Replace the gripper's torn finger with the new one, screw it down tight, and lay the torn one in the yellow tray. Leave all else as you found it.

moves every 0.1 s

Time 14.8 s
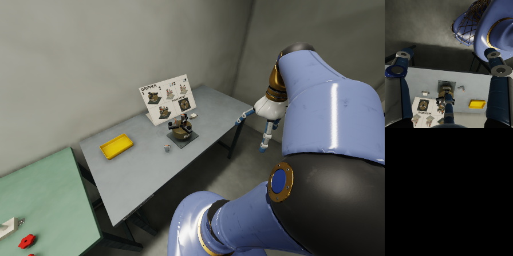C544 R557587334500600500406500466142t500418647i571541647m429541647e527533259

hold
B503498505
B511494516
B521488532
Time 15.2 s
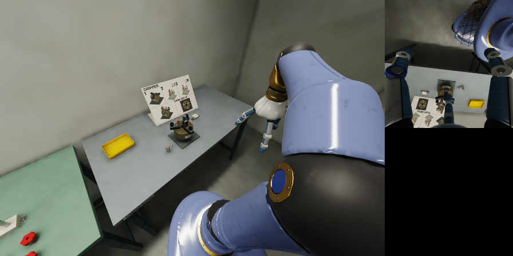C544 R557587334499600500406500466142t500418647i571541647m429541647e527533259

B531483547
B538480559
B543478567
B545477570
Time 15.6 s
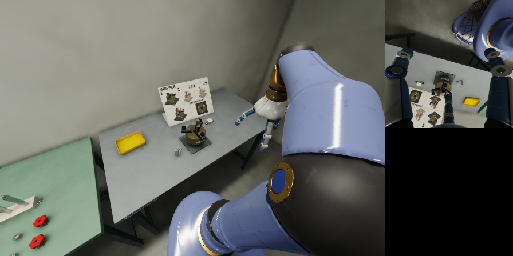C544 R557587334500600500406500466142t500418647i571541647m429541647e527533257

B544477567
B540479561
B533482551
B524487536
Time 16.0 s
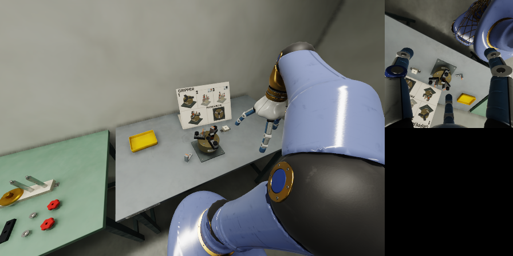C544 R557587334500600500406500466142t500418647i571541647m429541647e527533258

B513493519
hold
hold
hold
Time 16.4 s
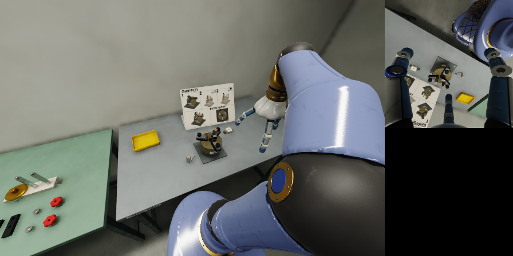C544 R557587334500600500406500466142t500418647i571541647m429541647e527533260

hold
hold
R499501500500502500500
R495506505500510500500t500506500i495497500m505497500
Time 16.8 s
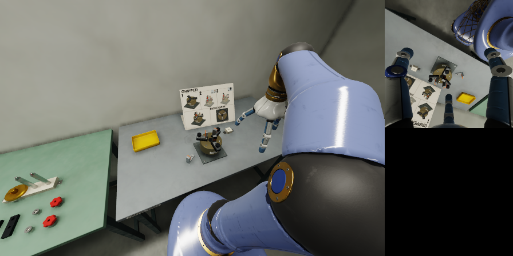C544 R557588334500600500405500468142t500418647i571541647m429541647e527533259

R491512510500520500500t500512500i490494500m510494500
R488517513500527500500t500511500i490494500m510494500
R486519513500530500500t500509499i491495499m509495499
R485520514501531500500t500506500i491495500m509495500
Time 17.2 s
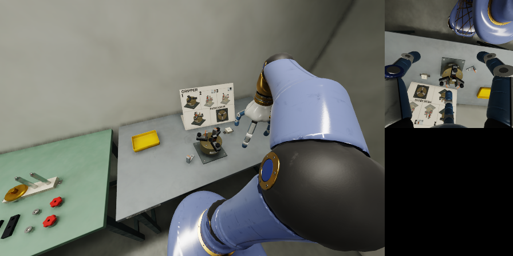C544 R552595339500600500400500507118t500433647i558533647m443533647e525533263

R485520515501532500500t500505500i490495500m510495500
R486520515500532500500t500506500i490494500m510494500
R486520514500532500500t500507500i490494500m510494500
R486519514501532500500t500508500i490494500m510494500
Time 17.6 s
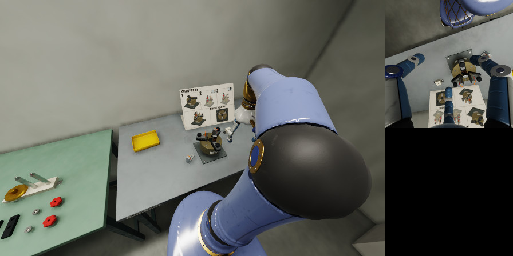C544 R546604345500600499414500551094t500440647i546526647m454526647e524532268

R485519514501532500500t500508500i490494500m510494500
R485519515501532500500t500508500i490494500m510494500
R486520514500532500500t500508500i490494500m510494500
R486520514501532501500t500508500i489494500m511494500
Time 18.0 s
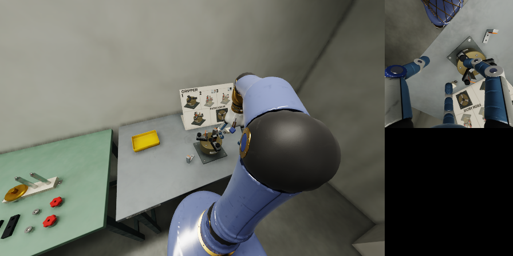C544 R540612351500600499446501584069t500451647i534519647m466519647e523532274

R486520514501531501500t500511500i489494500m511494500
R485520514501531500500t500512500i495497500m505497500
R486521513500532500500t500512500i495497500m505497500
R487522513500532500500t500512500
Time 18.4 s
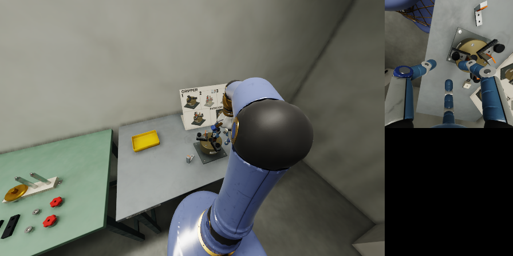C544 R535619356500600499483501599049t500463647i526515647m474515647e521533281

R488521512501530500500t500504499i493496498m507496498
R490519510501519500500t500515494i479488490m521488490
R493516506501508500500t500504500i501500500m499500500
R497510503t500508498i493496497m507496497
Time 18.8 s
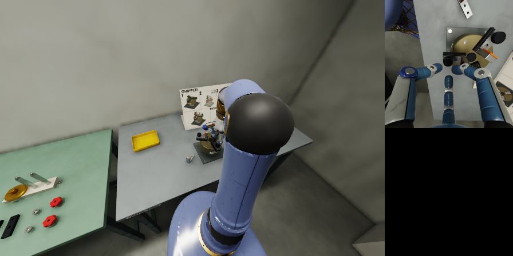C544 R530628361500600500513500599024t500476645i516509644m484509644e520534287

Rt500496503i510506505m490506505
Ri507504503m493504503
R500500500
R500501500
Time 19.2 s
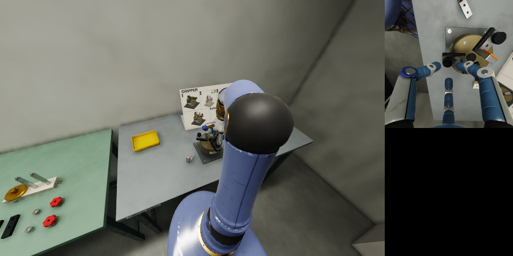C544 R530629361500600500513500599036t500473647i522513647m478513647e520534287

R501506499
R502512498
R502518497
R501521498t500503500i497499500m503498500
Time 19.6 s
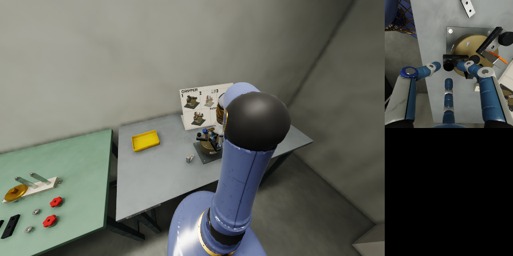C544 R531633360500600500513500599037t500473647i523513647m477513647e519534289

R500519499t500505500i495497500m505497500
R500514499t500505500
R500508499t500505500i495497500m505497500
R500503500t500505500i495497500m505497500
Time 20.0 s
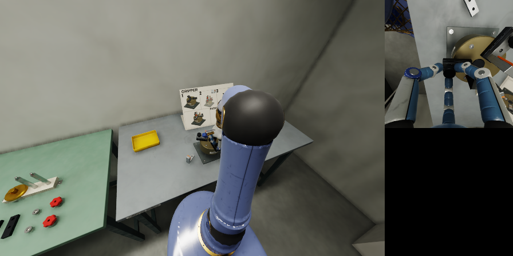C544 R531640360500600500513500599025t500479647i518510647m483510647e519535291

Rt500505500i495497500m505497500
Rt500505500i500500499m501500500
Rt500504498i494497497m506497497
Rt500509496i486493493m513493493
Rt500514492i480489488m520489488
R500499500500499500500t500515492i479488488m521489488
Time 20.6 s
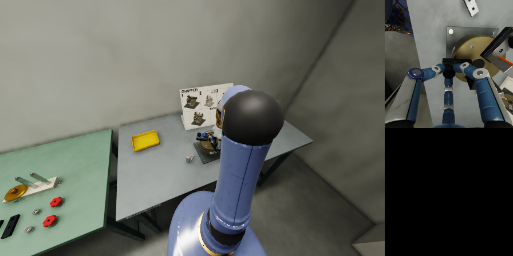C544 R531640360500600500513500599020t500482647i516509647m484509647e519535292

R500499500500493500500m520489488
R500499500500484500500t500514493i480489489
R500499500500475500500
R500499500500468500500i481489489
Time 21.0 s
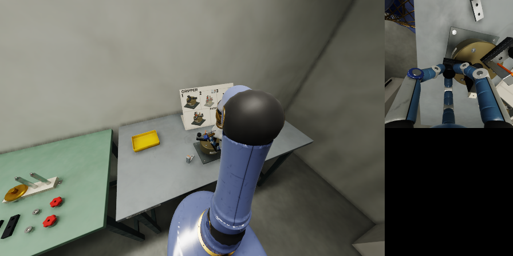C544 R531640360500600500492500600019t500483646i515509646m484508647e519535291

R500499500499463500500
R500499500499462500500
R500499500500463500500
R500499500500466500500t500510495i485491492m516493492
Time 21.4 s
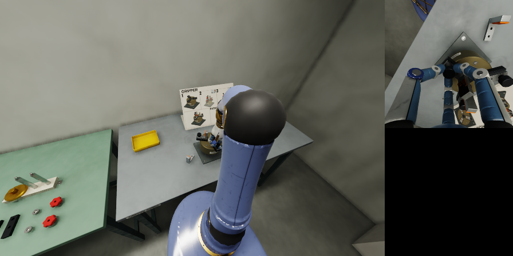C544 R531640360500600500442500582019t500483646i515509646m484508647e520535291

R500499500500478500500t500504499i495497498m506497498
R500499500500491500500t500499500i501500500m499500500
R500500499500498500500t500499500i501501500m499501500
Rt500499499i501501499m499501499
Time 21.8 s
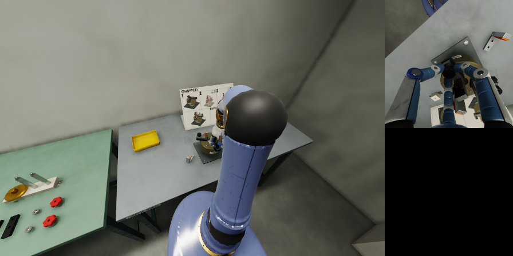C544 R531640360500600500427500568022t500481647i517510647m483509647e520535291

R500500500500502500500t500498499i502501499m499501499
R500500500500506500500t500494500i505503500m495503500
R500500500500515500500t500489500i509505500m490506500
R500500500500524500500t500485500i513507500m487508500
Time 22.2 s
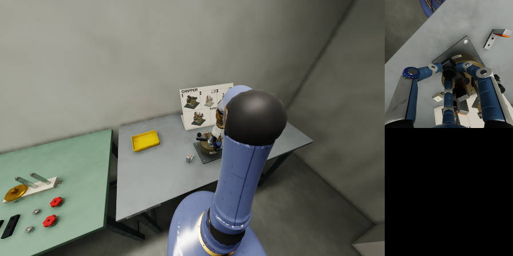C544 R531640360500600500434500575034t500475646i521513646m478512647e520535291

R500499500500528500500t500487500i511506500m489507500
R501499500500527500500
R503499503500518500500
R506498505m499501500
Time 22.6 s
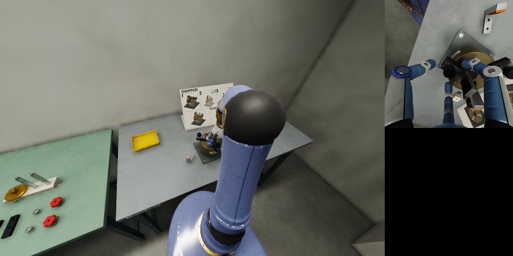C544 R531640360500600500464500593059t500462646i532518646m467518647e520535292

R505499504
R502499502
hold
hold
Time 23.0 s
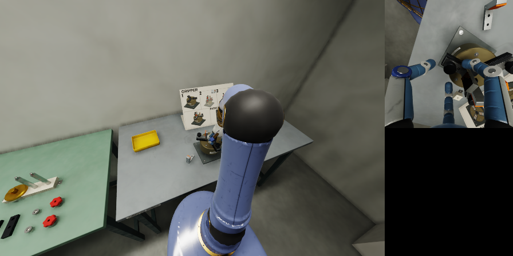C544 R533639361500600500465500594060t500462646i532519646m467519647e520535293

R514499501
R525499500
R522500493
R511500484
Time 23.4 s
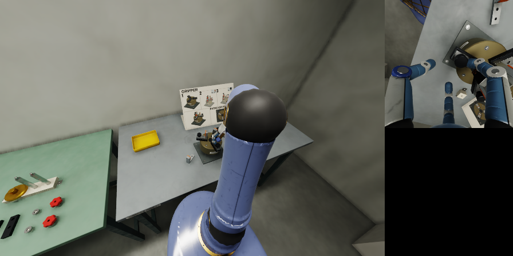C544 R539639361500600500465500594065t500462646i538525647m467519647e521535293

R503500478
R497500477i492489499
R480500478i489482499
R465500484i485483498
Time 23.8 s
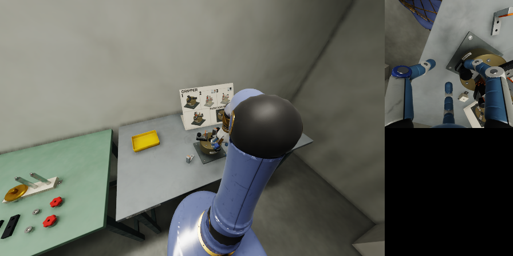C544 R534639352500600501465500594060t500462646i532521646m467519647e521534285

R463500494i496492499
R473500503i502499500
R481500510i504502501
R484500514i503503501m506502499
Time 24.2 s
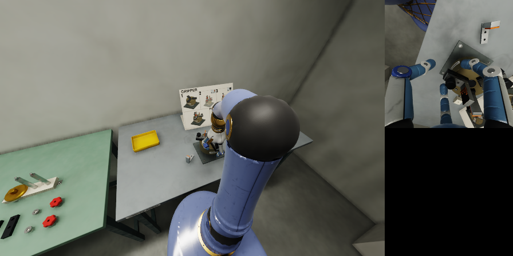C544 R524639353501600500466501594064t500462646i532517646m455508646e519533284

R499500520m511507499
R513500525m516513500
R508500530m517513500
R497500530m507505500
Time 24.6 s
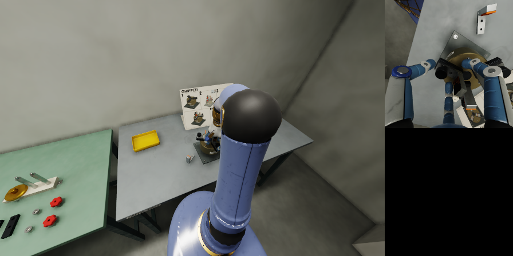C544 R527639363500600499465501594059t500462646i532519647m469519646e519535293

R497500523m500501501
R505500515m497499501
R513500511t500508499
R516500507t500513499
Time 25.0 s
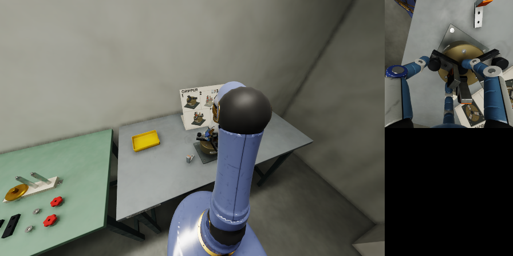C544 R529639369500600499466501594067t500450647i532519647m468519647e518537299

R514501491t500517499
R512500476t500517498
R520500479t500512498
R528499490t500500499
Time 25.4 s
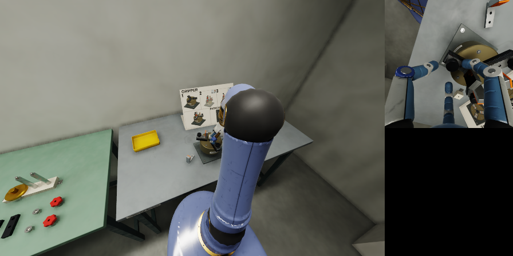C544 R535639362500600500465500594055t500468646i532519647m467519647e521535294

R522500492t500495501
R511500484t500494501
R503500478t500496501i494493499
R496501477i492489499
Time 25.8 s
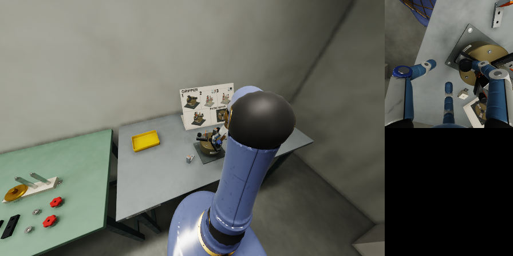C544 R540639357500600501466499594069t500463646i538536647m467519647e522534289

R480501478i489482498
R465500483i486482498
R464499494i497492499
R473500504i503499501
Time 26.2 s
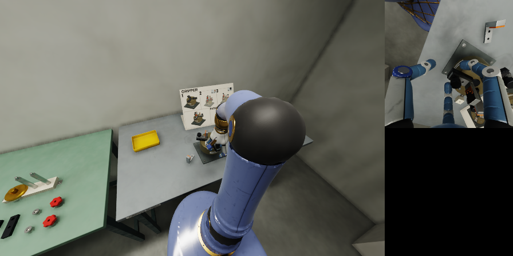C544 R529639351501600500465500594057t500462647i529516646m466518647e521533283

R481500510i504502501
R484500514i503503501m506503500
R499500520m511508500
R513500526m515513500
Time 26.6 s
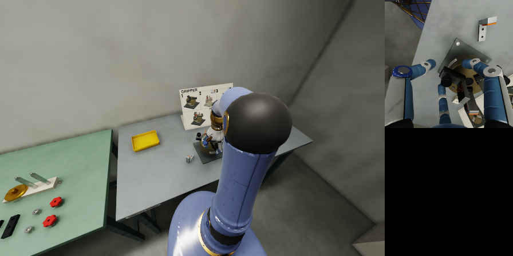C544 R525639356501600500466501594065t500462647i533518647m454506646e519534288

R508500530m517514500
R497500529m506506500
R497500523m500501500
R506500516m498499500
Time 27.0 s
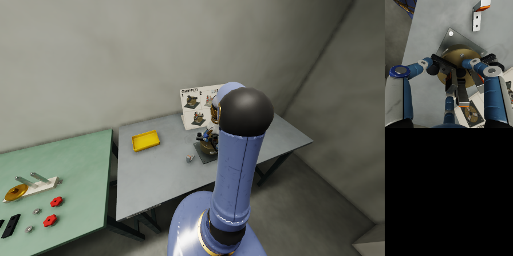C544 R526639366500600499465501594063t500455647i533519647m470520646e519536297

R514500511t500507499m498499500
R517501507t500513499
R514501491t500517498
R509500476t500517498
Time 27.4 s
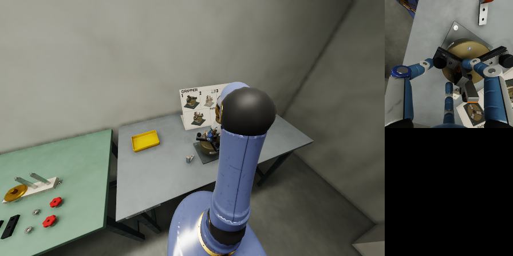C544 R531639367500600499465501594061t500459647i533519647m468519646e519537297

R505499477t500511498
Rt500499500
Rt500495501
Rt500494501
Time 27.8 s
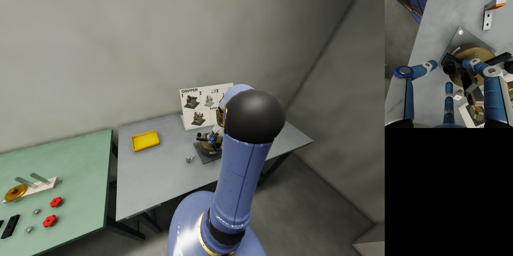C544 R533639361500600500465500594058t500465646i533519647m468519646e520535292

R502500500
R514499501
R525499500
R522499493
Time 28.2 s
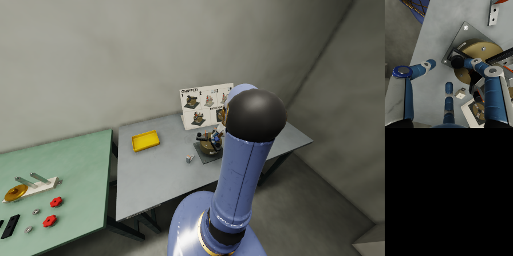C544 R539639361500600500465500594063t500463647i537523647m468519646e521535293

R511500484
R503500478i494493499
R497500476i491488498
R480500478499499500500i488482498
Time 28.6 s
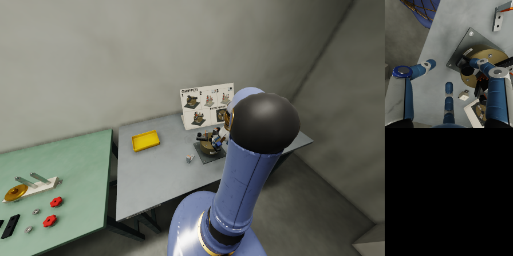C544 R538639353500600500465500594064t500462647i537525647m468519646e522534287

R465500485i485484497
R463500495i497494499
R473500503i503500501
R480500510i504503501m502501500
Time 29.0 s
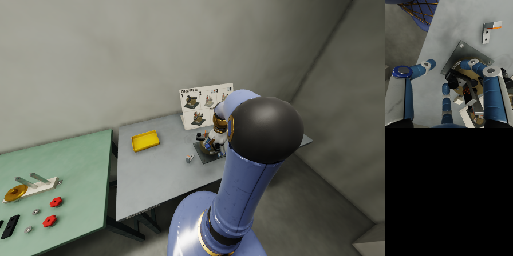C544 R526639352500600500465500594062t500462647i531517646m458513647e520533283

R484500514i503503501
R499500520m513508500
R513500525m518514500
R508501529m519511499
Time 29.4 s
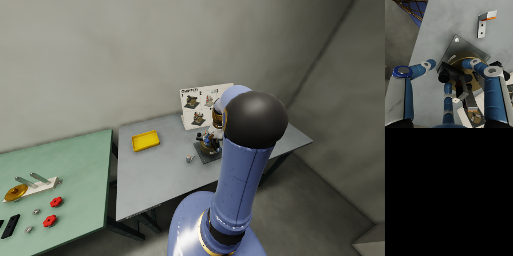C544 R527639360500600499465501594059t500462647i533519646m468520646e520534290

R498500529m505502499
R497500523m498499500
R505500516m496498501
R513500512t500508499
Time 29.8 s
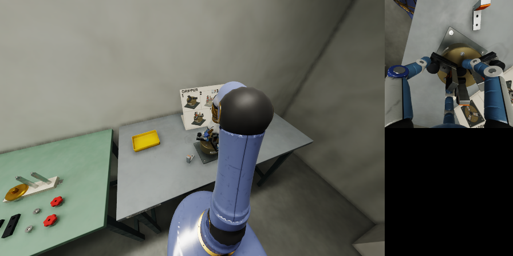C544 R528638368500600498465501594067t500450648i533519646m468519646e519537299

R516500508t500513498
R514501491t500517498
R512500476t500517498
R519499478t500512498
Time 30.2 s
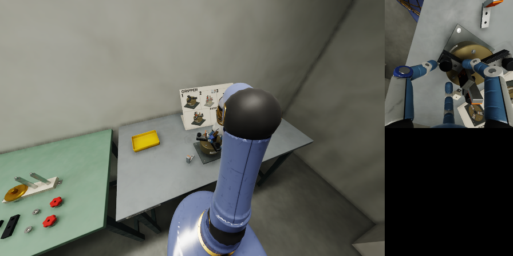C544 R532639364500600500465500594058t500465646i533519646m467519647e520536295

R527499490t500500501
R522501492t500495501
R511500485t500494501
R503500478t500496500i495493499
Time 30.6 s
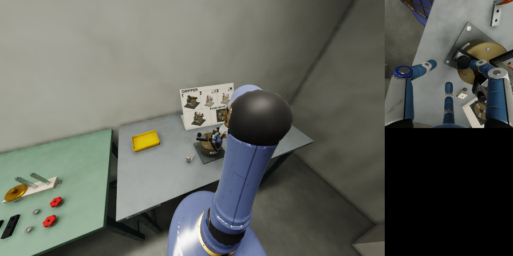C544 R540638358499600501465499594067t500463646i538533647m467519647e522535291

R497500476i492489499
R480500478i489482499
R465500484i485483498
R464500495i497493499
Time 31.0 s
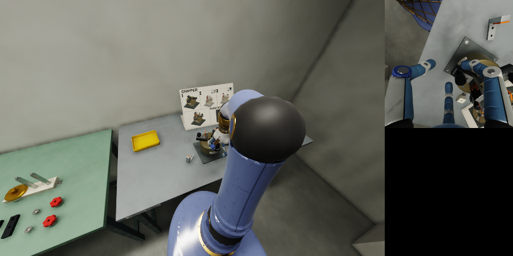C544 R530639351500600500465500594057t500462646i529517646m467519647e521533283

R473500503i503499501
R480500509i504502501
R484500514m506502499
R499501520i501502500m512507499
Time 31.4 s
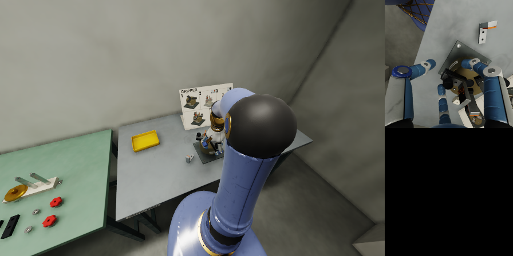C544 R524639355500600499466501594066t500462646i532518647m452506646e519534286

R513500526m517512500
R508500529m517512500
R497500529m506505500
R497500523m500501500
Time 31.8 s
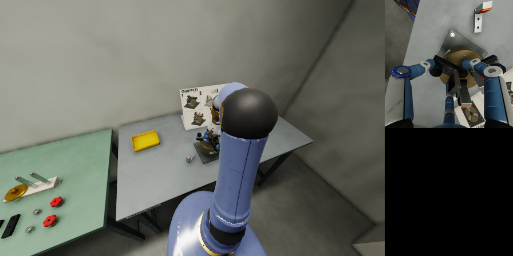C544 R526639366500600499465501594061t500458647i532519647m470520646e519536295

R506500516m497499500
R514500511t500508499
R517501507t500513499
R514501491t500517498
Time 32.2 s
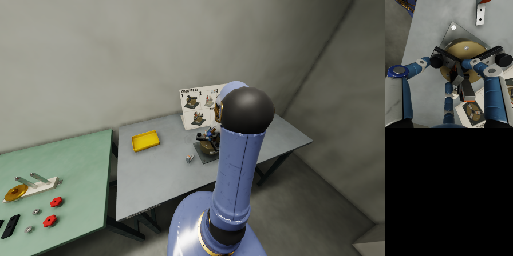C544 R531639368500600499465501594064t500455647i532519647m467519646e519537299

R509500476t500517498
R505499477t500511498
Rt500499500
Rt500494501
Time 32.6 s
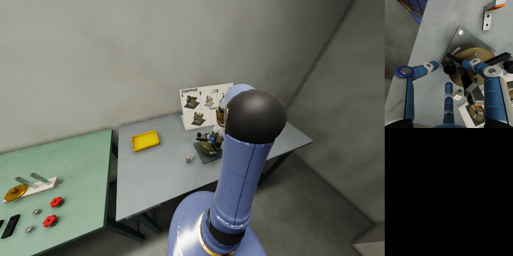C544 R533639361500600500465500594055t500468645i532519647m467519646e521535293

hold
R502500499
R514499500
R525499500
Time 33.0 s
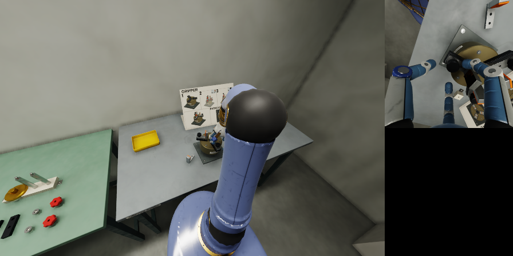C544 R535638361500600500465500594059t500463646i532519647m467519646e521535293

R521499493
R511500485
R503500479i494493499
R497500477i491489499
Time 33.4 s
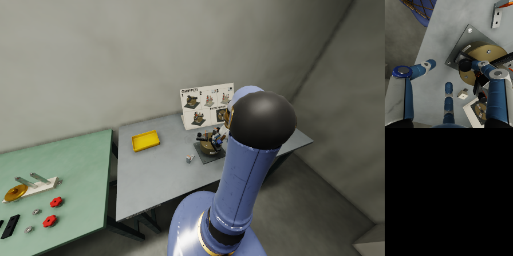C544 R539638356499600500465499594070t500463646i540536647m467519646e522534289

R480500478i489482499
R465500483i486482498
R464500494i497492499
R473500503i503499500
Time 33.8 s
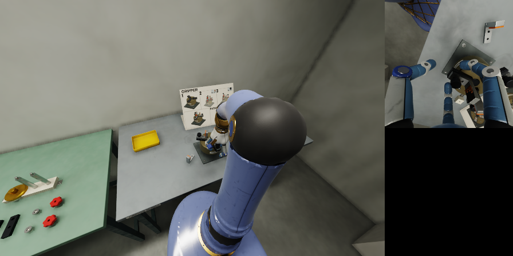C544 R528638351500600500465500594058t500463646i529516646m463516646e521533283

R481500510i504503501
R484500514m506503500
R499500520m511508501
R513500526m515512501
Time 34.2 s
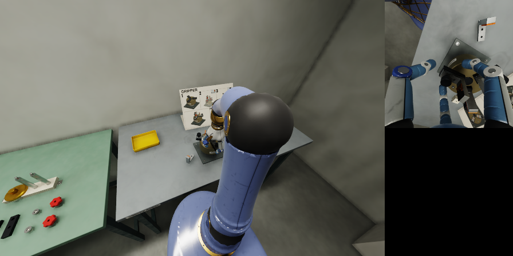C544 R526638357500600499466501594062t500463646i532519647m460514647e520534287

R508501529m517511500
R497500529m506504499
R497500523m500501500
R505500516m497499500
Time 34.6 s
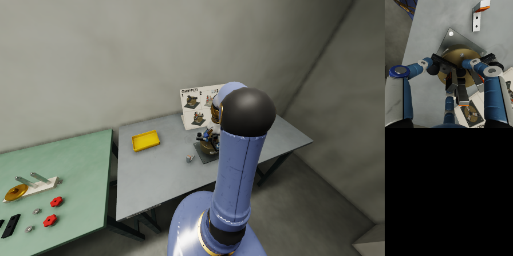C544 R526638367500600498465501594064t500454647i532519647m469520646e519536297

R513500511
R516500508t500512499
R514501492t500517498
R512501476t500517498
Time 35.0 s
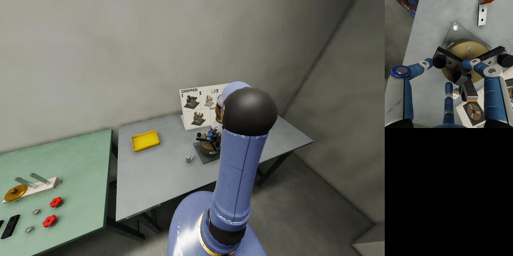C544 R531638367500600499465501594062t500458647i532519647m467519646e520537297

R520500478t500512498
R527499490t500500501
R522500492t500495501
R511500485t500494501
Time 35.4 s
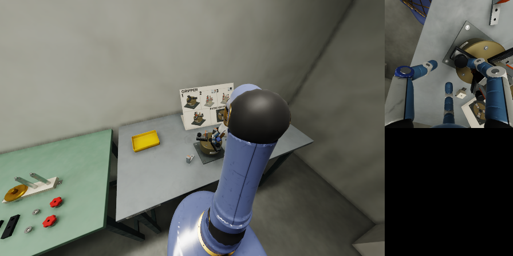C544 R540638360499600500465499594064t500465647i538528647m467519646e522535292

R503500478i494493499
R497500476i491489499
R480500478t500499500i490481499
R465500483i486481498
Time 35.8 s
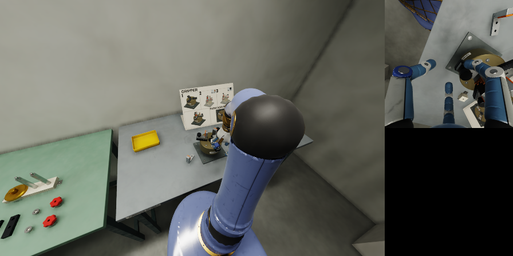C544 R536638353499600500465499594062t500462647i534523647m467519646e521533285

R464500495i497492499
R473500503i502500500
R481500510i504503501
R484500514m506503500
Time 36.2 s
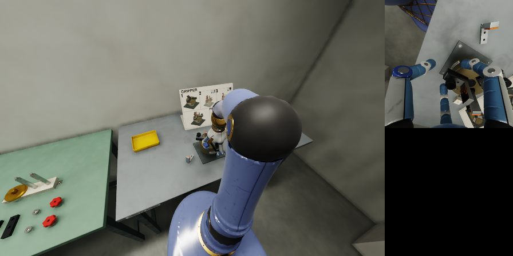C544 R524638353500600499466501594064t500462647i532518646m455508646e519533284

R499500520m511508501
R513500526m516513501
R508501529m517511500
R497500529m506504499
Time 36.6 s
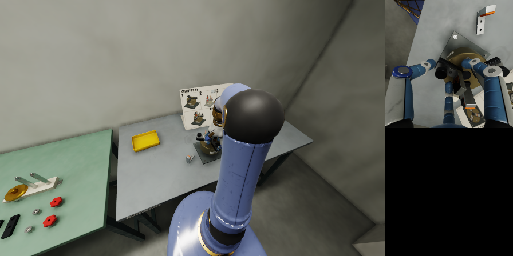C544 R527638363500600499465501594059t500462647i533518647m469520647e520535292

R497500523m499500500
R506500515
R514500511t500508499
R516501508t500512499
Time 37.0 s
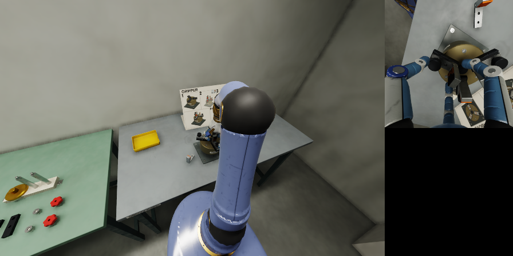C544 R529638368500600499465501594067t500451648i533518647m468519647e520537299

R513501492t500517498
R509500476t500516498
R505499477t500511498
R503499490t500501500
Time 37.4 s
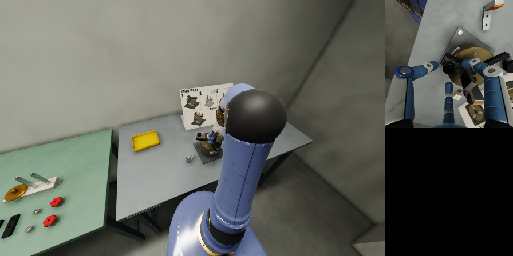C544 R532638362500600500465500594056t500468646i533518647m468519647e521535293

Rt500495501
Rt500494501
R499500499t500502501i497499500m502498500
R497502497t500510500i492496500m507496500
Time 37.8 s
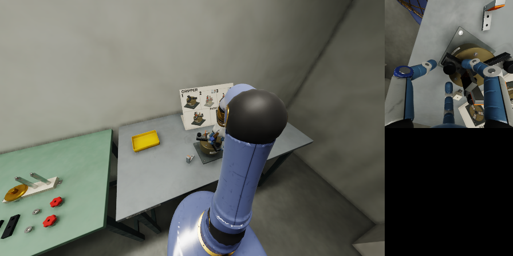C544 R532638361500600500465500594055t500466647i531518647m468518647e521535292

R495503494500501500500t500511500i489494500m510494500
R496502495500509500500t500506500i494497500m509495500
R498501498500517500500t500503500i495497500m504497500
R499500500500521500500t500502499i497498499m502499499
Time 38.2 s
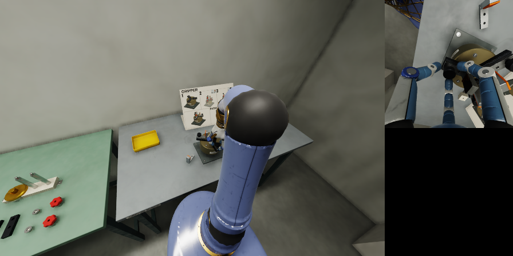C544 R531639360500600500476500597037t500474647i523514647m477513647e521535291

R500500500500523500500t500507498i492495497m507496497
R500500500500523500500t500505500i496498500m504498500
R500500501500520500500
R500500501500512500500t500503501i498499501m501499501
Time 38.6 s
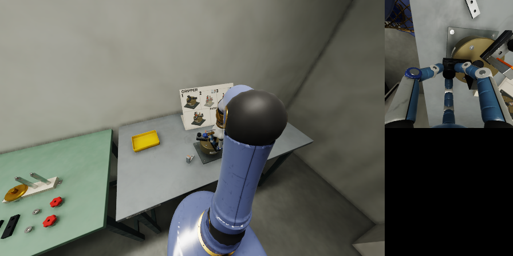C544 R531639360500600500508500600026t500480646i518511646m481511646e520535291

Rt500504500i497498500m503498500
R500500500500501500500t500505500i496498500m504498500
Rt500499500i501500500
Rt500503498i496498498m503498498
R500500500t500510495i488493494m510494494
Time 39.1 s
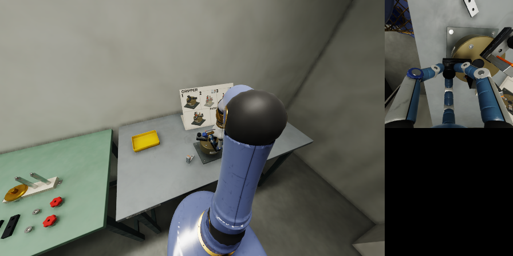C544 R531639360500600500512500599022t500482646i517510646m484509646e520535292

Rt500513494i485491492m513492492
R500499500500498500500
R500499500500488500500m513493494
R500499500500477500500t500511495
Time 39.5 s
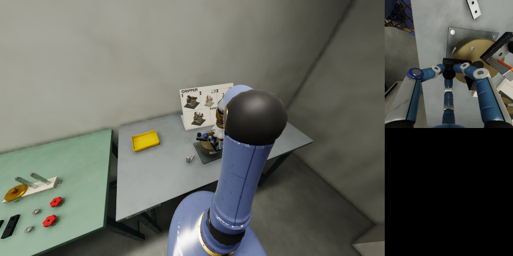C544 R531639360500600500501500600020t500483646i515509646m484509646e520535292

R500499500500466500500
R500499500500460500500t500512495m514493493
R500499500500465500500t500514494i484490491m516492491
R500498500500475500500t500515493i482489490m518491490
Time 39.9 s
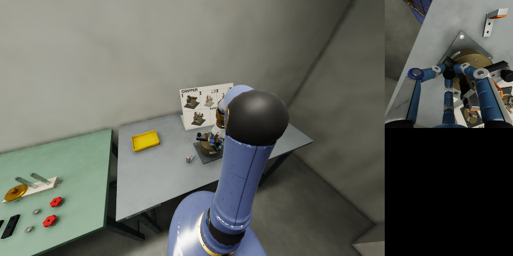C544 R531639360500600500453500588019t500483646i515509646m484509646e521535291

R500498500500480500500t500516492i481488489m519490489
R500497500500481500500t500514493i483489490m517491490
R500496500500481500500t500515492i482488488m519490489
R500496500500483500500
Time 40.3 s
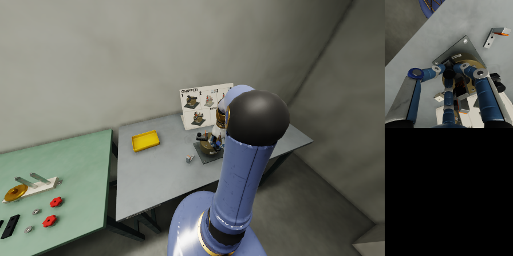C544 R531639360500600500431500572019t500483646i515509646m484509646e521535291

R500496500500489500500
hold
hold
R500500500
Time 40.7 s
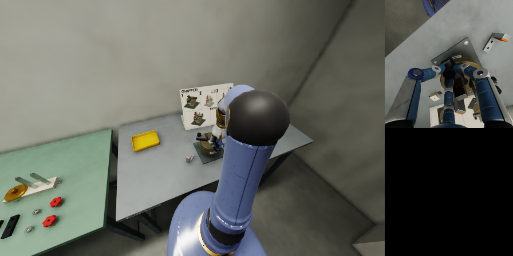C544 R531639360500600500426500567019t500483646i515509646m484509646e521535291

hold
hold
hold
R500497500500503500500t500513494i484490491m516492491
R499495500500506500500t500506498i493496497m507496497
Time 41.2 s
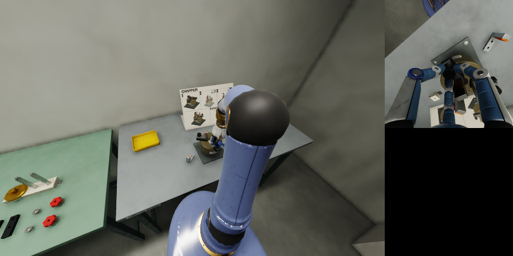C544 R531639360500600500427500569019t500483646i515509646m484509646e521535291

R499495500500512500500t500499500i500501500m499500500
R500496500501517500500i500501500m499500500
R500497500501525500500t500499499i501501499m499501499
R500499500500531500500t500499499i501501499m498501499
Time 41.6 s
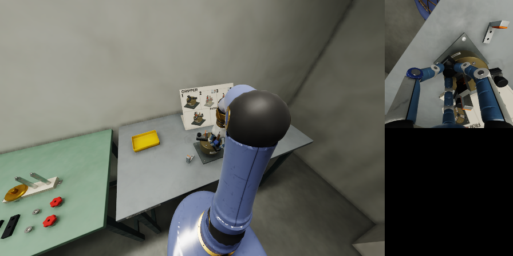C544 R531638360500600500446500584023t500481647i517510647m483510646e521535291

R500500500500535500500t500496500i503502500m496502500
R500500500500536500500t500492500i506504500m494503501
R500500500500535500500t500494500i505503500
R500501500500532500500t500504500i497498500m502499501
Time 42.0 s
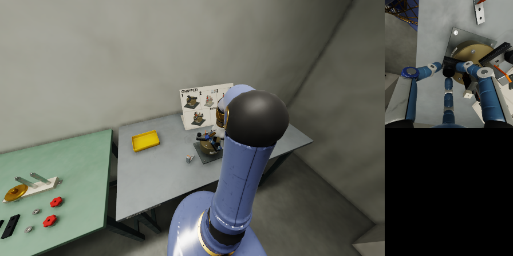C544 R531638360500600500494500600035t500474647i522513646m478512646e520535291

R500503500500521500500t500505500i497498500
R500504499t500505500i496498500m505498500
Rt500505500i496498500m505497500
R500501500t500505500m505497499
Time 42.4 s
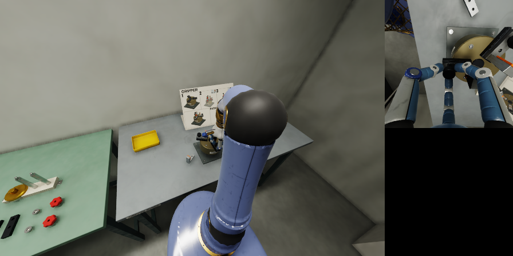C544 R531639360500600500512500599025t500480647i518510646m482510647e520535291

Rt500505500i496498500m505497500
Rt500503499i496498499m505498498
Rt500509495i489493494m512493493
Rt500515492i482489489m519489488
Rt500516491i481489488m520489487
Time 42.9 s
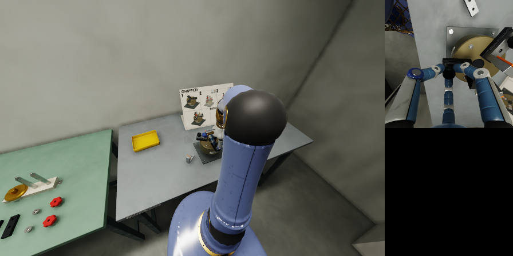C544 R531639360500600500512500599020t500482646i516509646m485509647e520535292

R500499500500498500500m519489488
R500499500500489500500t500515492
R500499500500477500500
R500499500500466500500
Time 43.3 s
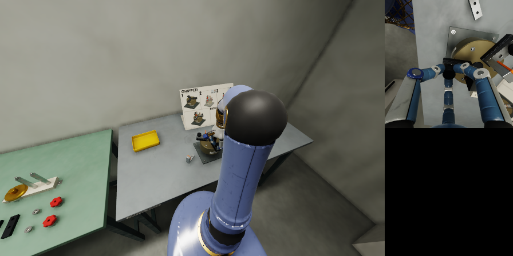C544 R531639360500600500496500600019t500483646i515509646m485508646e520535291

R500499500500460500500
R500499500500465500500
R500499500500474500500
R500498500499480500500
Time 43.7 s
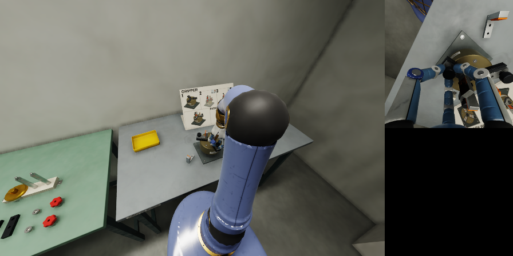C544 R531639360500600500450500586019t500483646i515509646m485508646e521535291

R500497500499481500500
R500498500500481500500
R500498500500482500500
R500498500500489500500
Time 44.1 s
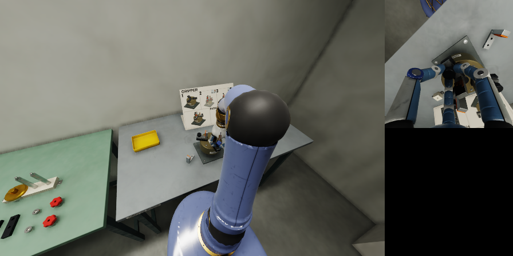C544 R531638360500600500428500570019t500483646i515509646m485508646e521535291

hold
hold
hold
R500489500
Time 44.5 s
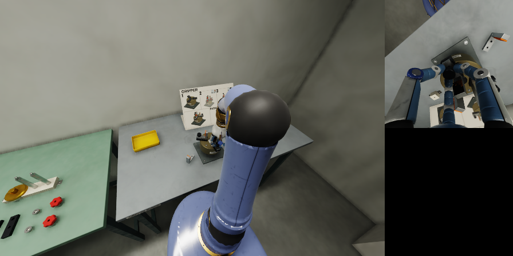C544 R531638360500600500426500567019t500483646i515509646m485508646e521535291

R501479501
R510475508500502500500
R520480517500504500500
R530495527500508500500
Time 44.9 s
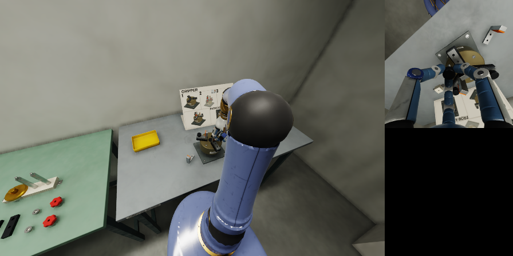C544 R536629365500600500429500570019t500483646i515509646m485508646e522535290

R537510533500511500500
R539519536500513500500i482488489m519490489
R537522538500513499500
R532522540501514499500
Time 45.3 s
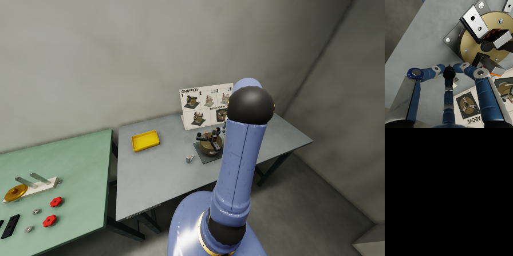C544 R552637380500600499442501582019t500483646i516509646m485509646e526541308

R528523543501514499500
R524523546501514499500
R519524549501513500500
R513523550502513500500
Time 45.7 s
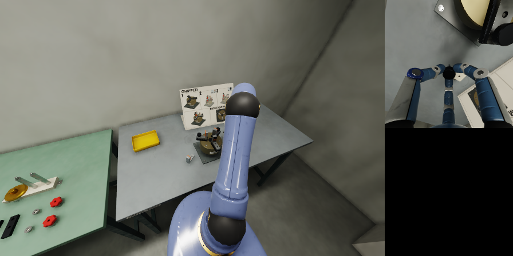C544 R561645396500600498458501591019t500483646i516509646m485509646e531555327

R510523551502513499500
R508523547502513499500
R506524542501511500500
R504521530501507500500
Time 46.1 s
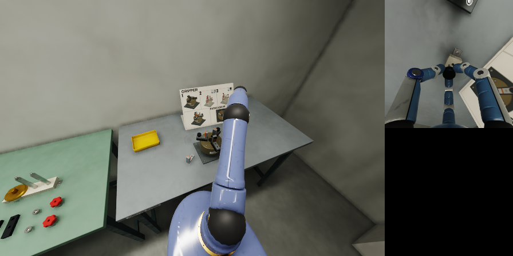C544 R565655417499600498475501597019t500483646i516509646m485509646e535575342

R502518519
R500510509502501499500
hold
hold
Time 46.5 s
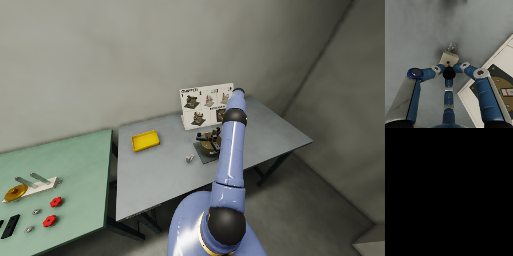C544 R565659421500600500477500597019t500483646i516509646m485509646e536583346

hold
R500500500
R500501498
R499502497
R499503497
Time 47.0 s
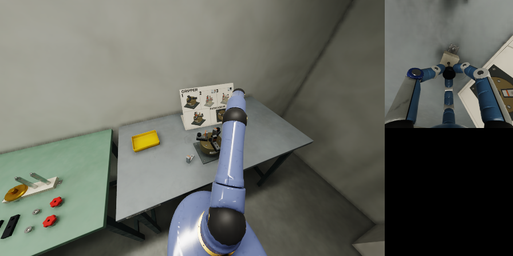C544 R565660420500600500477500597019t500483646i516509646m485509646e536582346

R499503498
R500504499
R500505500
R500505500
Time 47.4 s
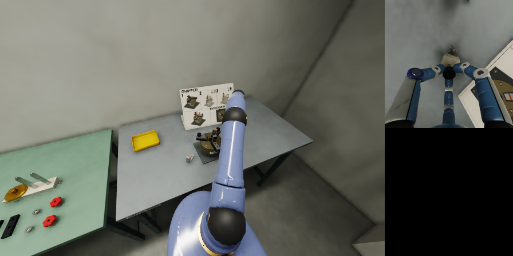C544 R565661420500600500477500597019t500483646i516509646m485509646e536582346

R500505500
R500505500
R500505500
R500505500
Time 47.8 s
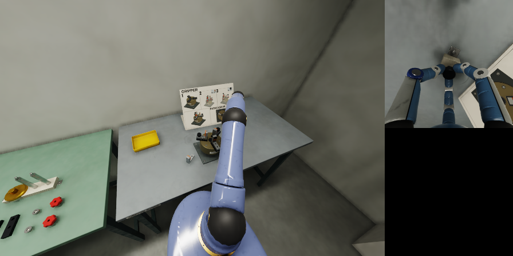C544 R565664420500600500477500597019t500483646i516509646m485509646e536583346

R500505499
R500505499
R500504500
R500499500
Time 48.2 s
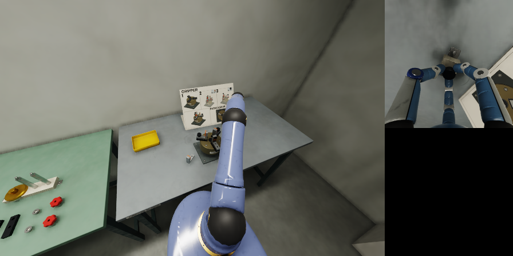C544 R565665420500600500477500597019t500483646i516509646m485509646e536583346

hold
hold
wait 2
R500500500
Rt500508497i490494495m510494495
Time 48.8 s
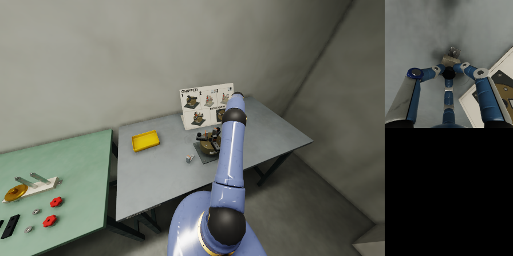C544 R565665420500600500477500597019t500483646i516509646m485509646e536583346

Rt500501500i499500500m501500500
Rt500499500i501500500m499500500
Rt500499500i501501500m499501500
Rt500498499i501501499m499501499
Rt500498499i502501499m498501499
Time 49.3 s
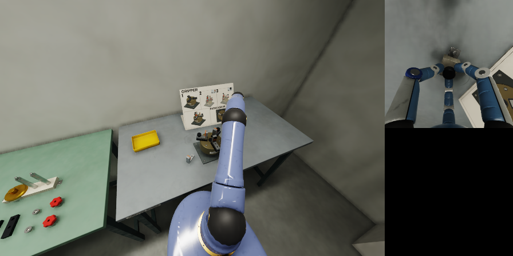C544 R565665420500600500477500597024t500480646i518510646m483510646e536583346

Rt500492500i507504500m492505500
Rm493504501
Ri504502501
Rm498501500
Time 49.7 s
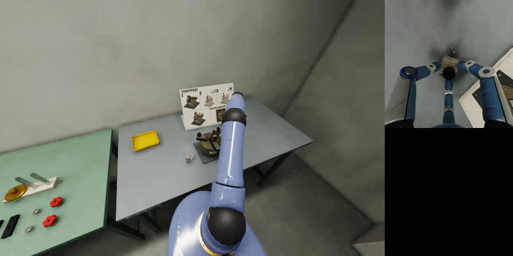C544 R565665420500600500477500597038t500473646i524514646m477514647e536583346

R500495500
R500485499
R497474496500501501500
R492464490500502501500
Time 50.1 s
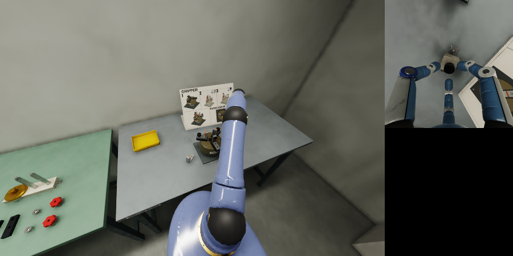C544 R564658418500600500478500598039t500473646i524513646m476514646e536580345

R486460481500503500500t500503500i497498500m503498500
R480460473500506500500t500504499i495497498m505497498
R476462467500508500500t500501500i499500500m501500500
R474466465499509500500t500502499i497499499m503498499
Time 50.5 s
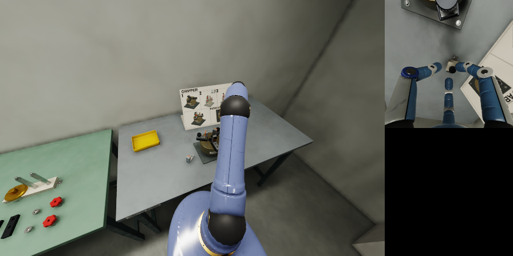C544 R555642407500600501486499599033t500475646i521512646m479512646e529562334

R472468463499509500500t500508497i490495496m509495496
R472470462499509500500t500499500i500500501m500500501
R472470462499509501500t500504499i495497498m505497498
R472470462499509501500t500496502i505503502m496502502
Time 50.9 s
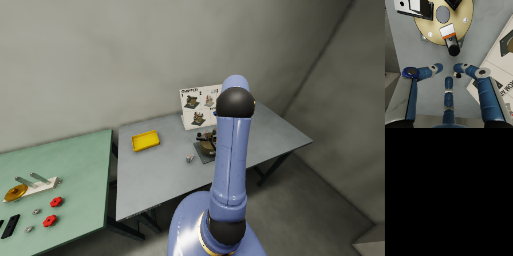C544 R544629392500600501499499600023t500479645i516509644m483510644e522547318

R471471462499509501500t500498502i504502502m497502502
R470473461498509500500
R471481462498509500500i502501501
R474496465499508500500
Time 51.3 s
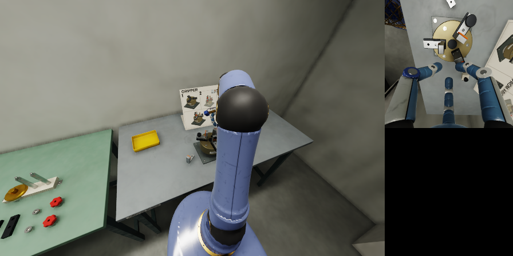C544 R532620376500600501512499599031t500476647i520512647m480512647e518538300

R480509473499507501500
R489516485
R496515495
R499509499
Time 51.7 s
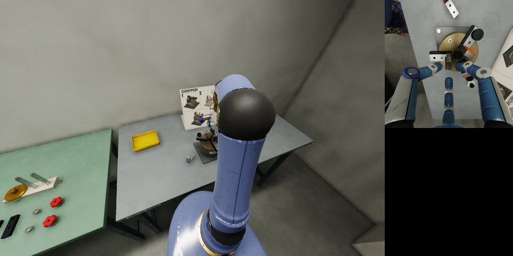C544 R527626370500600500517500599032t500476647i521512647m480512647e518536294

hold
hold
hold
R500504500
R501510500
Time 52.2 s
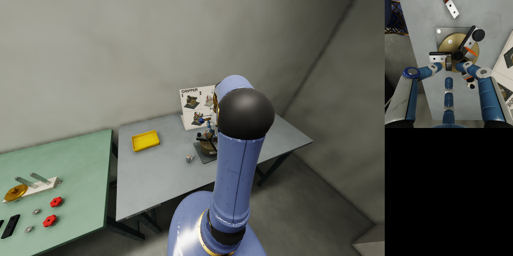C544 R527627370499600500517500599032t500476647i521512647m480512647e517536295

R501514501
R500516500
R500515500
R500511500
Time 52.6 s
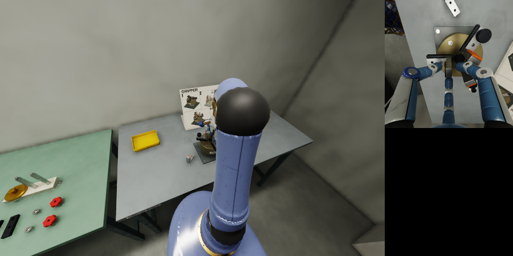C544 R527633370499600500517500599031t500476647i520512647m480512647e517537297

R500506500
hold
hold
Rt500503500i499498501m503498500
Rt500506500i497497501m504497500
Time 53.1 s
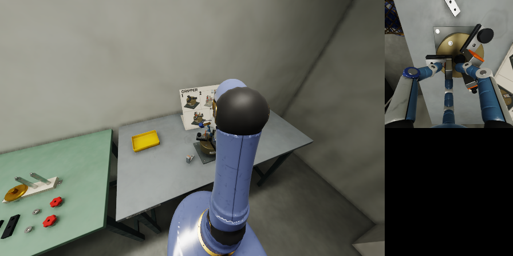C544 R527634370499600500517500599030t500477647i519512646m480512647e517537298

Ri496497500m505497500
Rt500506500i495497500m505497500
Rt500506500i495497500m505497500
Rt500500499i495497500m505497500
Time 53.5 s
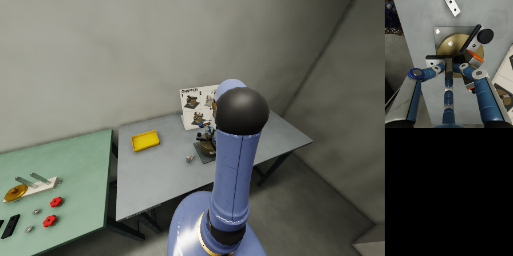C544 R527634370499600500517500599018t500483648i514509647m485508647e517537298

Rt500503498i497498498m503498498
Rt500507497i493496496m507496496
Rt500511496i490494494m510495494
Rt500511495i489493493m510494494
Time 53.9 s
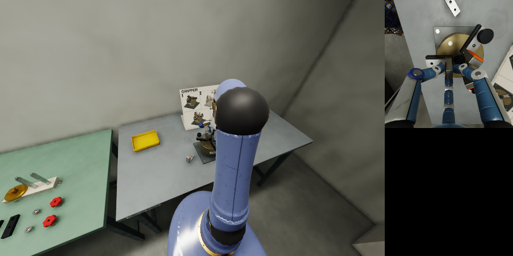C544 R527634370499600500517500599015t500484647i513508647m487508646e517537298

R500499500
R500497500t500509496i490492494
R500495500
R500493500
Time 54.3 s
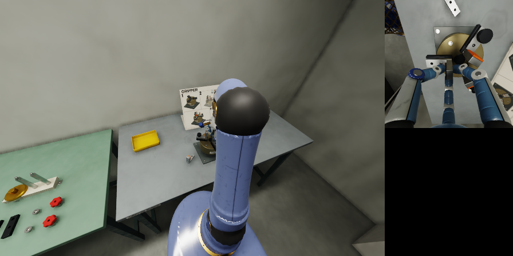C544 R527634370499600500517500599014t500484647i512508646m488507646e517537298

R500491500
R500490500
R500491500
R500494500
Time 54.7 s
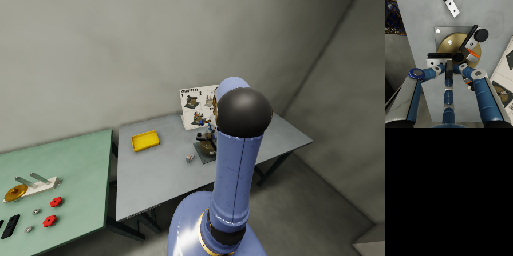C544 R527630370499600500517500599014t500484647i513508646m488507646e517536296

hold
hold
hold
R496491499i491491494
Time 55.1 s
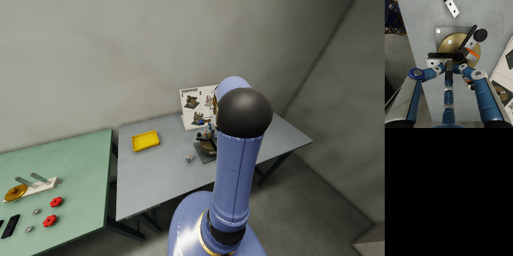C544 R527629370499600500517500599014t500484647i513508646m488507646e517536296

R490483498
R475483494500503500500
R460490492500507500500
R450500490499512500500
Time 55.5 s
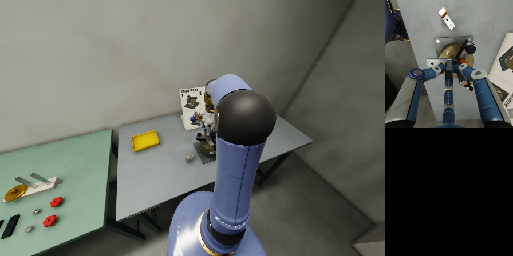C544 R515624368500600500523500597014t500484647i513507646m488507646e516535292

R447508489500515500500
R446513489500517500500m508495496
R446514490500517501500
R446515493500517501500
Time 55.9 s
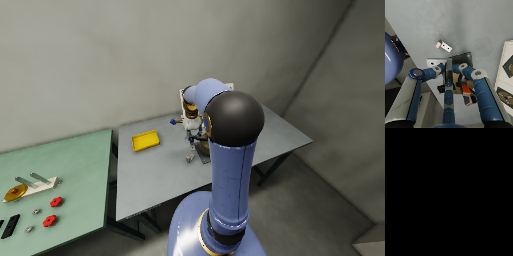C544 R493629364500600500546500589014t500484647i513507646m488507646e512535291

R446515497500517501500
R446515501500517501500
R447515505500517501500
R448516511501517501500
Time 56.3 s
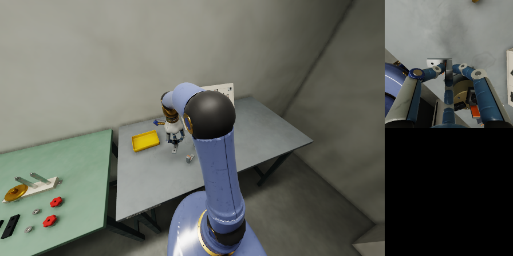C544 R470635365500600499566501575014t500484647i513507646m488507646e503539298

R449516516501516501500
R450516520501516501500
R452515524501517501500
R454515529501517501500
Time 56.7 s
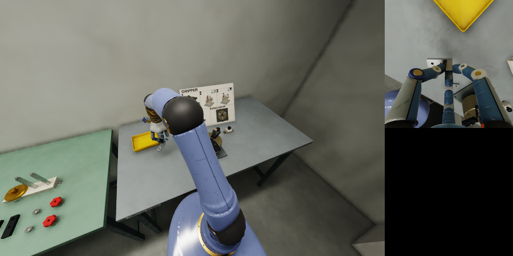C544 R450642374500600500582500557014t500484647i513507646m488507646e489547308

R456515532501517500500
R457515533501517500500
R458515533501517501500t500510495i491490493m507494496
R461515532501515501500
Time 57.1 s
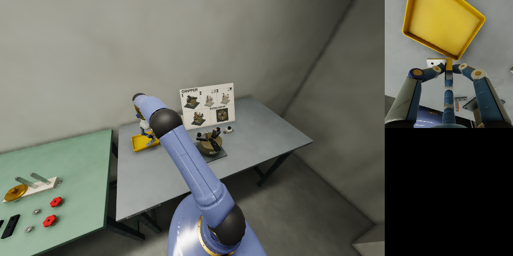C544 R432648387500600499594500535014t500484647i513507646m488507646e476564320

R465514529501514501500
R474512521501510501500
R483509514501506501500
R492504508
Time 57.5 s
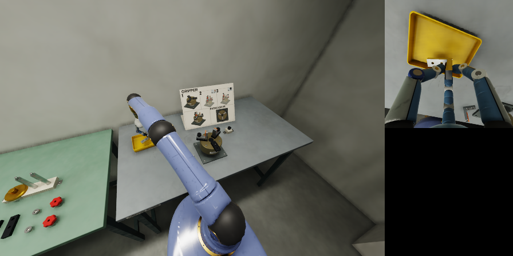C544 R422653395500600499597500523014t500483647i513507646m488507646e468584328

R498502504
hold
hold
hold
hold
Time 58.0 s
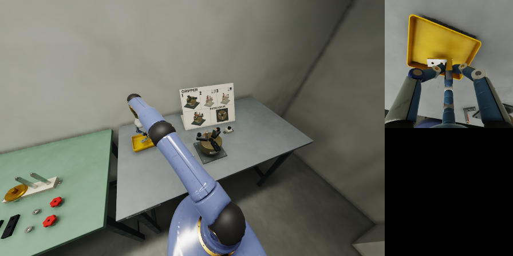C544 R422653396500600500597500523014t500483647i513507646m488507646e468585329

R500500500
R500502500
R501504500501500500500
R501505500
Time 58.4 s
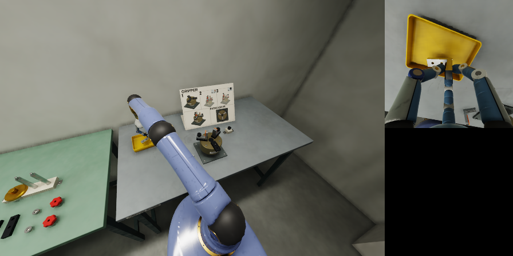C544 R422655396500600501597500523014t500483647i513507646m488507646e468585329

R501505500
R500504501i491491495m506495497
R500504500
R500505500
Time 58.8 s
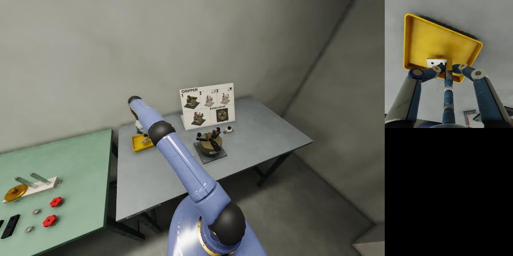C544 R422657396500600501597500523014t500483647i513507646m487507646e468585329

R501505500
R501505500
R500504500
R500505500
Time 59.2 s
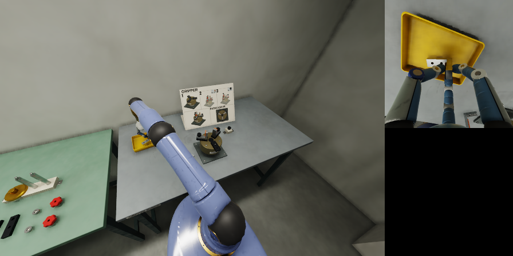C544 R422659396500600501597500523014t500483647i513507646m487507646e468586329

R500505500
R500505500
R500504500
R500504500
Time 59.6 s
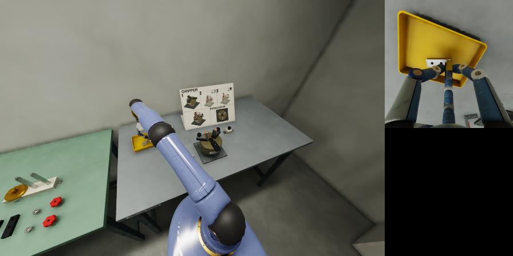C544 R422661396500600501597500523014t500484647i513507646m487507646e467586329

R500504500
R500505500
R500499500
hold
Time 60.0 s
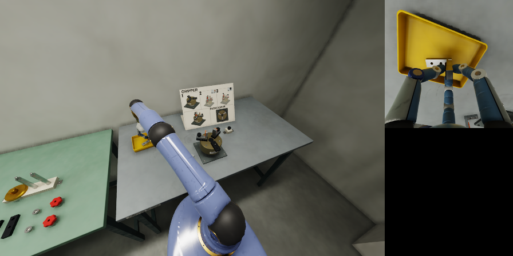C544 R422661396500600501597500523014t500484646i513507646m487507646e467586329

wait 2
Ri491490494
hold
R500500500t500507497i494493496m504497498
Rt500502499i498498499m501499499
Rt500499500i501500500m499500500
Rt500499500i501501500m499501500
Rt500498500i502501500m498501500
Rt500498500i502501500m498501500
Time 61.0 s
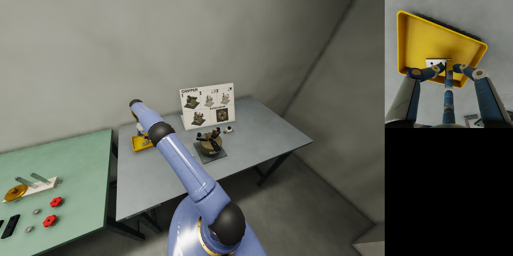C544 R422661396500600501597500523019t500481647i515509647m486508646e467586329

Rt500493500i507503500m493504500
Rt500491500i509505500m491506500
hold
hold
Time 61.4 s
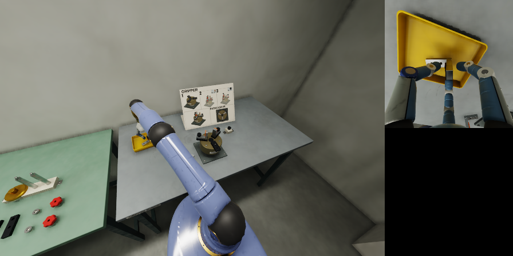C544 R422661396500600501597500523036t500473647i522513647m478513646e467586329

R500498500
R501490499
R503481496500501501500m499500500
R513478485500504501500
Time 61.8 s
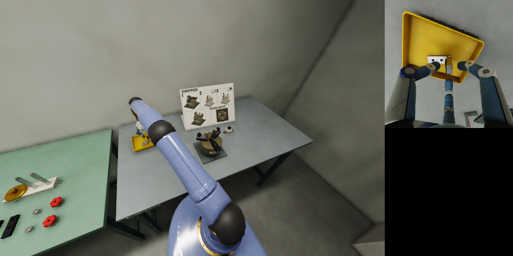C544 R423657395499600501598501522040t500472647i524514647m476514646e468584328

R525482473500508500500t500502500i498499500m501499500
R533488464500512500500t500504499i495497498m504498499
R536493461499515500500t500502500i499499500m501499500
R538497460499517499500
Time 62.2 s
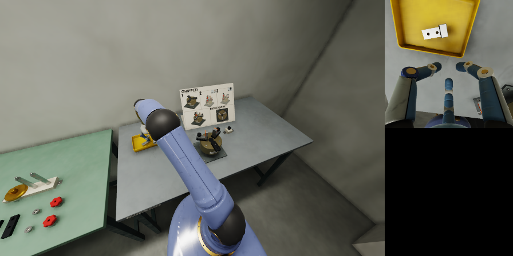C544 R436652380498600501600502504035t500475646i522512646m478513646e474562316

R540498462499517499500
R543499465499517499500
R546499469499517500500
R549499474499516500500
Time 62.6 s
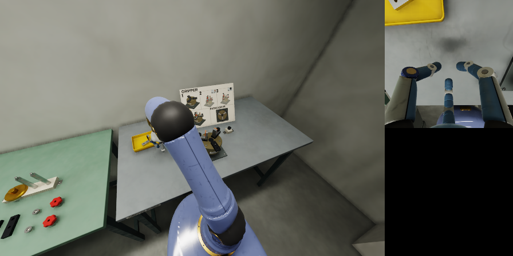C544 R454652366498600502598502480036t500474647i523513647m477513646e484548304

R551499478498516499500
R553499483498517499500
R553500486499517499500
R551501489499515499500
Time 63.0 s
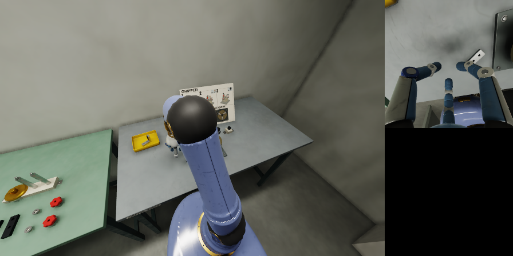C544 R473652359498600501592502460036t500474647i523513647m477513646e495540297

R545502490499513499500
R534505493499509499500
R522506495500505499500
R511504498500502499500
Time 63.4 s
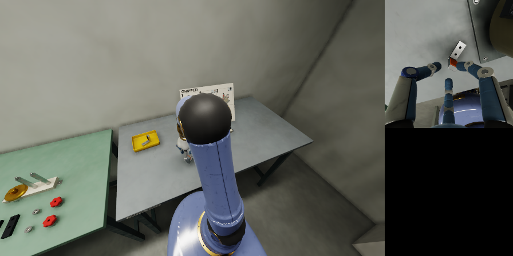C544 R487654355499600500585501448036t500474647i523513647m477513646e500538295

hold
hold
hold
R501504500
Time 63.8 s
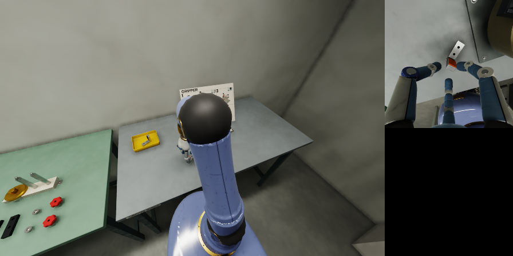C544 R488654355499600500585501447036t500474647i523513647m477513646e500538295

R503509498
R503514498
R502516498500499500500
R500515500
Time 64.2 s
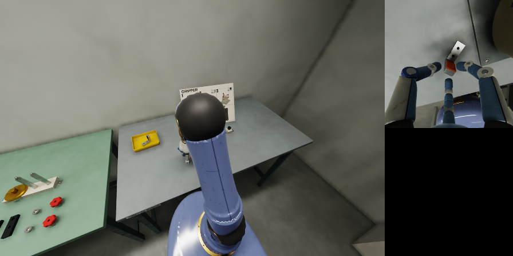C544 R489660354499600500585501448036t500474647i523513647m477513646e499539297

R500511500
R500506500
R500502500500500500500
hold
Rt500503500i497499500m502499500
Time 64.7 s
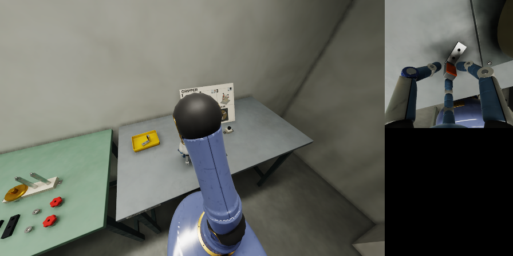C544 R489663354500600500585500448036t500474647i523513647m477513646e497541299

Rt500505500i495498500m504498500
Rt500505500i495497500
Rt500505500i495497500m504498500
Rt500505500i495497500m504498500
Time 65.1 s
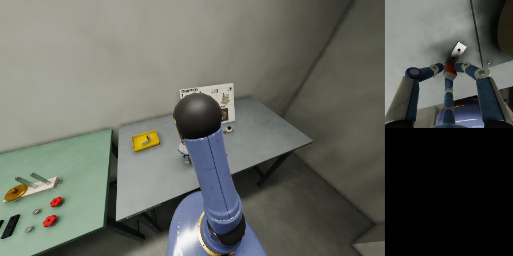C544 R489663354499600500585500448027t500479647i518511647m481511646e497541299

Rt500505500i495497500m504498500
Rt500505500i495497500m504498500
Rt500505500i495497500m504498501
Rt500501499i497498498m501500499
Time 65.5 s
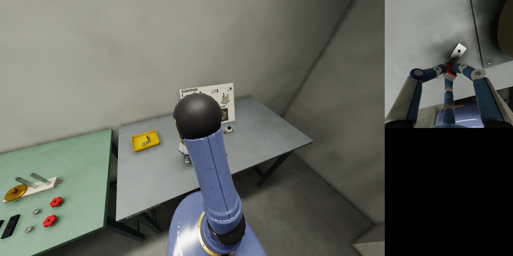C544 R489663354499600500585500448017t500485647i514508648m484509647e497541299

Rt500504498i493496496m505497497
Rt500507496i489494493m509495494
Rt500508496i488494493m511494494
hold
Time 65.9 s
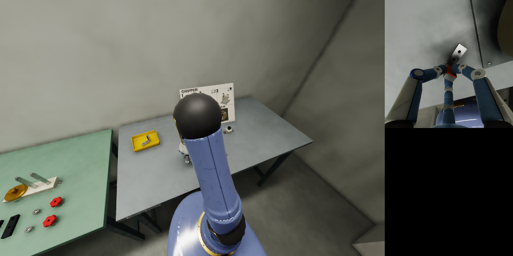C544 R489663354499600500585500448014t500486646i513507646m485508646e497541299

R500497500
R500495500
R500493500t500504498i492496496m507497497
R500491500
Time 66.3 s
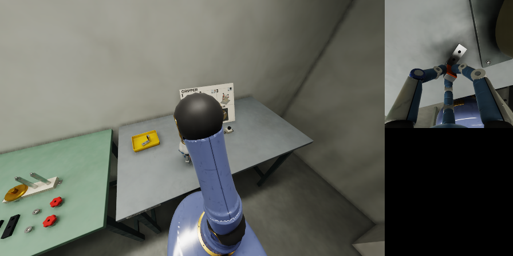C544 R489661354499600500585501448014t500486646i513507646m485508646e498540298

R501490500
R501490500t500505498m508497497
Rt500506497i490496495m509497496
Rt500507497i489495495m510496496
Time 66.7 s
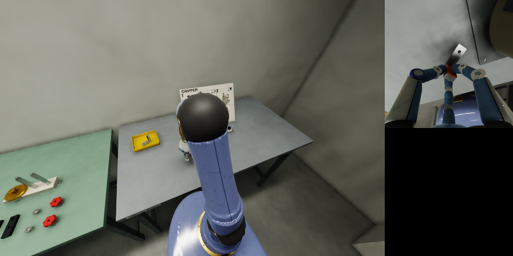C544 R489658354499600500585501448014t500486646i513507646m485508646e500539296

Ri489495494m511496495
hold
R500497500i488494494m511495495
R501488500
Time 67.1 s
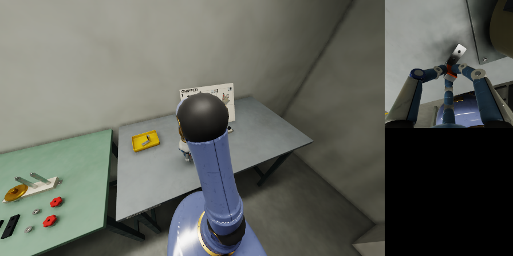C544 R489657354499600500585500448014t500487646i513507646m485508646e500539296

R502478499
R506473498
R509472499500498499500
R510478499499487499500
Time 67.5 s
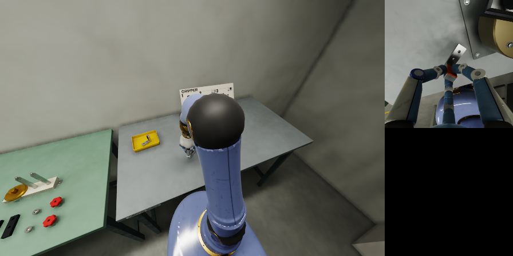C544 R491647354500600501586501449014t500487646i513507647m486508646e505536290

R509485499499475500500
R509489499499468500500
R509490499500465500500
R510491498500465500500
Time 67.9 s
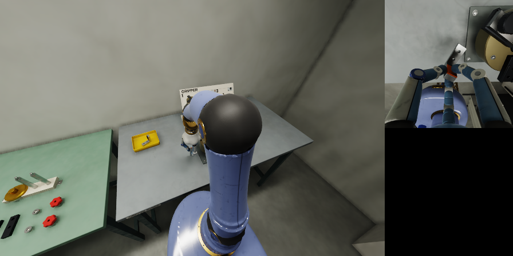C544 R495642353499600500599501489014t500487646i513507647m486508646e510534287

R511493498499465500500
R512494499499465500500
R512494499500465500500
R513495498500465500500
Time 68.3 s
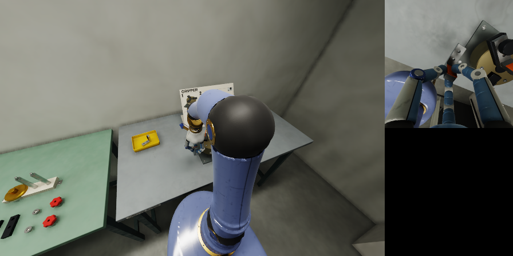C544 R500639353499600500592501539014t500487646i513507647m486508646e513534285

R513495498500465500500i488495494m511496495
R513495499499465500500
R512495500499465500500
R512495501500464500500
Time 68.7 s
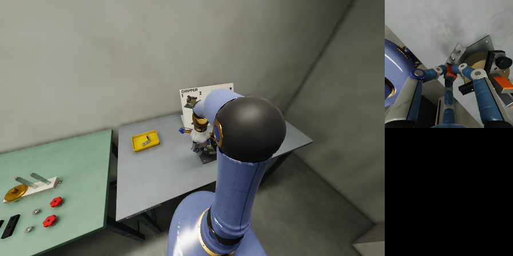C544 R505637352499600499562502579014t500487646i513507647m486508646e515533284

R513495501500464500500
R513495502500465500500
R512495503500465500500
R512495504500465500500
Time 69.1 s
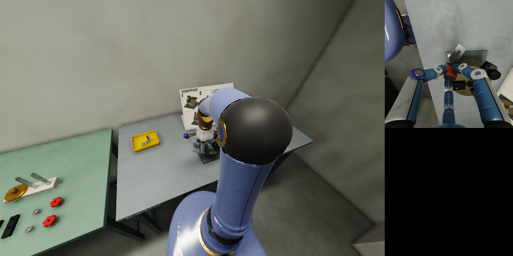C544 R510636353499600499521501598014t500487646i513507647m486508646e517533283

R512495504500465500500
R511495505500465500500
R511495506500465500500i487496493
R510495507500465500500
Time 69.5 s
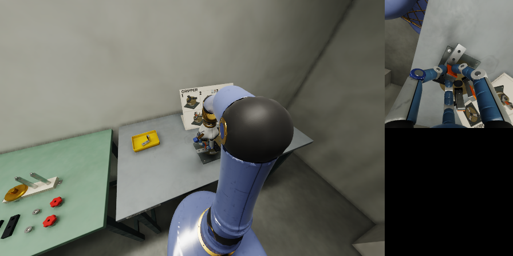C544 R515633355499600499465501594014t500487646i513507647m486508646e517533284

R510495508500465500500
R509495509500464500500
R509496509500464500500
R509496510500465500500
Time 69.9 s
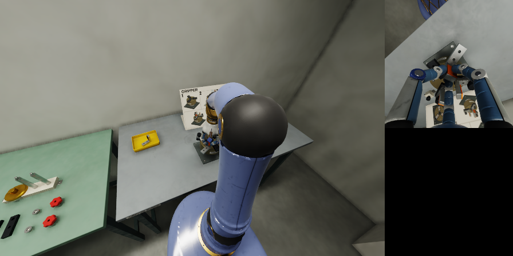C544 R519632358499600499427500569014t500487646i513508646m486508646e517534286

R509496510500465500500
R508495510500465500500
R507496510500465500500
R507496510500465501500
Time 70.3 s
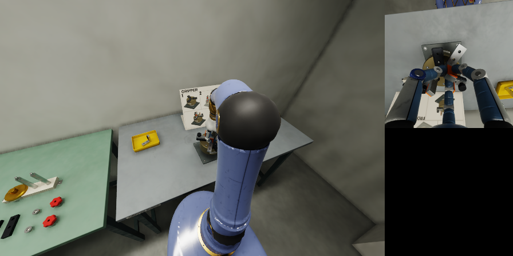C544 R523630363499600498402500519014t500487646i513508646m486508646e516535290

R508497510500465501500
R509498510500465500500i488495494m512496494
R508499511501467500500
R508502511501478500500
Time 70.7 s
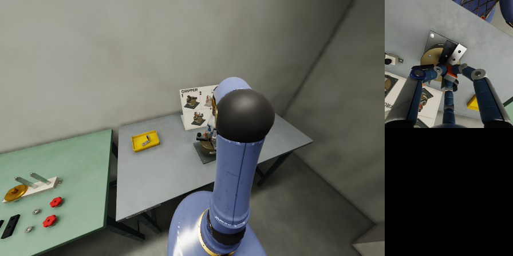C544 R526629367499600498405498469014t500487646i513508646m486508646e517536294

R508505510
R505505506500499500500e496503508
hold
hold
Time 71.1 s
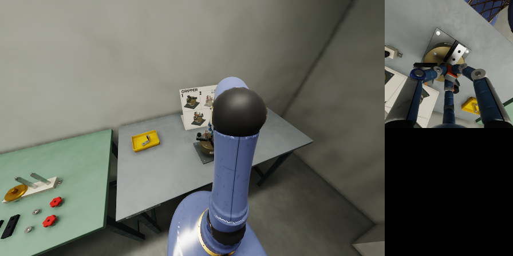C544 R528631370499600498408498462014t500487646i513507646m486508646e516537297

hold
hold
R500501500
R500504501500501499500
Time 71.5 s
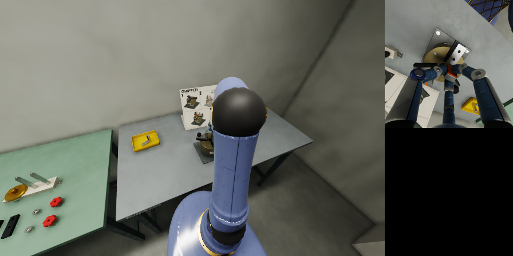C544 R528631370499600499407499462014t500487646i513507646m486508646e515537297

R499505501
R499505501499501499500
R500505500
R500505500
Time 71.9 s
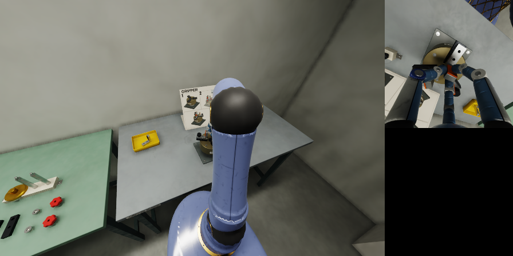C544 R528633370500600498407499464014t500487646i513507646m486508646e515537299

R500504499t500505498i487496494
R500504499
R500505500
R500505500
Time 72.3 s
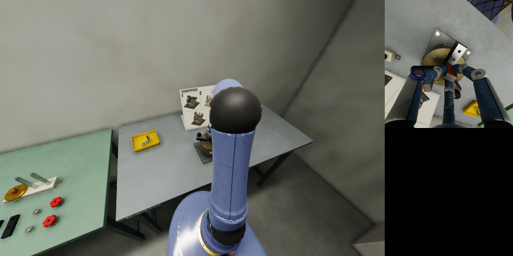C544 R528635370500600498407499464014t500487646i513508647m486508645e515538299

R500499500
R500499500
hold
hold
hold
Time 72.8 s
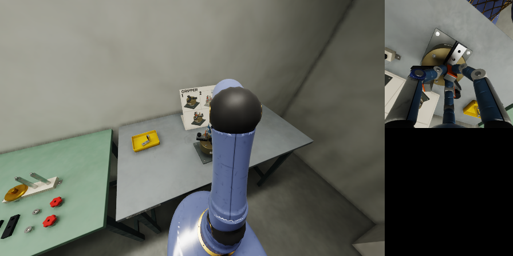C544 R528635370500600498407499464014t500487646i513508647m486509646e515538299

hold
R500500500500499500500t500504498i488497494m511496495
Rt500502499i495498498m505498498
Rt500499500i501500500m500501500
Rt500499500m499501500
Rt500498500i501501500m499501500
Rt500498500i501501500m498501500
Rt500496500i503502500m497502500
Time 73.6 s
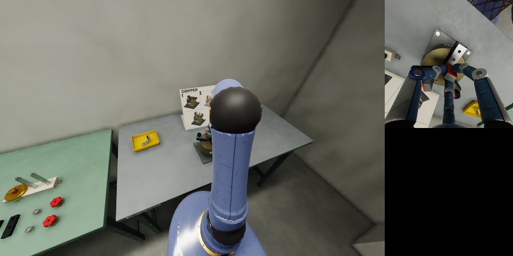C544 R528635370500600498407499463019t500484646i515508647m484510646e515538299

Rt500494500i505504500m495503500
Rt500494500
Ri503502500m497502501
R499494500m497502501
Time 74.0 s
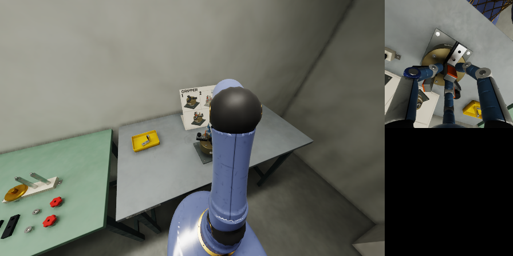C544 R528635370500600498407499463028t500478646i519512647m481511645e515538299

R499485500
R503475505500501500500m497502501
R510468513500502500500m500500501
R518474524500504500500t500497500i503501499m499501500
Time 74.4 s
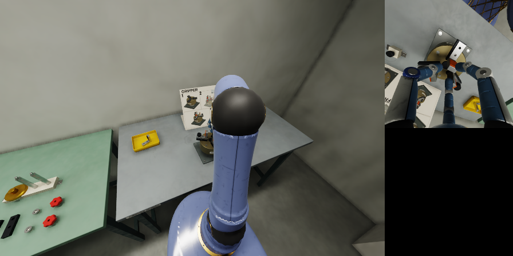C544 R530626372500600498407499464032t500477646i520512647m478513647e516537298

R525490534500506500500i503501500
R529506540500508499500i502501500m499500500
R531517542501509499500
R531521542501510500500
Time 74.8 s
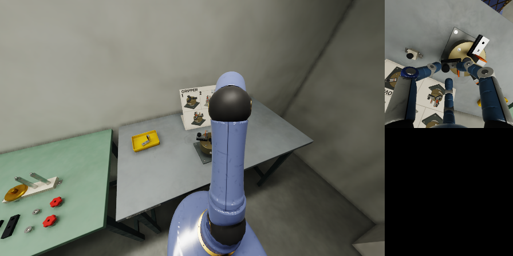C544 R541626387500600498403500474036t500474646i522513647m477513647e517544314

R531522541501510500500
R530523541502509499500
R529524540502509499500
R528526539502509500500
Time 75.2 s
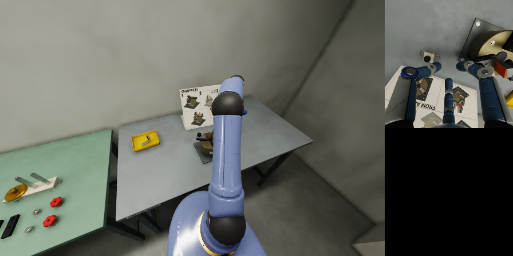C544 R553635404500600498401500487036t500474646i522513647m477513647e522558331

R528531537502509500500
R524535532502509500500
R518538524502509500500
R511536516502507500500
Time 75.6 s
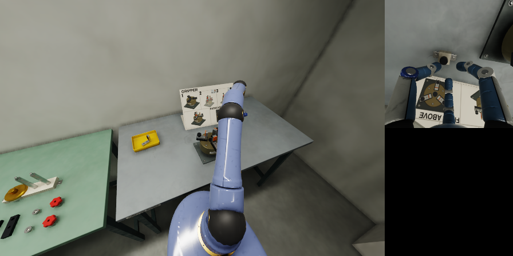C544 R563648417500600499400500500036t500474646i522513647m477513647e531576344

R506529508
R503518503
hold
hold
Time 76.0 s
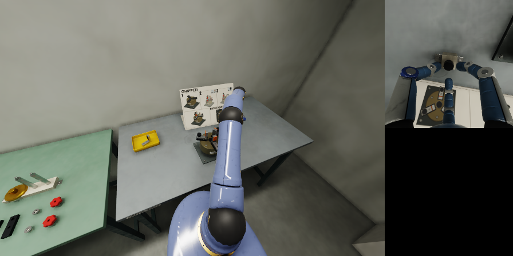C544 R565656419500600500400500503036t500474646i522513647m477513647e532581346

R499500500
hold
R500504500e496503502
R500510500
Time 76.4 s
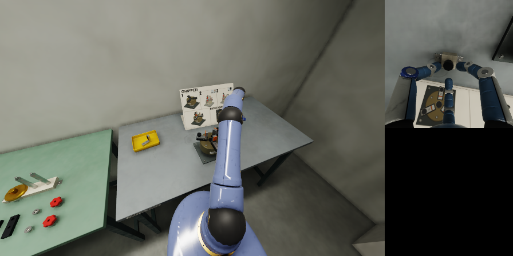C544 R565657419500600500400500503036t500474646i522513647m477513647e531581346

R501515500
R501516500
R501513500
hold
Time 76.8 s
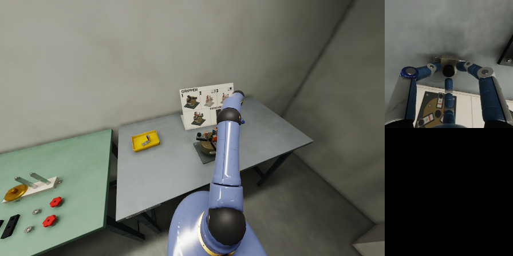C544 R565663420500600500400500503036t500474646i522513647m477513647e531584347

R500501500
Rt500502500i498499500m503498499
Rt500504500i496498500m505497499
Rm505498500
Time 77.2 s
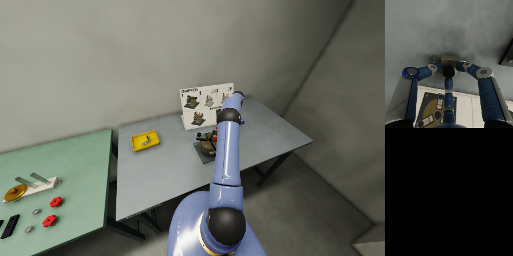C544 R565663420500600500400500503030t500477646i520512647m480511646e531584347

Rt500504500i496497500m504498500
Rt500504500i496497500m504498500
Rt500504500i496497500m504498500
Rt500504500i495498500m504498500
Rt500502499i496498498m503498498
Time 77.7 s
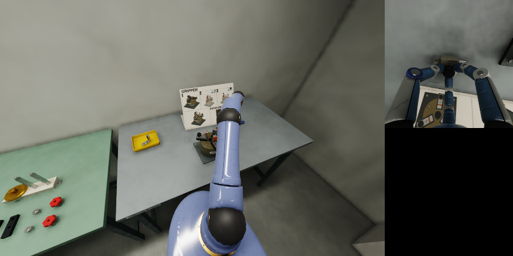C544 R565663420500600500400500503022t500481647i516509647m484510647e531584347

Rt500505497i492496495m508495495
Rt500509496i488493493m513493493
Rt500509496
R500497500m512494494
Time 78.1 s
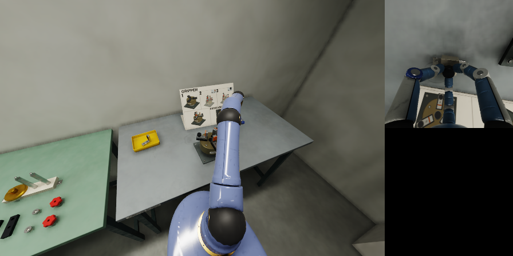C544 R565663420500600500400500503020t500482646i515509646m484509646e531584347

R500494500
R500491499
R500488499
R500487500
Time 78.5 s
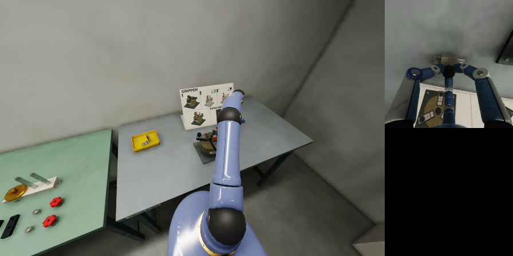C544 R565660419500600500400500503020t500482646i515508646m485509646e531582347

R500488500
R500492500
hold
hold
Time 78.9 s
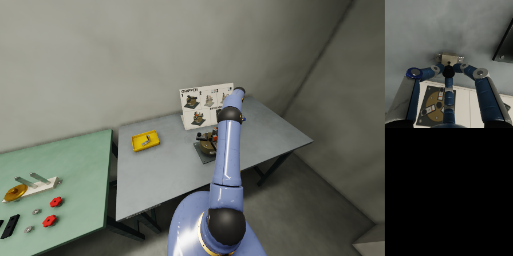C544 R565657419500600500400500503020t500482646i515508646m485509646e531581346

hold
R499490498
R499480493
R497472482500503500500
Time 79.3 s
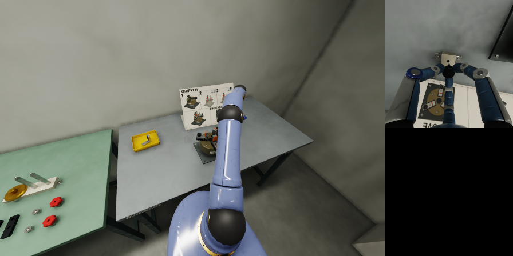C544 R565652417500600501400500504020t500482646i515508646m485509646e531578345

R495470471500506500500
R494471461500510500500
R493475454499513500500
R490479451499515500500
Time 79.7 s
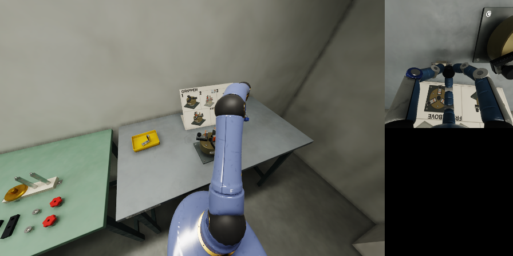C544 R562642404500600501401500516020t500482646i515508646m485509646e525560333

R486482451499516500500
R482482452499516500500e480467461
R478482454499515500500
R472482457499515500500
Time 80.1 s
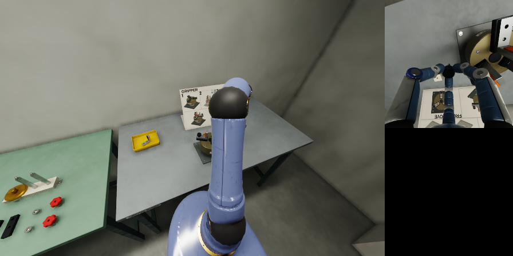C544 R553634382500600501408500540020t500482646i515508646m485509646e517545316

R468483460498515500500
R465484463498515500500
R462486466499515500500
R463493468499515501500
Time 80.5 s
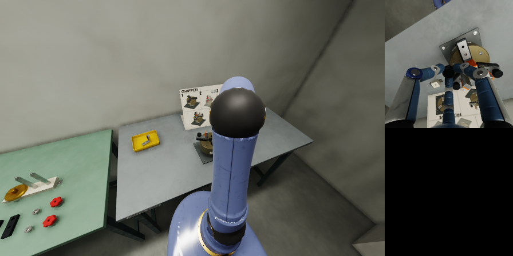C544 R538628367501600501419500559020t500482646i515508646m485509646e515536296

R468502473499513501500
R479510483499508500500
R489514491
R496510497
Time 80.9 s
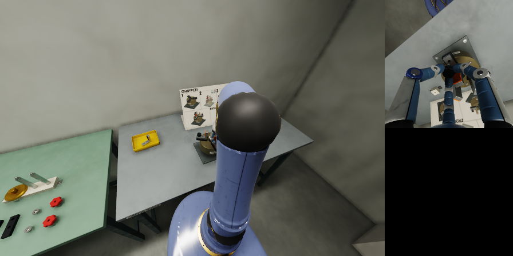C544 R531632360501600500425501566020t500482646i515508646m485509646e516534288

hold
Rm511493494
hold
R500500500
R500502499
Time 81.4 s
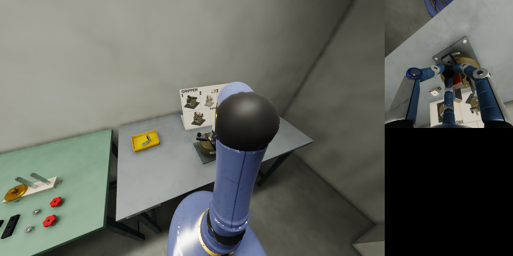C544 R530633360501600500425501566020t500482646i515508646m484509646e516534289

R500504499
R501505500
R501505500500500501500
R500506500
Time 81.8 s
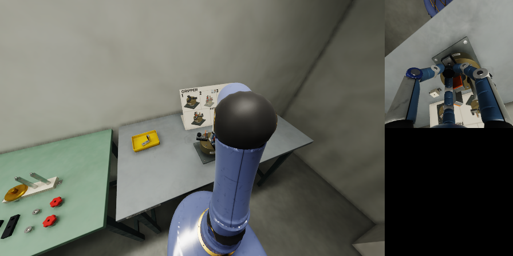C544 R531635360500600500425500566020t500482646i515508646m484509646e515535290

R500506500
R500505500
R500505500
R500505500
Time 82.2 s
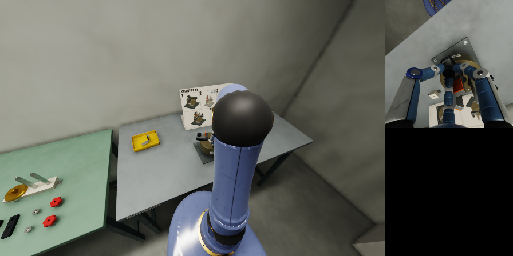C544 R531637360500600500425500566020t500482646i515508646m484509646e515535291

R500505500
R500505500
R500505500
R500499500
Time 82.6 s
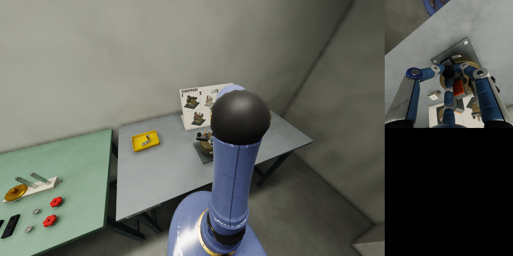C544 R531639360500600500425500566020t500482646i515508646m485508646e514535292

R500499500
hold
hold
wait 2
R500500500500506500500
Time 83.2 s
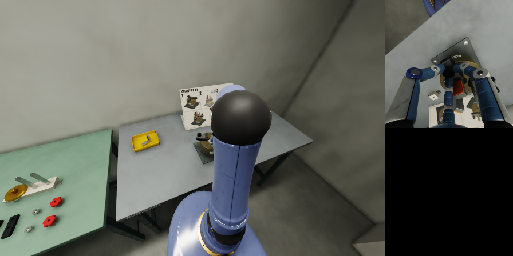C544 R531639360500600500425500567020t500482646i515508646m484509646e514535292

R500501500500513500500
R500501500500523500500
R500500500500531500500
R500500500501537500500
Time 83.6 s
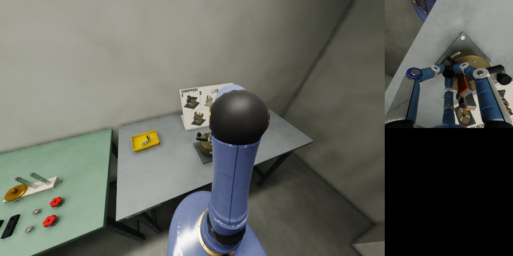C544 R531639360500600500454500589020t500482646i516508646m485509646e514535292

R500501499501540500500
R500500499500538500500
R500500500500533500500
R499499500500522500500
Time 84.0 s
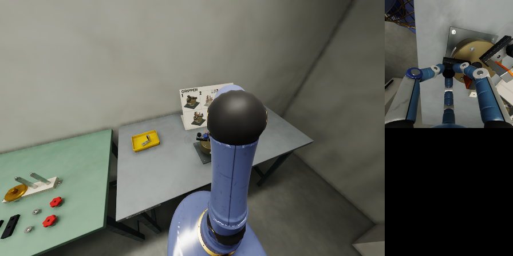C544 R531639360500600500503500600020t500482646i515508646m485509646e513535292

R500497499500511500500
R500497500500504500500
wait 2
R500499500
hold
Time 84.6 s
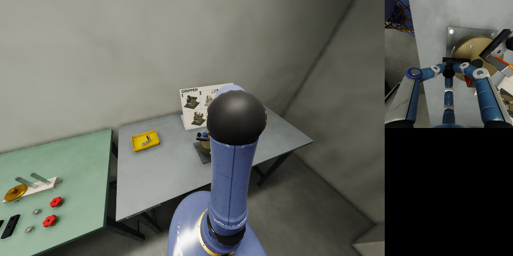C544 R531639360500600500509500600020t500482646i516508646m484509646e513535292

hold
hold
R500500500
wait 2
R500499500
Ri489495495m510493495
Rt500504499i495498498m505497498
R500498499500501500500t500499500i500499500m500501500
Ri501500500m499500500
R500498500500501500500t500498500i501501500m499500500
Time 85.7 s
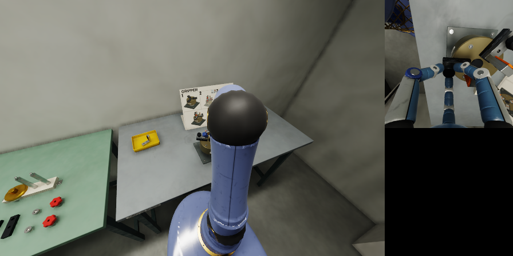C544 R531638360500600500510500599023t500480646i517509647m483510647e513535292

R499499500500499500500t500498499i501501499m498500499
R500499500500496500500t500497499i503502499m497501499
R500500500500489500500t500491501i508505500m492505500
R500500500500479500500t500486501i513508500m487508500
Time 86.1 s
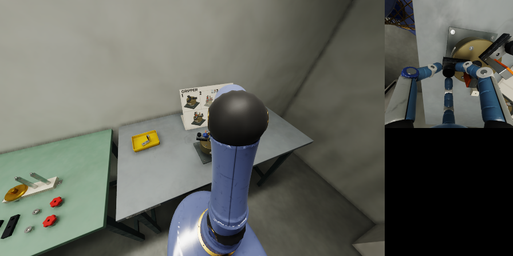C544 R531638360500600500499500600036t500474646i522512646m478513646e513535292

R500500500500473500500t500486501i512508501m488508501
R500500500500472500500m492505500
R491501494500479500500
R476502486500490500500i502501500
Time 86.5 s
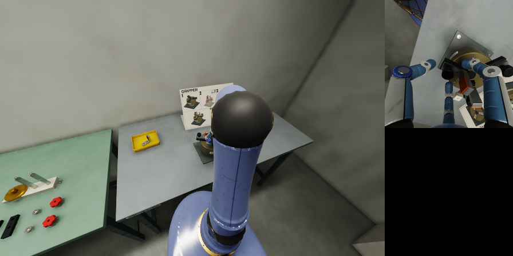C544 R528638358500600500466500594059t500462647i532519647m468519646e514535290

R477501481500497500500
R493500481
R508500482
R516500483m509490499
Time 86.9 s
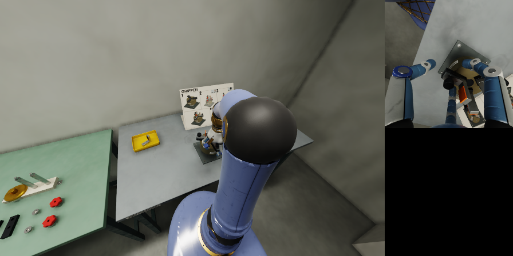C544 R526638352500600501464499593070t500462647i533519647m460535647e518533282

R525500492m510485499
R536500505m514480499
R535500517m508488499
R524501521m499497500
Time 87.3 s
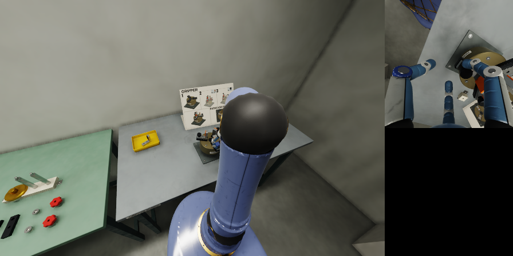C544 R537638354499600500464500593057t500462647i533519647m471517646e518534287

R511500520m497502501
R505500521i495502500
R494500518i491505499m498502500
R478500511i486510500
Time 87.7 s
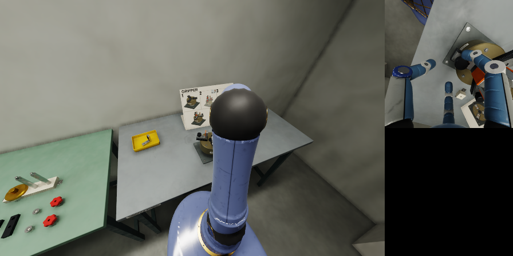C544 R538638361500600500464500593064t500462647i544511647m468518647e515536295

R473500512i482512500
R479500521i490506499
R485500523i499502500
R486500513i502500500
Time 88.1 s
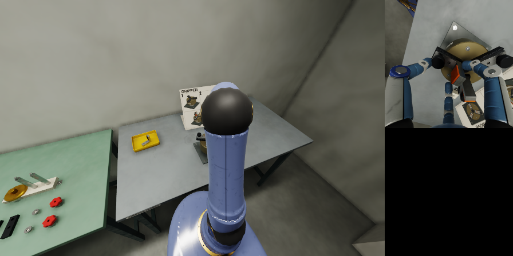C544 R530638368500600499465501594064t500454647i530520646m467519647e511538299

R484500502t500506499
R481501497t500512498
R490501489t500516498
R506500478t500518498
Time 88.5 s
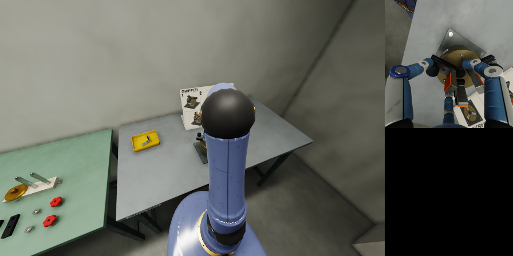C544 R526639365500600500465500594060t500461646i532519646m467519647e511537296

R506499472t500513498
R491499473t500504499
R486500478t500496501
R497500481t500494501
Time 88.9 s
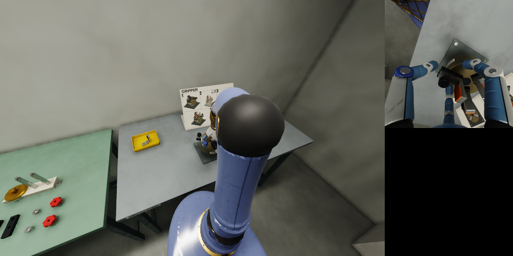C544 R524638355500600501465499594062t500466646i532519646m462525647e516534286

R510500482t500495501m505496499
R516500482m508491499
R525500491m508482499
R536500505t500499500m511477498
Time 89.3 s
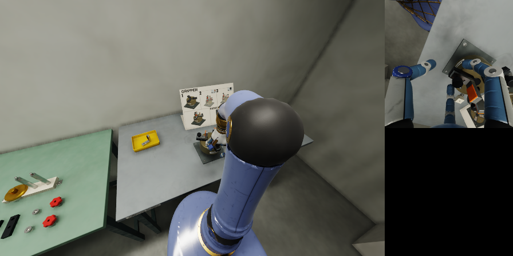C544 R531638351500600501464499593061t500463646i532519646m466522647e519533282

R535500517m509486498
R523501521m501499500
R511500520m498504501e487506524
R506500521i496502500m497504501
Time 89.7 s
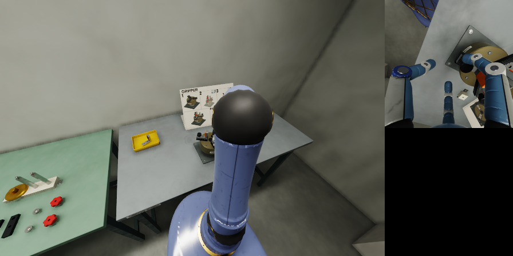C544 R540638358499600499464500593063t500462646i544510646m469517646e516535293

R494500518i490506500
R478500511i484512501m499501500
R473500513i481514500
R479500522i491505499
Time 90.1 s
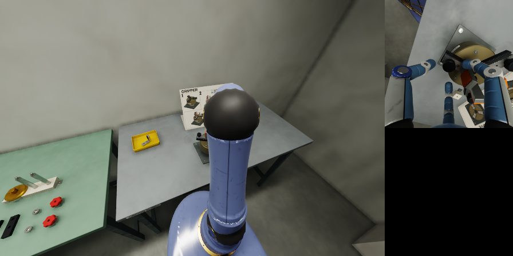C544 R532638364500600500465500593059t500462646i530521646m468518646e512536295

R485500523i500499500
R486501512i503498500
R483500502
R481501497t500512499i502500500
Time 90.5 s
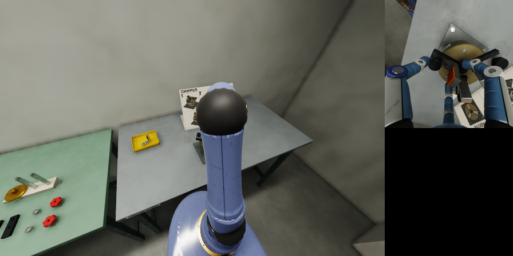C544 R527638368500600499465501593067t500450647i532519646m468519646e508538299

R490501489t500516499
R506500478t500518498
R512500477t500513498
R508500487t500503499
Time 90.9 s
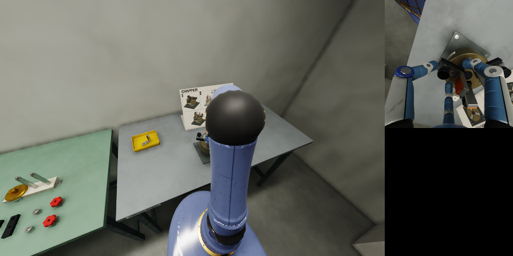C544 R528639360500600501465499594055t500468646i533519646m468519646e512535292

R502500497t500496501
Rt500494501
Rt500495501
hold
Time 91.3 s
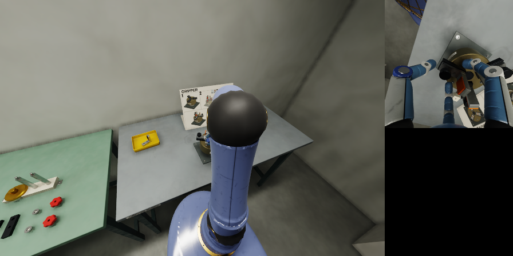C544 R528639360500600500465500594059t500463646i533519646m468519646e513535291

R497500498
R489500490
R483500483
R491500481
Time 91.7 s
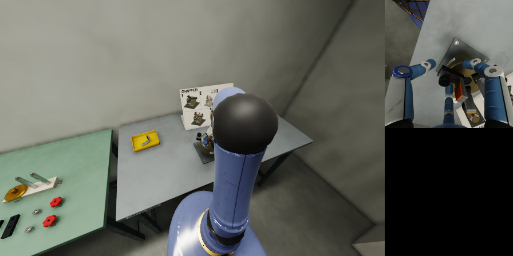C544 R524639356500600501465499594064t500462647i533519646m463523647e514534287

R504500481
R513501482
R520501486m508485499
R531500498m511479499
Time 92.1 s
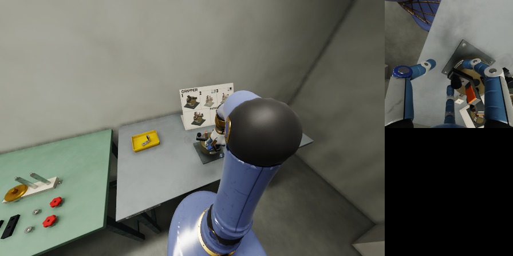C544 R529639350500600501464499593067t500462647i533519646m460528647e519533282

R536500513m513485498
R529500521m502498500
R516500521m498503501
R508500520
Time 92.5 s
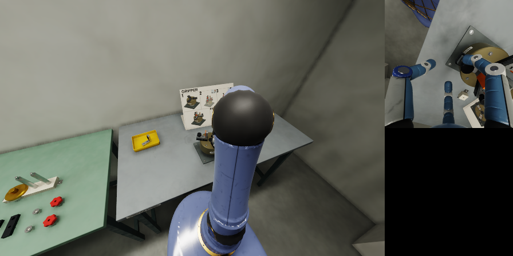C544 R540639358499600500464500593062t500462647i542512646m469517647e515535292

R501500520i492505500
R485500514501501499500i487510501
R472500511i482515501m499501500
R475500518i482511500
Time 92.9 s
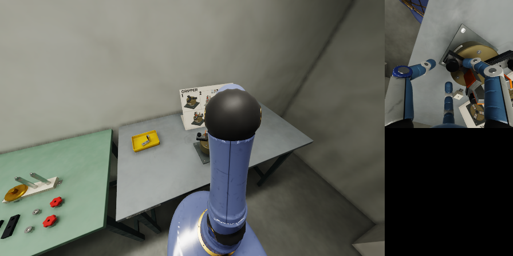C544 R533639362500600500464500593059t500462647i532520647m468518647e512536295

R483500524i496502500e484508518
R486500518i502498500
R485500506
R483500499t500509499i503499500
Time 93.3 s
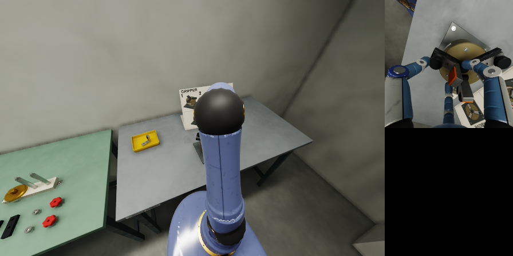C544 R529639368501600499465501593066t500452648i531519647m467519647e507538300

R484500494t500513498
R498500484t500516498i501500500
R508500474t500516498
R500500471t500510498
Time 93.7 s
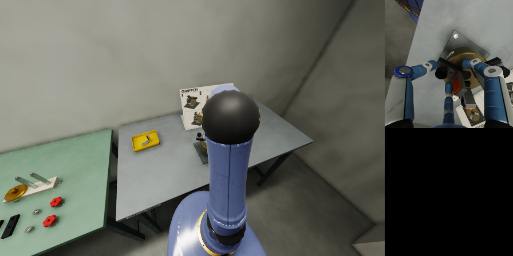C544 R527639360500600500465500594057t500467646i533519647m467519647e511536293

R486500475t500499500
R490500480t500494501
R504500481
R513500482m507492499
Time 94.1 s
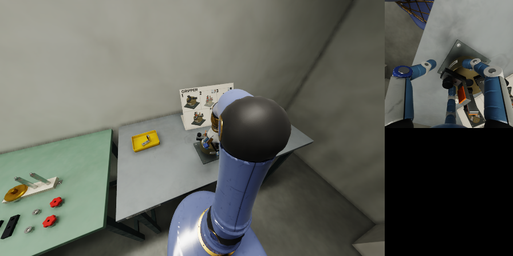C544 R525639353500600501464499593067t500463646i533519647m462531647e517533283

R519500486m508485498
R530500498m512479498
R537500512m513485497
R530500521m502498500
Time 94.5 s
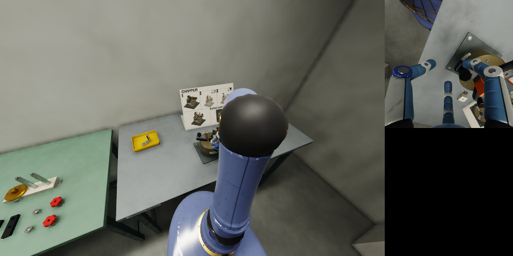C544 R538639354500600500465500594056t500463646i533519647m471515645e517534286

R517500521m498503501
R507500520m496504501
R500500520i494503500
R485500514i489508500
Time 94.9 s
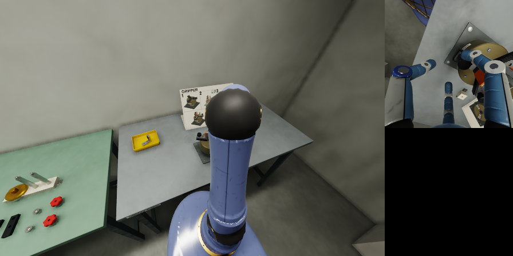C544 R539639361500600499464501593066t500463646i548508646m467518646e513536295

R473500510i484512500
R475500516i484508499
R483500524i495503499e484509518
R486500519i501501500
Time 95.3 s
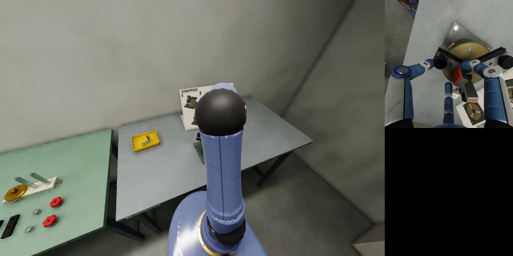C544 R531639367500600500465500594060t500461647i530520646m467518646e508538299

R485500507i503500501
R483500499t500509499i502499501
R484500494t500513498
R497500484t500517498
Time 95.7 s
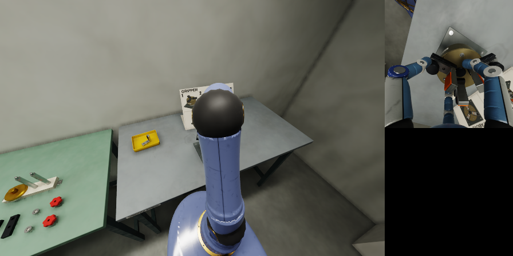C544 R525639366501600500465500594064t500456647i533519647m467518646e507538298

R511500475t500516498
R511500480t500510499
R504500492t500499500
Rt500494501
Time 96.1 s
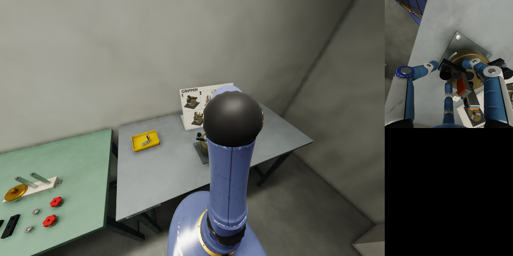C544 R529639360500600500465500594056t500467646i533519647m467518646e511535291

hold
hold
R498500498
R490500491
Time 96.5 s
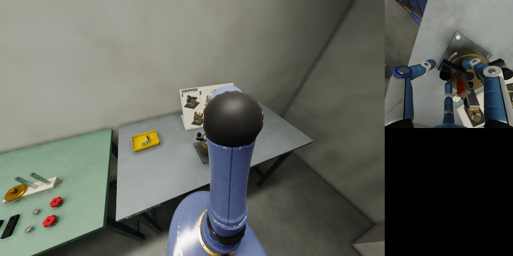C544 R528639359500600500465500594059t500463647i533519647m467518646e511535291

R483500484
R490500481
R502500481m503499500
R512501482m508493499
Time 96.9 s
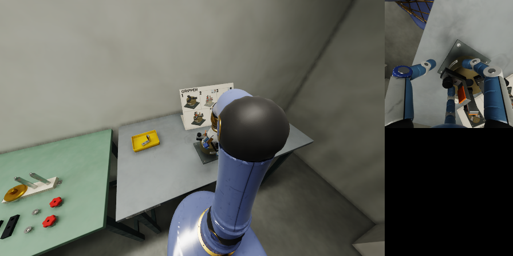C544 R525639352500600501464499593069t500463647i533519647m460533647e516533283

R518501485m511489499
R530501497m514483499
R537500512m515484498
R530500521m502494499
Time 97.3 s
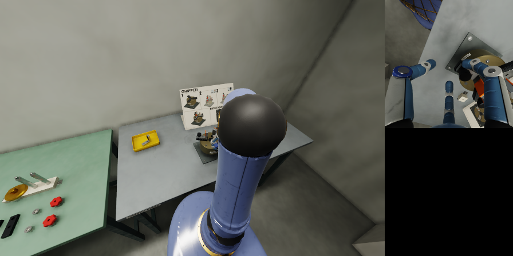C544 R538639354500600500465500594056t500462647i533519647m472516646e516534286

R518500521m497500500
R508500520m495503501
R502500520
R487500515i487510500
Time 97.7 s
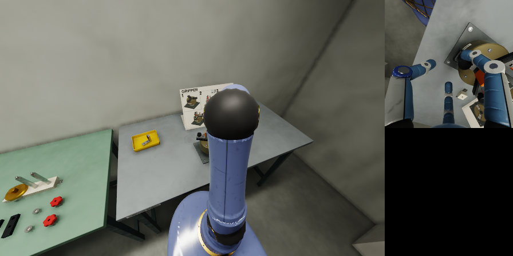C544 R540639360500600499464501593066t500462647i548506646m468518647e512536296

R474500510i483515500m499501500
R475500516i481512499e486504507
R482500524i495502499
R485500520i502499500
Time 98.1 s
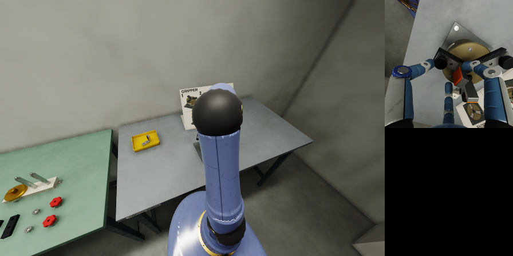C544 R531639367501600499465501594062t500457647i529521646m467519647e507538299

R486500507i504498501
R483500499t500508499
R483501495t500512499
R496500485t500516498
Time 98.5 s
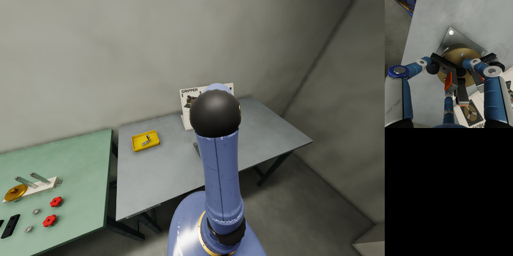C544 R526639367501600499465501594067t500453648i533520647m467519647e506538298

R508500474t500516498
R501500471t500511498
R487500475t500499500
R490500480t500495501
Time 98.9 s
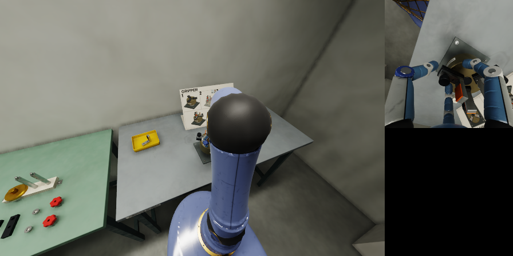C544 R525639357500600501465499594058t500468646i533519647m464520647e512534288

R503500481t500494501
R512500482m507493499
R518500485m509489499
R529500497m513483498
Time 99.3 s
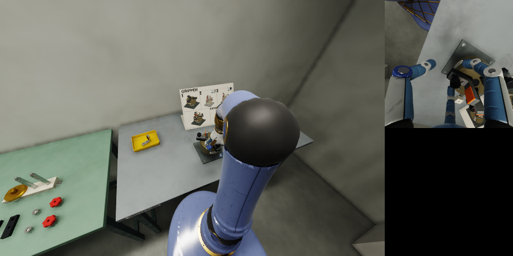C544 R530639350500600501464499593064t500462646i533519647m464525647e518533282

R537500511m514484498
R530500520m502494499
R518500521m497500501
R509500520m496503501
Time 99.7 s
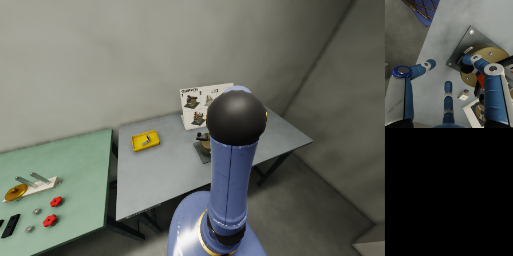C544 R540639357500600499464500593062t500462646i542513647m469517646e513535292

R502500521i493502499
R487500515i488507499
R473500509i484512500
R475500515i482510499e486504506
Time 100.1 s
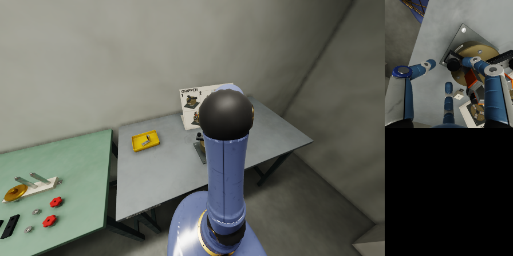C544 R533639362500600500464500593059t500462646i534518646m468519646e510537295

R482500524i493504500
R486500520i500501500
R486500508i503500501
R483500499t500508499
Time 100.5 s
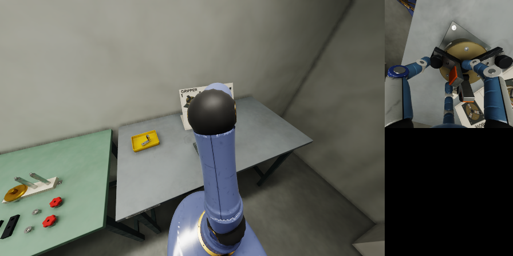C544 R528639368501600499465501594066t500451648i532519646m468519646e504539300

R483500494t500512499
R495500484t500516498
R509500476t500516498
R511500480t500510498
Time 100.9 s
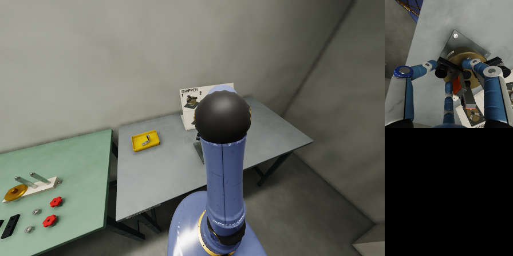C544 R528639362500600500465500594057t500465646i532519647m468519646e508536293

R505500491t500499500
Rt500495501
hold
Rt500497501
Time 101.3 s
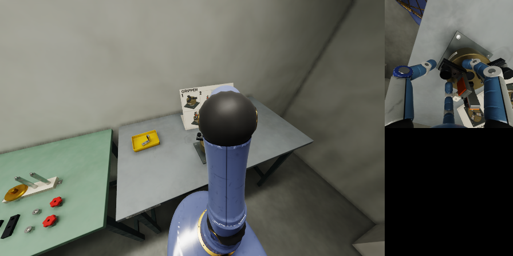C544 R529639360500600500465500594058t500464646i532519647m468519646e509536292

hold
R494500495t500499500
R484500487
R485500482
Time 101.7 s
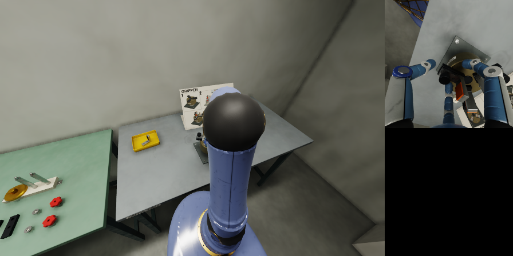C544 R526639357500600500465500594059t500462647i532519647m468519646e511535289

R497500481
R508501482
R514501482m509490499
R517500492m510482499
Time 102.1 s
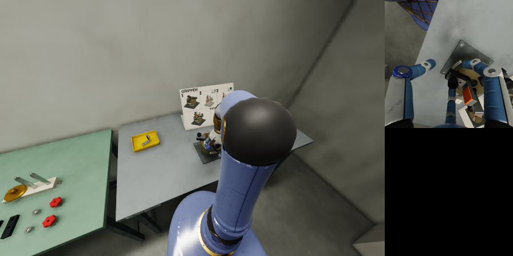C544 R527639351500600501464499593070t500462647i532519647m458534647e517533282

R517500508m514480498
R511501522t500506500i495496500m492502499
R502502526t500511500i490494500m485509500
R498501519500495500500t500512500i490494500
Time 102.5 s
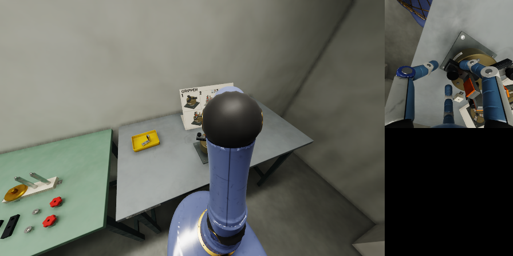C544 R531639358500600500464500593057t500470647i526515647m457524647e511535291

R498500509500486500500t500503499i495497498m516492498
R500500502500480500500t500501500i498499500m503499500
R500500500500478500500t500502500i498499500m505498500
R500500500500478500500t500504500i497498500m503498500
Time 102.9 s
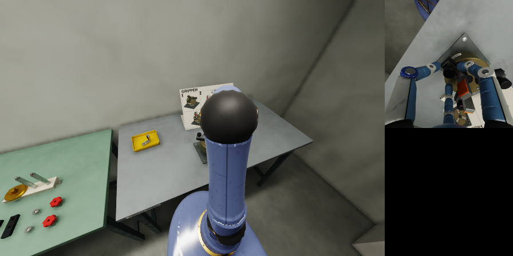C544 R531640360500600500440500580047t500474646i522513646m463521647e510536293

R500500500500477500500t500505500i496497500m504498500
R500500499500482500500t500504500i496498500m504498500
R500500500500491500500t500504500i496498500m504498500
R500500500500497500500t500504500i496498500m504498500
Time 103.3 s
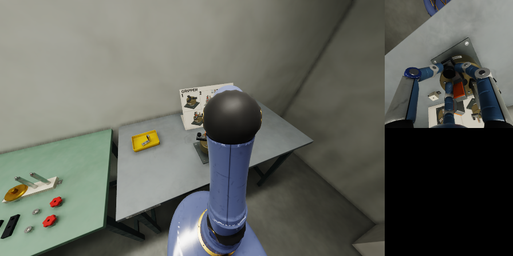C544 R531640360500600500424500565036t500479646i517510646m468518646e511536293

R500500500500500500500t500504500i496498500m504497500e496500501
Rt500504500i501500500m504497500
Rt500505500i501500500m504498500
Rt500499500m504498500
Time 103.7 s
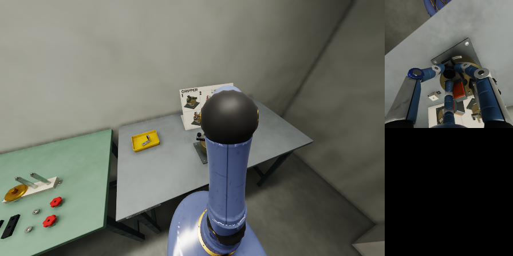C544 R531640360500600500424500566030t500482647i517510647m473516646e510536293

Rm504498500
R500500501500503500500m504498500
R500500500500508500500m504498500
R500500500500513500500m504498500
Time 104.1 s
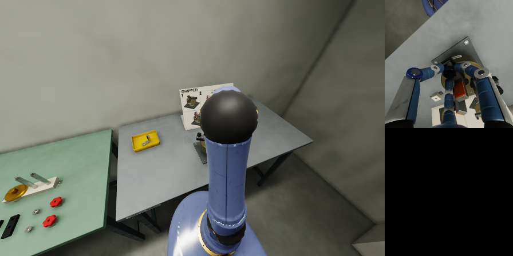C544 R531640360500600500430500571028t500481647i518510647m478513646e510536293

R500500500500517500500m504498500
R500499500500519500500m504498500
R500499500501519500500m504497500
R500500500501517500500m504497500
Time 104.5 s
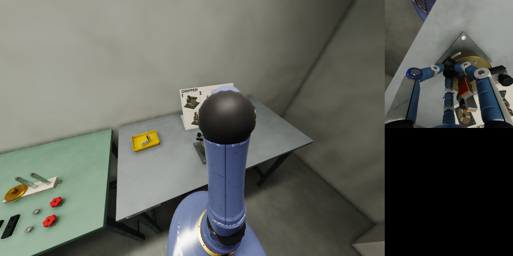C544 R531640360500600500451500587025t500481647i518510647m482510647e509536293

R500500500500516500500m504497500
R500500500500515500500m504498500
R500500500500514500500t500507497i491495496m508495496
R500500499500513500500t500512495i485492493m513492493
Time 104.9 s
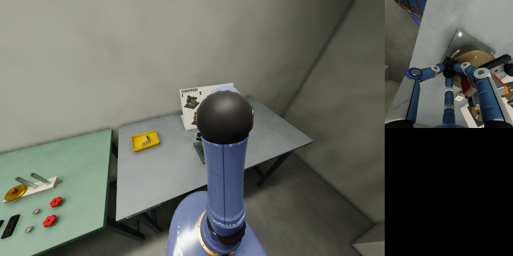C544 R531640360500600500468500595022t500481646i517510647m485510647e509536293

R500500499500512500500t500512494i484491491m514491491
R500499499500512500500t500513494i482491490m516489490
R500499500500511500500t500515493i479490488m519487488
R500499500500510500500t500517491i476489485m521485485
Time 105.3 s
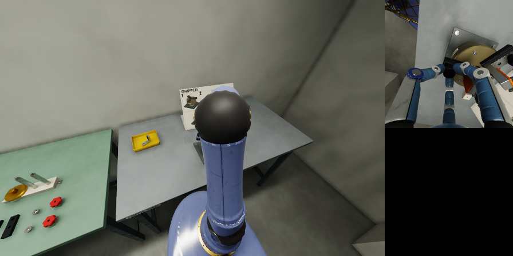C544 R531640360500600500487500599019t500483646i517508646m486510646e508536293

R500499500500510500500t500519490i474487483m523484483
R500499500500510500500t500521488i471486480m525483480
R500499500500510500500i471487481m525483481
R500499500501510500500
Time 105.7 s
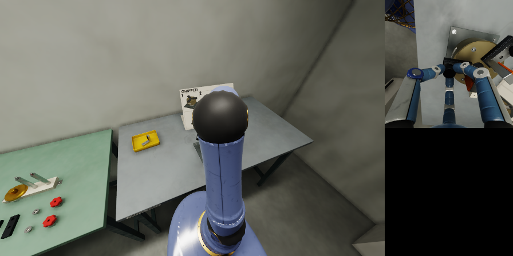C544 R531640360500600500501500600018t500483646i517508646m487510646e507537294

R500499500501509500500
R500499500500507500500
hold
hold
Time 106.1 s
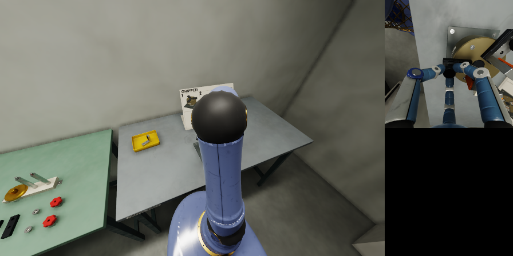C544 R531640360500600500509500600018t500484645i517508646m487510646e507537294

R500499500500497500500t500516492i477490487m519486487
R500499500500493500500t500505498i491497497m507495497
R500499500500488500500t500499500i501500500m500501500
R500499500500483500500t500499500i501500500m499501500
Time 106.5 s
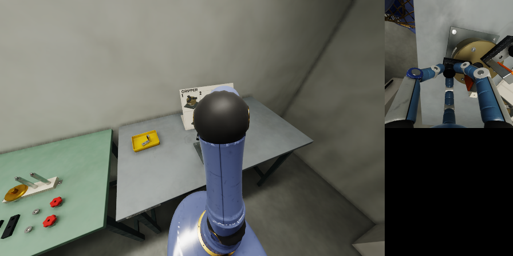C544 R531640360500600500499500600021t500482646i517509647m485510646e507536293

R500500500500476500500t500499499i502500499m499501499
R500500500500469500500t500498499i502500499m499501499e502500499
R500500500499466500500t500495500i505503500m495503500
R499500500499465500500t500493500i506504500m494503500
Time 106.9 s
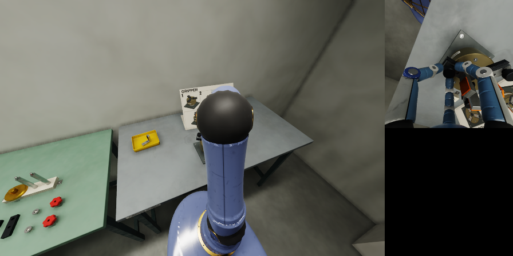C544 R531640360500600500459500591027t500479645i520510646m483512646e509536293

R500500500500466500500t500495501i503503501m494502501
R500500499500468500500t500502501i497500501m501497501
R500499500500480500500t500503501
Rt500504500i495498500m504497500
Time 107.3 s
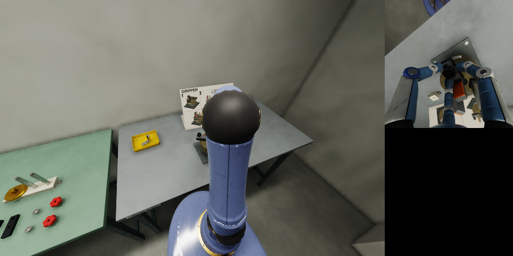C544 R531640360500600500425500566030t500477647i520512647m481511647e511536293

Rt500505500i495497500m505497500
R500500500500500500500t500505500i495497500m505497500
Rt500505500i495497500m505497500
Rt500501500i498499499m502499499
Rt500509496i487493493m513493493
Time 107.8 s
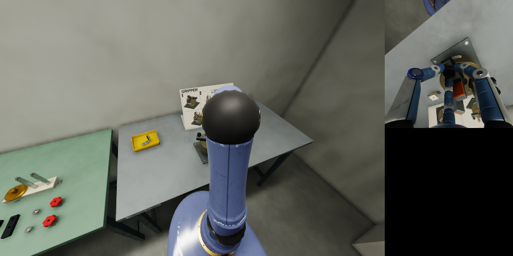C544 R531639360500600500425500566022t500481647i517509648m484509648e511536293

Rt500518490i477487485m523487485
Rt500523486i471483479m529483478
R500499500500501500500t500522487i472484480m529484479
R500499500500506500500
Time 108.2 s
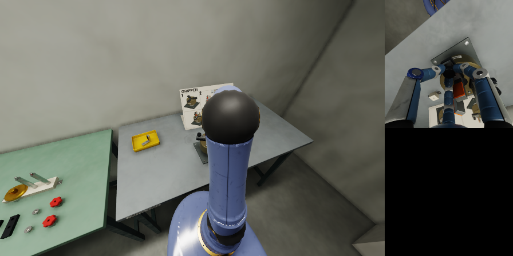C544 R531640360500600500426500567018t500483646i515509646m485508646e511536293

R500499500500511500500t500521488
R500499500500515500500t500519490i474486483m525485483
R500499499500518500500t500514493i479490488m520488488
R500499499500519500500t500517491i475489485m521485485
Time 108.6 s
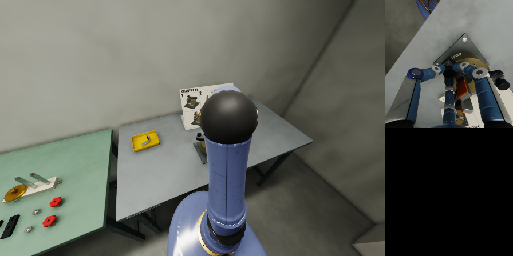C544 R531640360500600500443500582019t500483646i517507646m486510646e510536293

R500499499500519500500t500519490i472488482m524483483
R499499500500517500500t500521488i469487479m526481480
R499499500500516500500
R499499499500515500500m525481481
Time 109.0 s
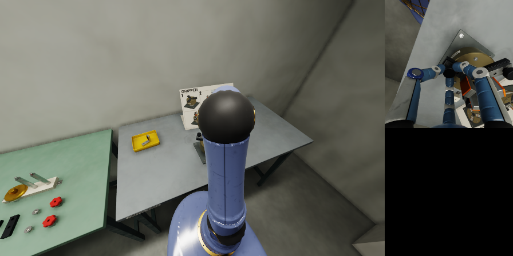C544 R531640360500600500464500593018t500483646i517506646m487510646e509536293

R499499499501514500500i469489480
R499499500501513500500
R499499500500513500500e494501501
R499499500500512500500i468490480m524479481
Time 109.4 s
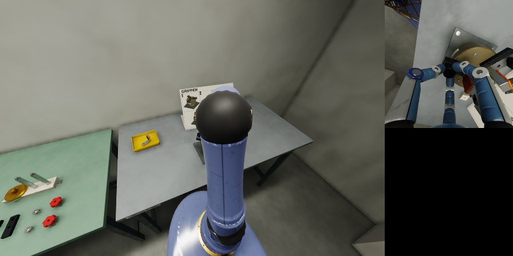C544 R531640360500600500481500598018t500483646i518506646m488510646e508536293

R499499500500511500500
R499499500500511500500i467491480m523479481
R499499500500511500500
R499499500500511500500i466492479m522478481
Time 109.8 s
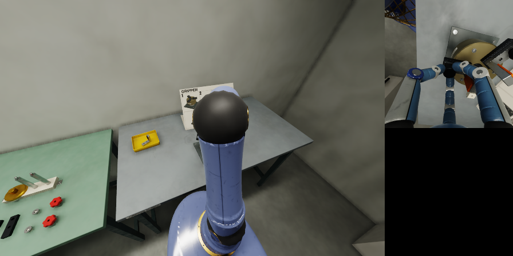C544 R531640360500600500496500600018t500483646i518506646m488510646e507536293

R499499500500511500500
R499498500500510500500
R499498500500508500500t501521488i466493479m521477481
R499499500500505500500
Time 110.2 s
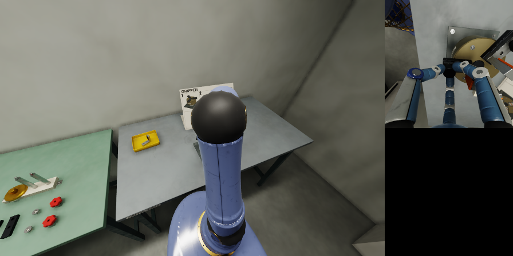C544 R531640360500600500508500600018t500483646i518506646m488510646e506537294

Rt501521488i465494479m521476481
hold
hold
R499499500500494500500t500511495i481494491m513489492
R499499500500486500500t500501500i500499500m501500500
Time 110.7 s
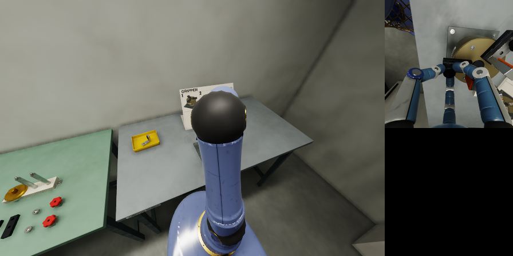C544 R531640360500600500507500600018t500483646i517506646m487510646e506537294

R499499500500480500500t500499500i501500500m499500500
R499499500500477500500t500498500i501500500m499501500
R499500500500477499500t500498499i501500499m499501499
R500500500500481499500t500498499i502501499
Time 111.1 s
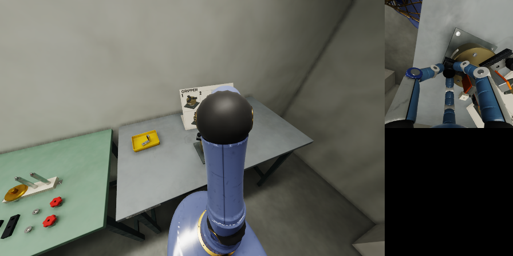C544 R531640360500600500474500597024t500480646i519507647m484512647e509536293

R500500500500489500500t500492500i506505500m492504499
Rt500487500i510508500m485507499
R500499500500499500500t500490501i508508500m488505500
Rm494502500
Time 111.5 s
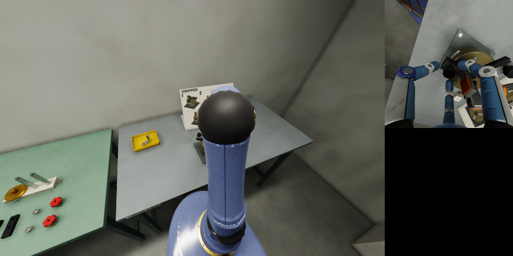C544 R531640360500600500465500594046t500469646i527514646m473517646e509536293

R500498500t500498500
R501491500t500499500i500501500m500499501
R501480500
R500468499
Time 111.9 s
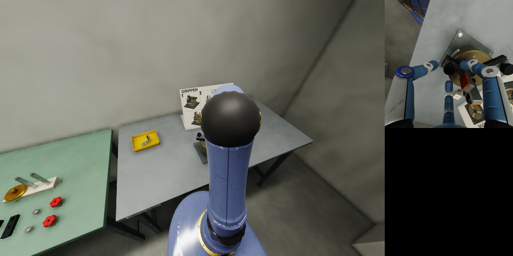C544 R531636360500600500465500594050t500467646i529516646m472517647e511535290

R499459499
R499453496
R499451493
R499453491
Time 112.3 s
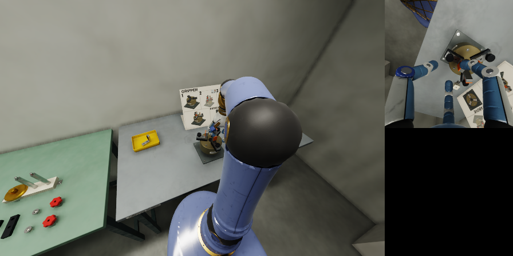C544 R531620359500600501464499593050t500467646i529517646m472516647e520533280

R499458491499501500500
R499468492
R499478494
R499489497
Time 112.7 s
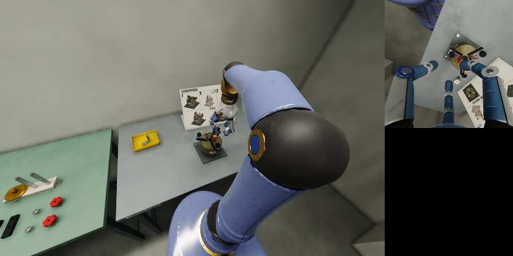C544 R530603355500600501465500594050t500467646i529517646m472516647e526532274

hold
hold
hold
hold
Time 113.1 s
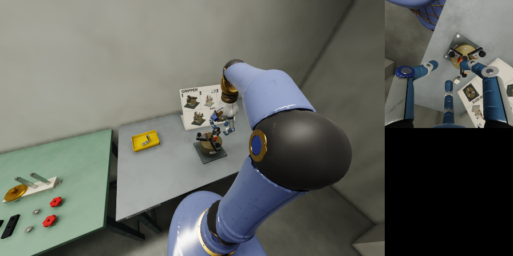C544 R530602355500600500465500594050t500467646i529517646m472516647e526532274

hold
hold
hold
R500499500
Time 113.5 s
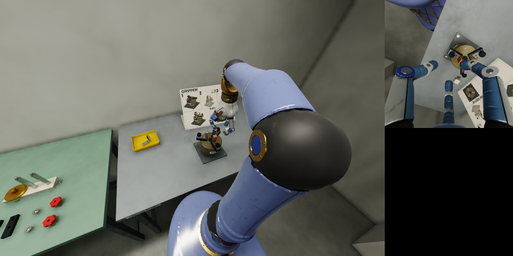C544 R530602355500600500465500594050t500467646i529517646m472516647e526532274

hold
hold
hold
hold
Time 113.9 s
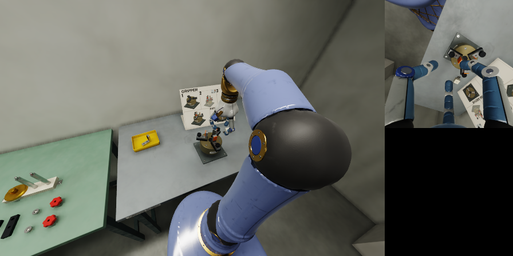C544 R530602355500600500465500594050t500467646i529517646m472516647e526532274

done
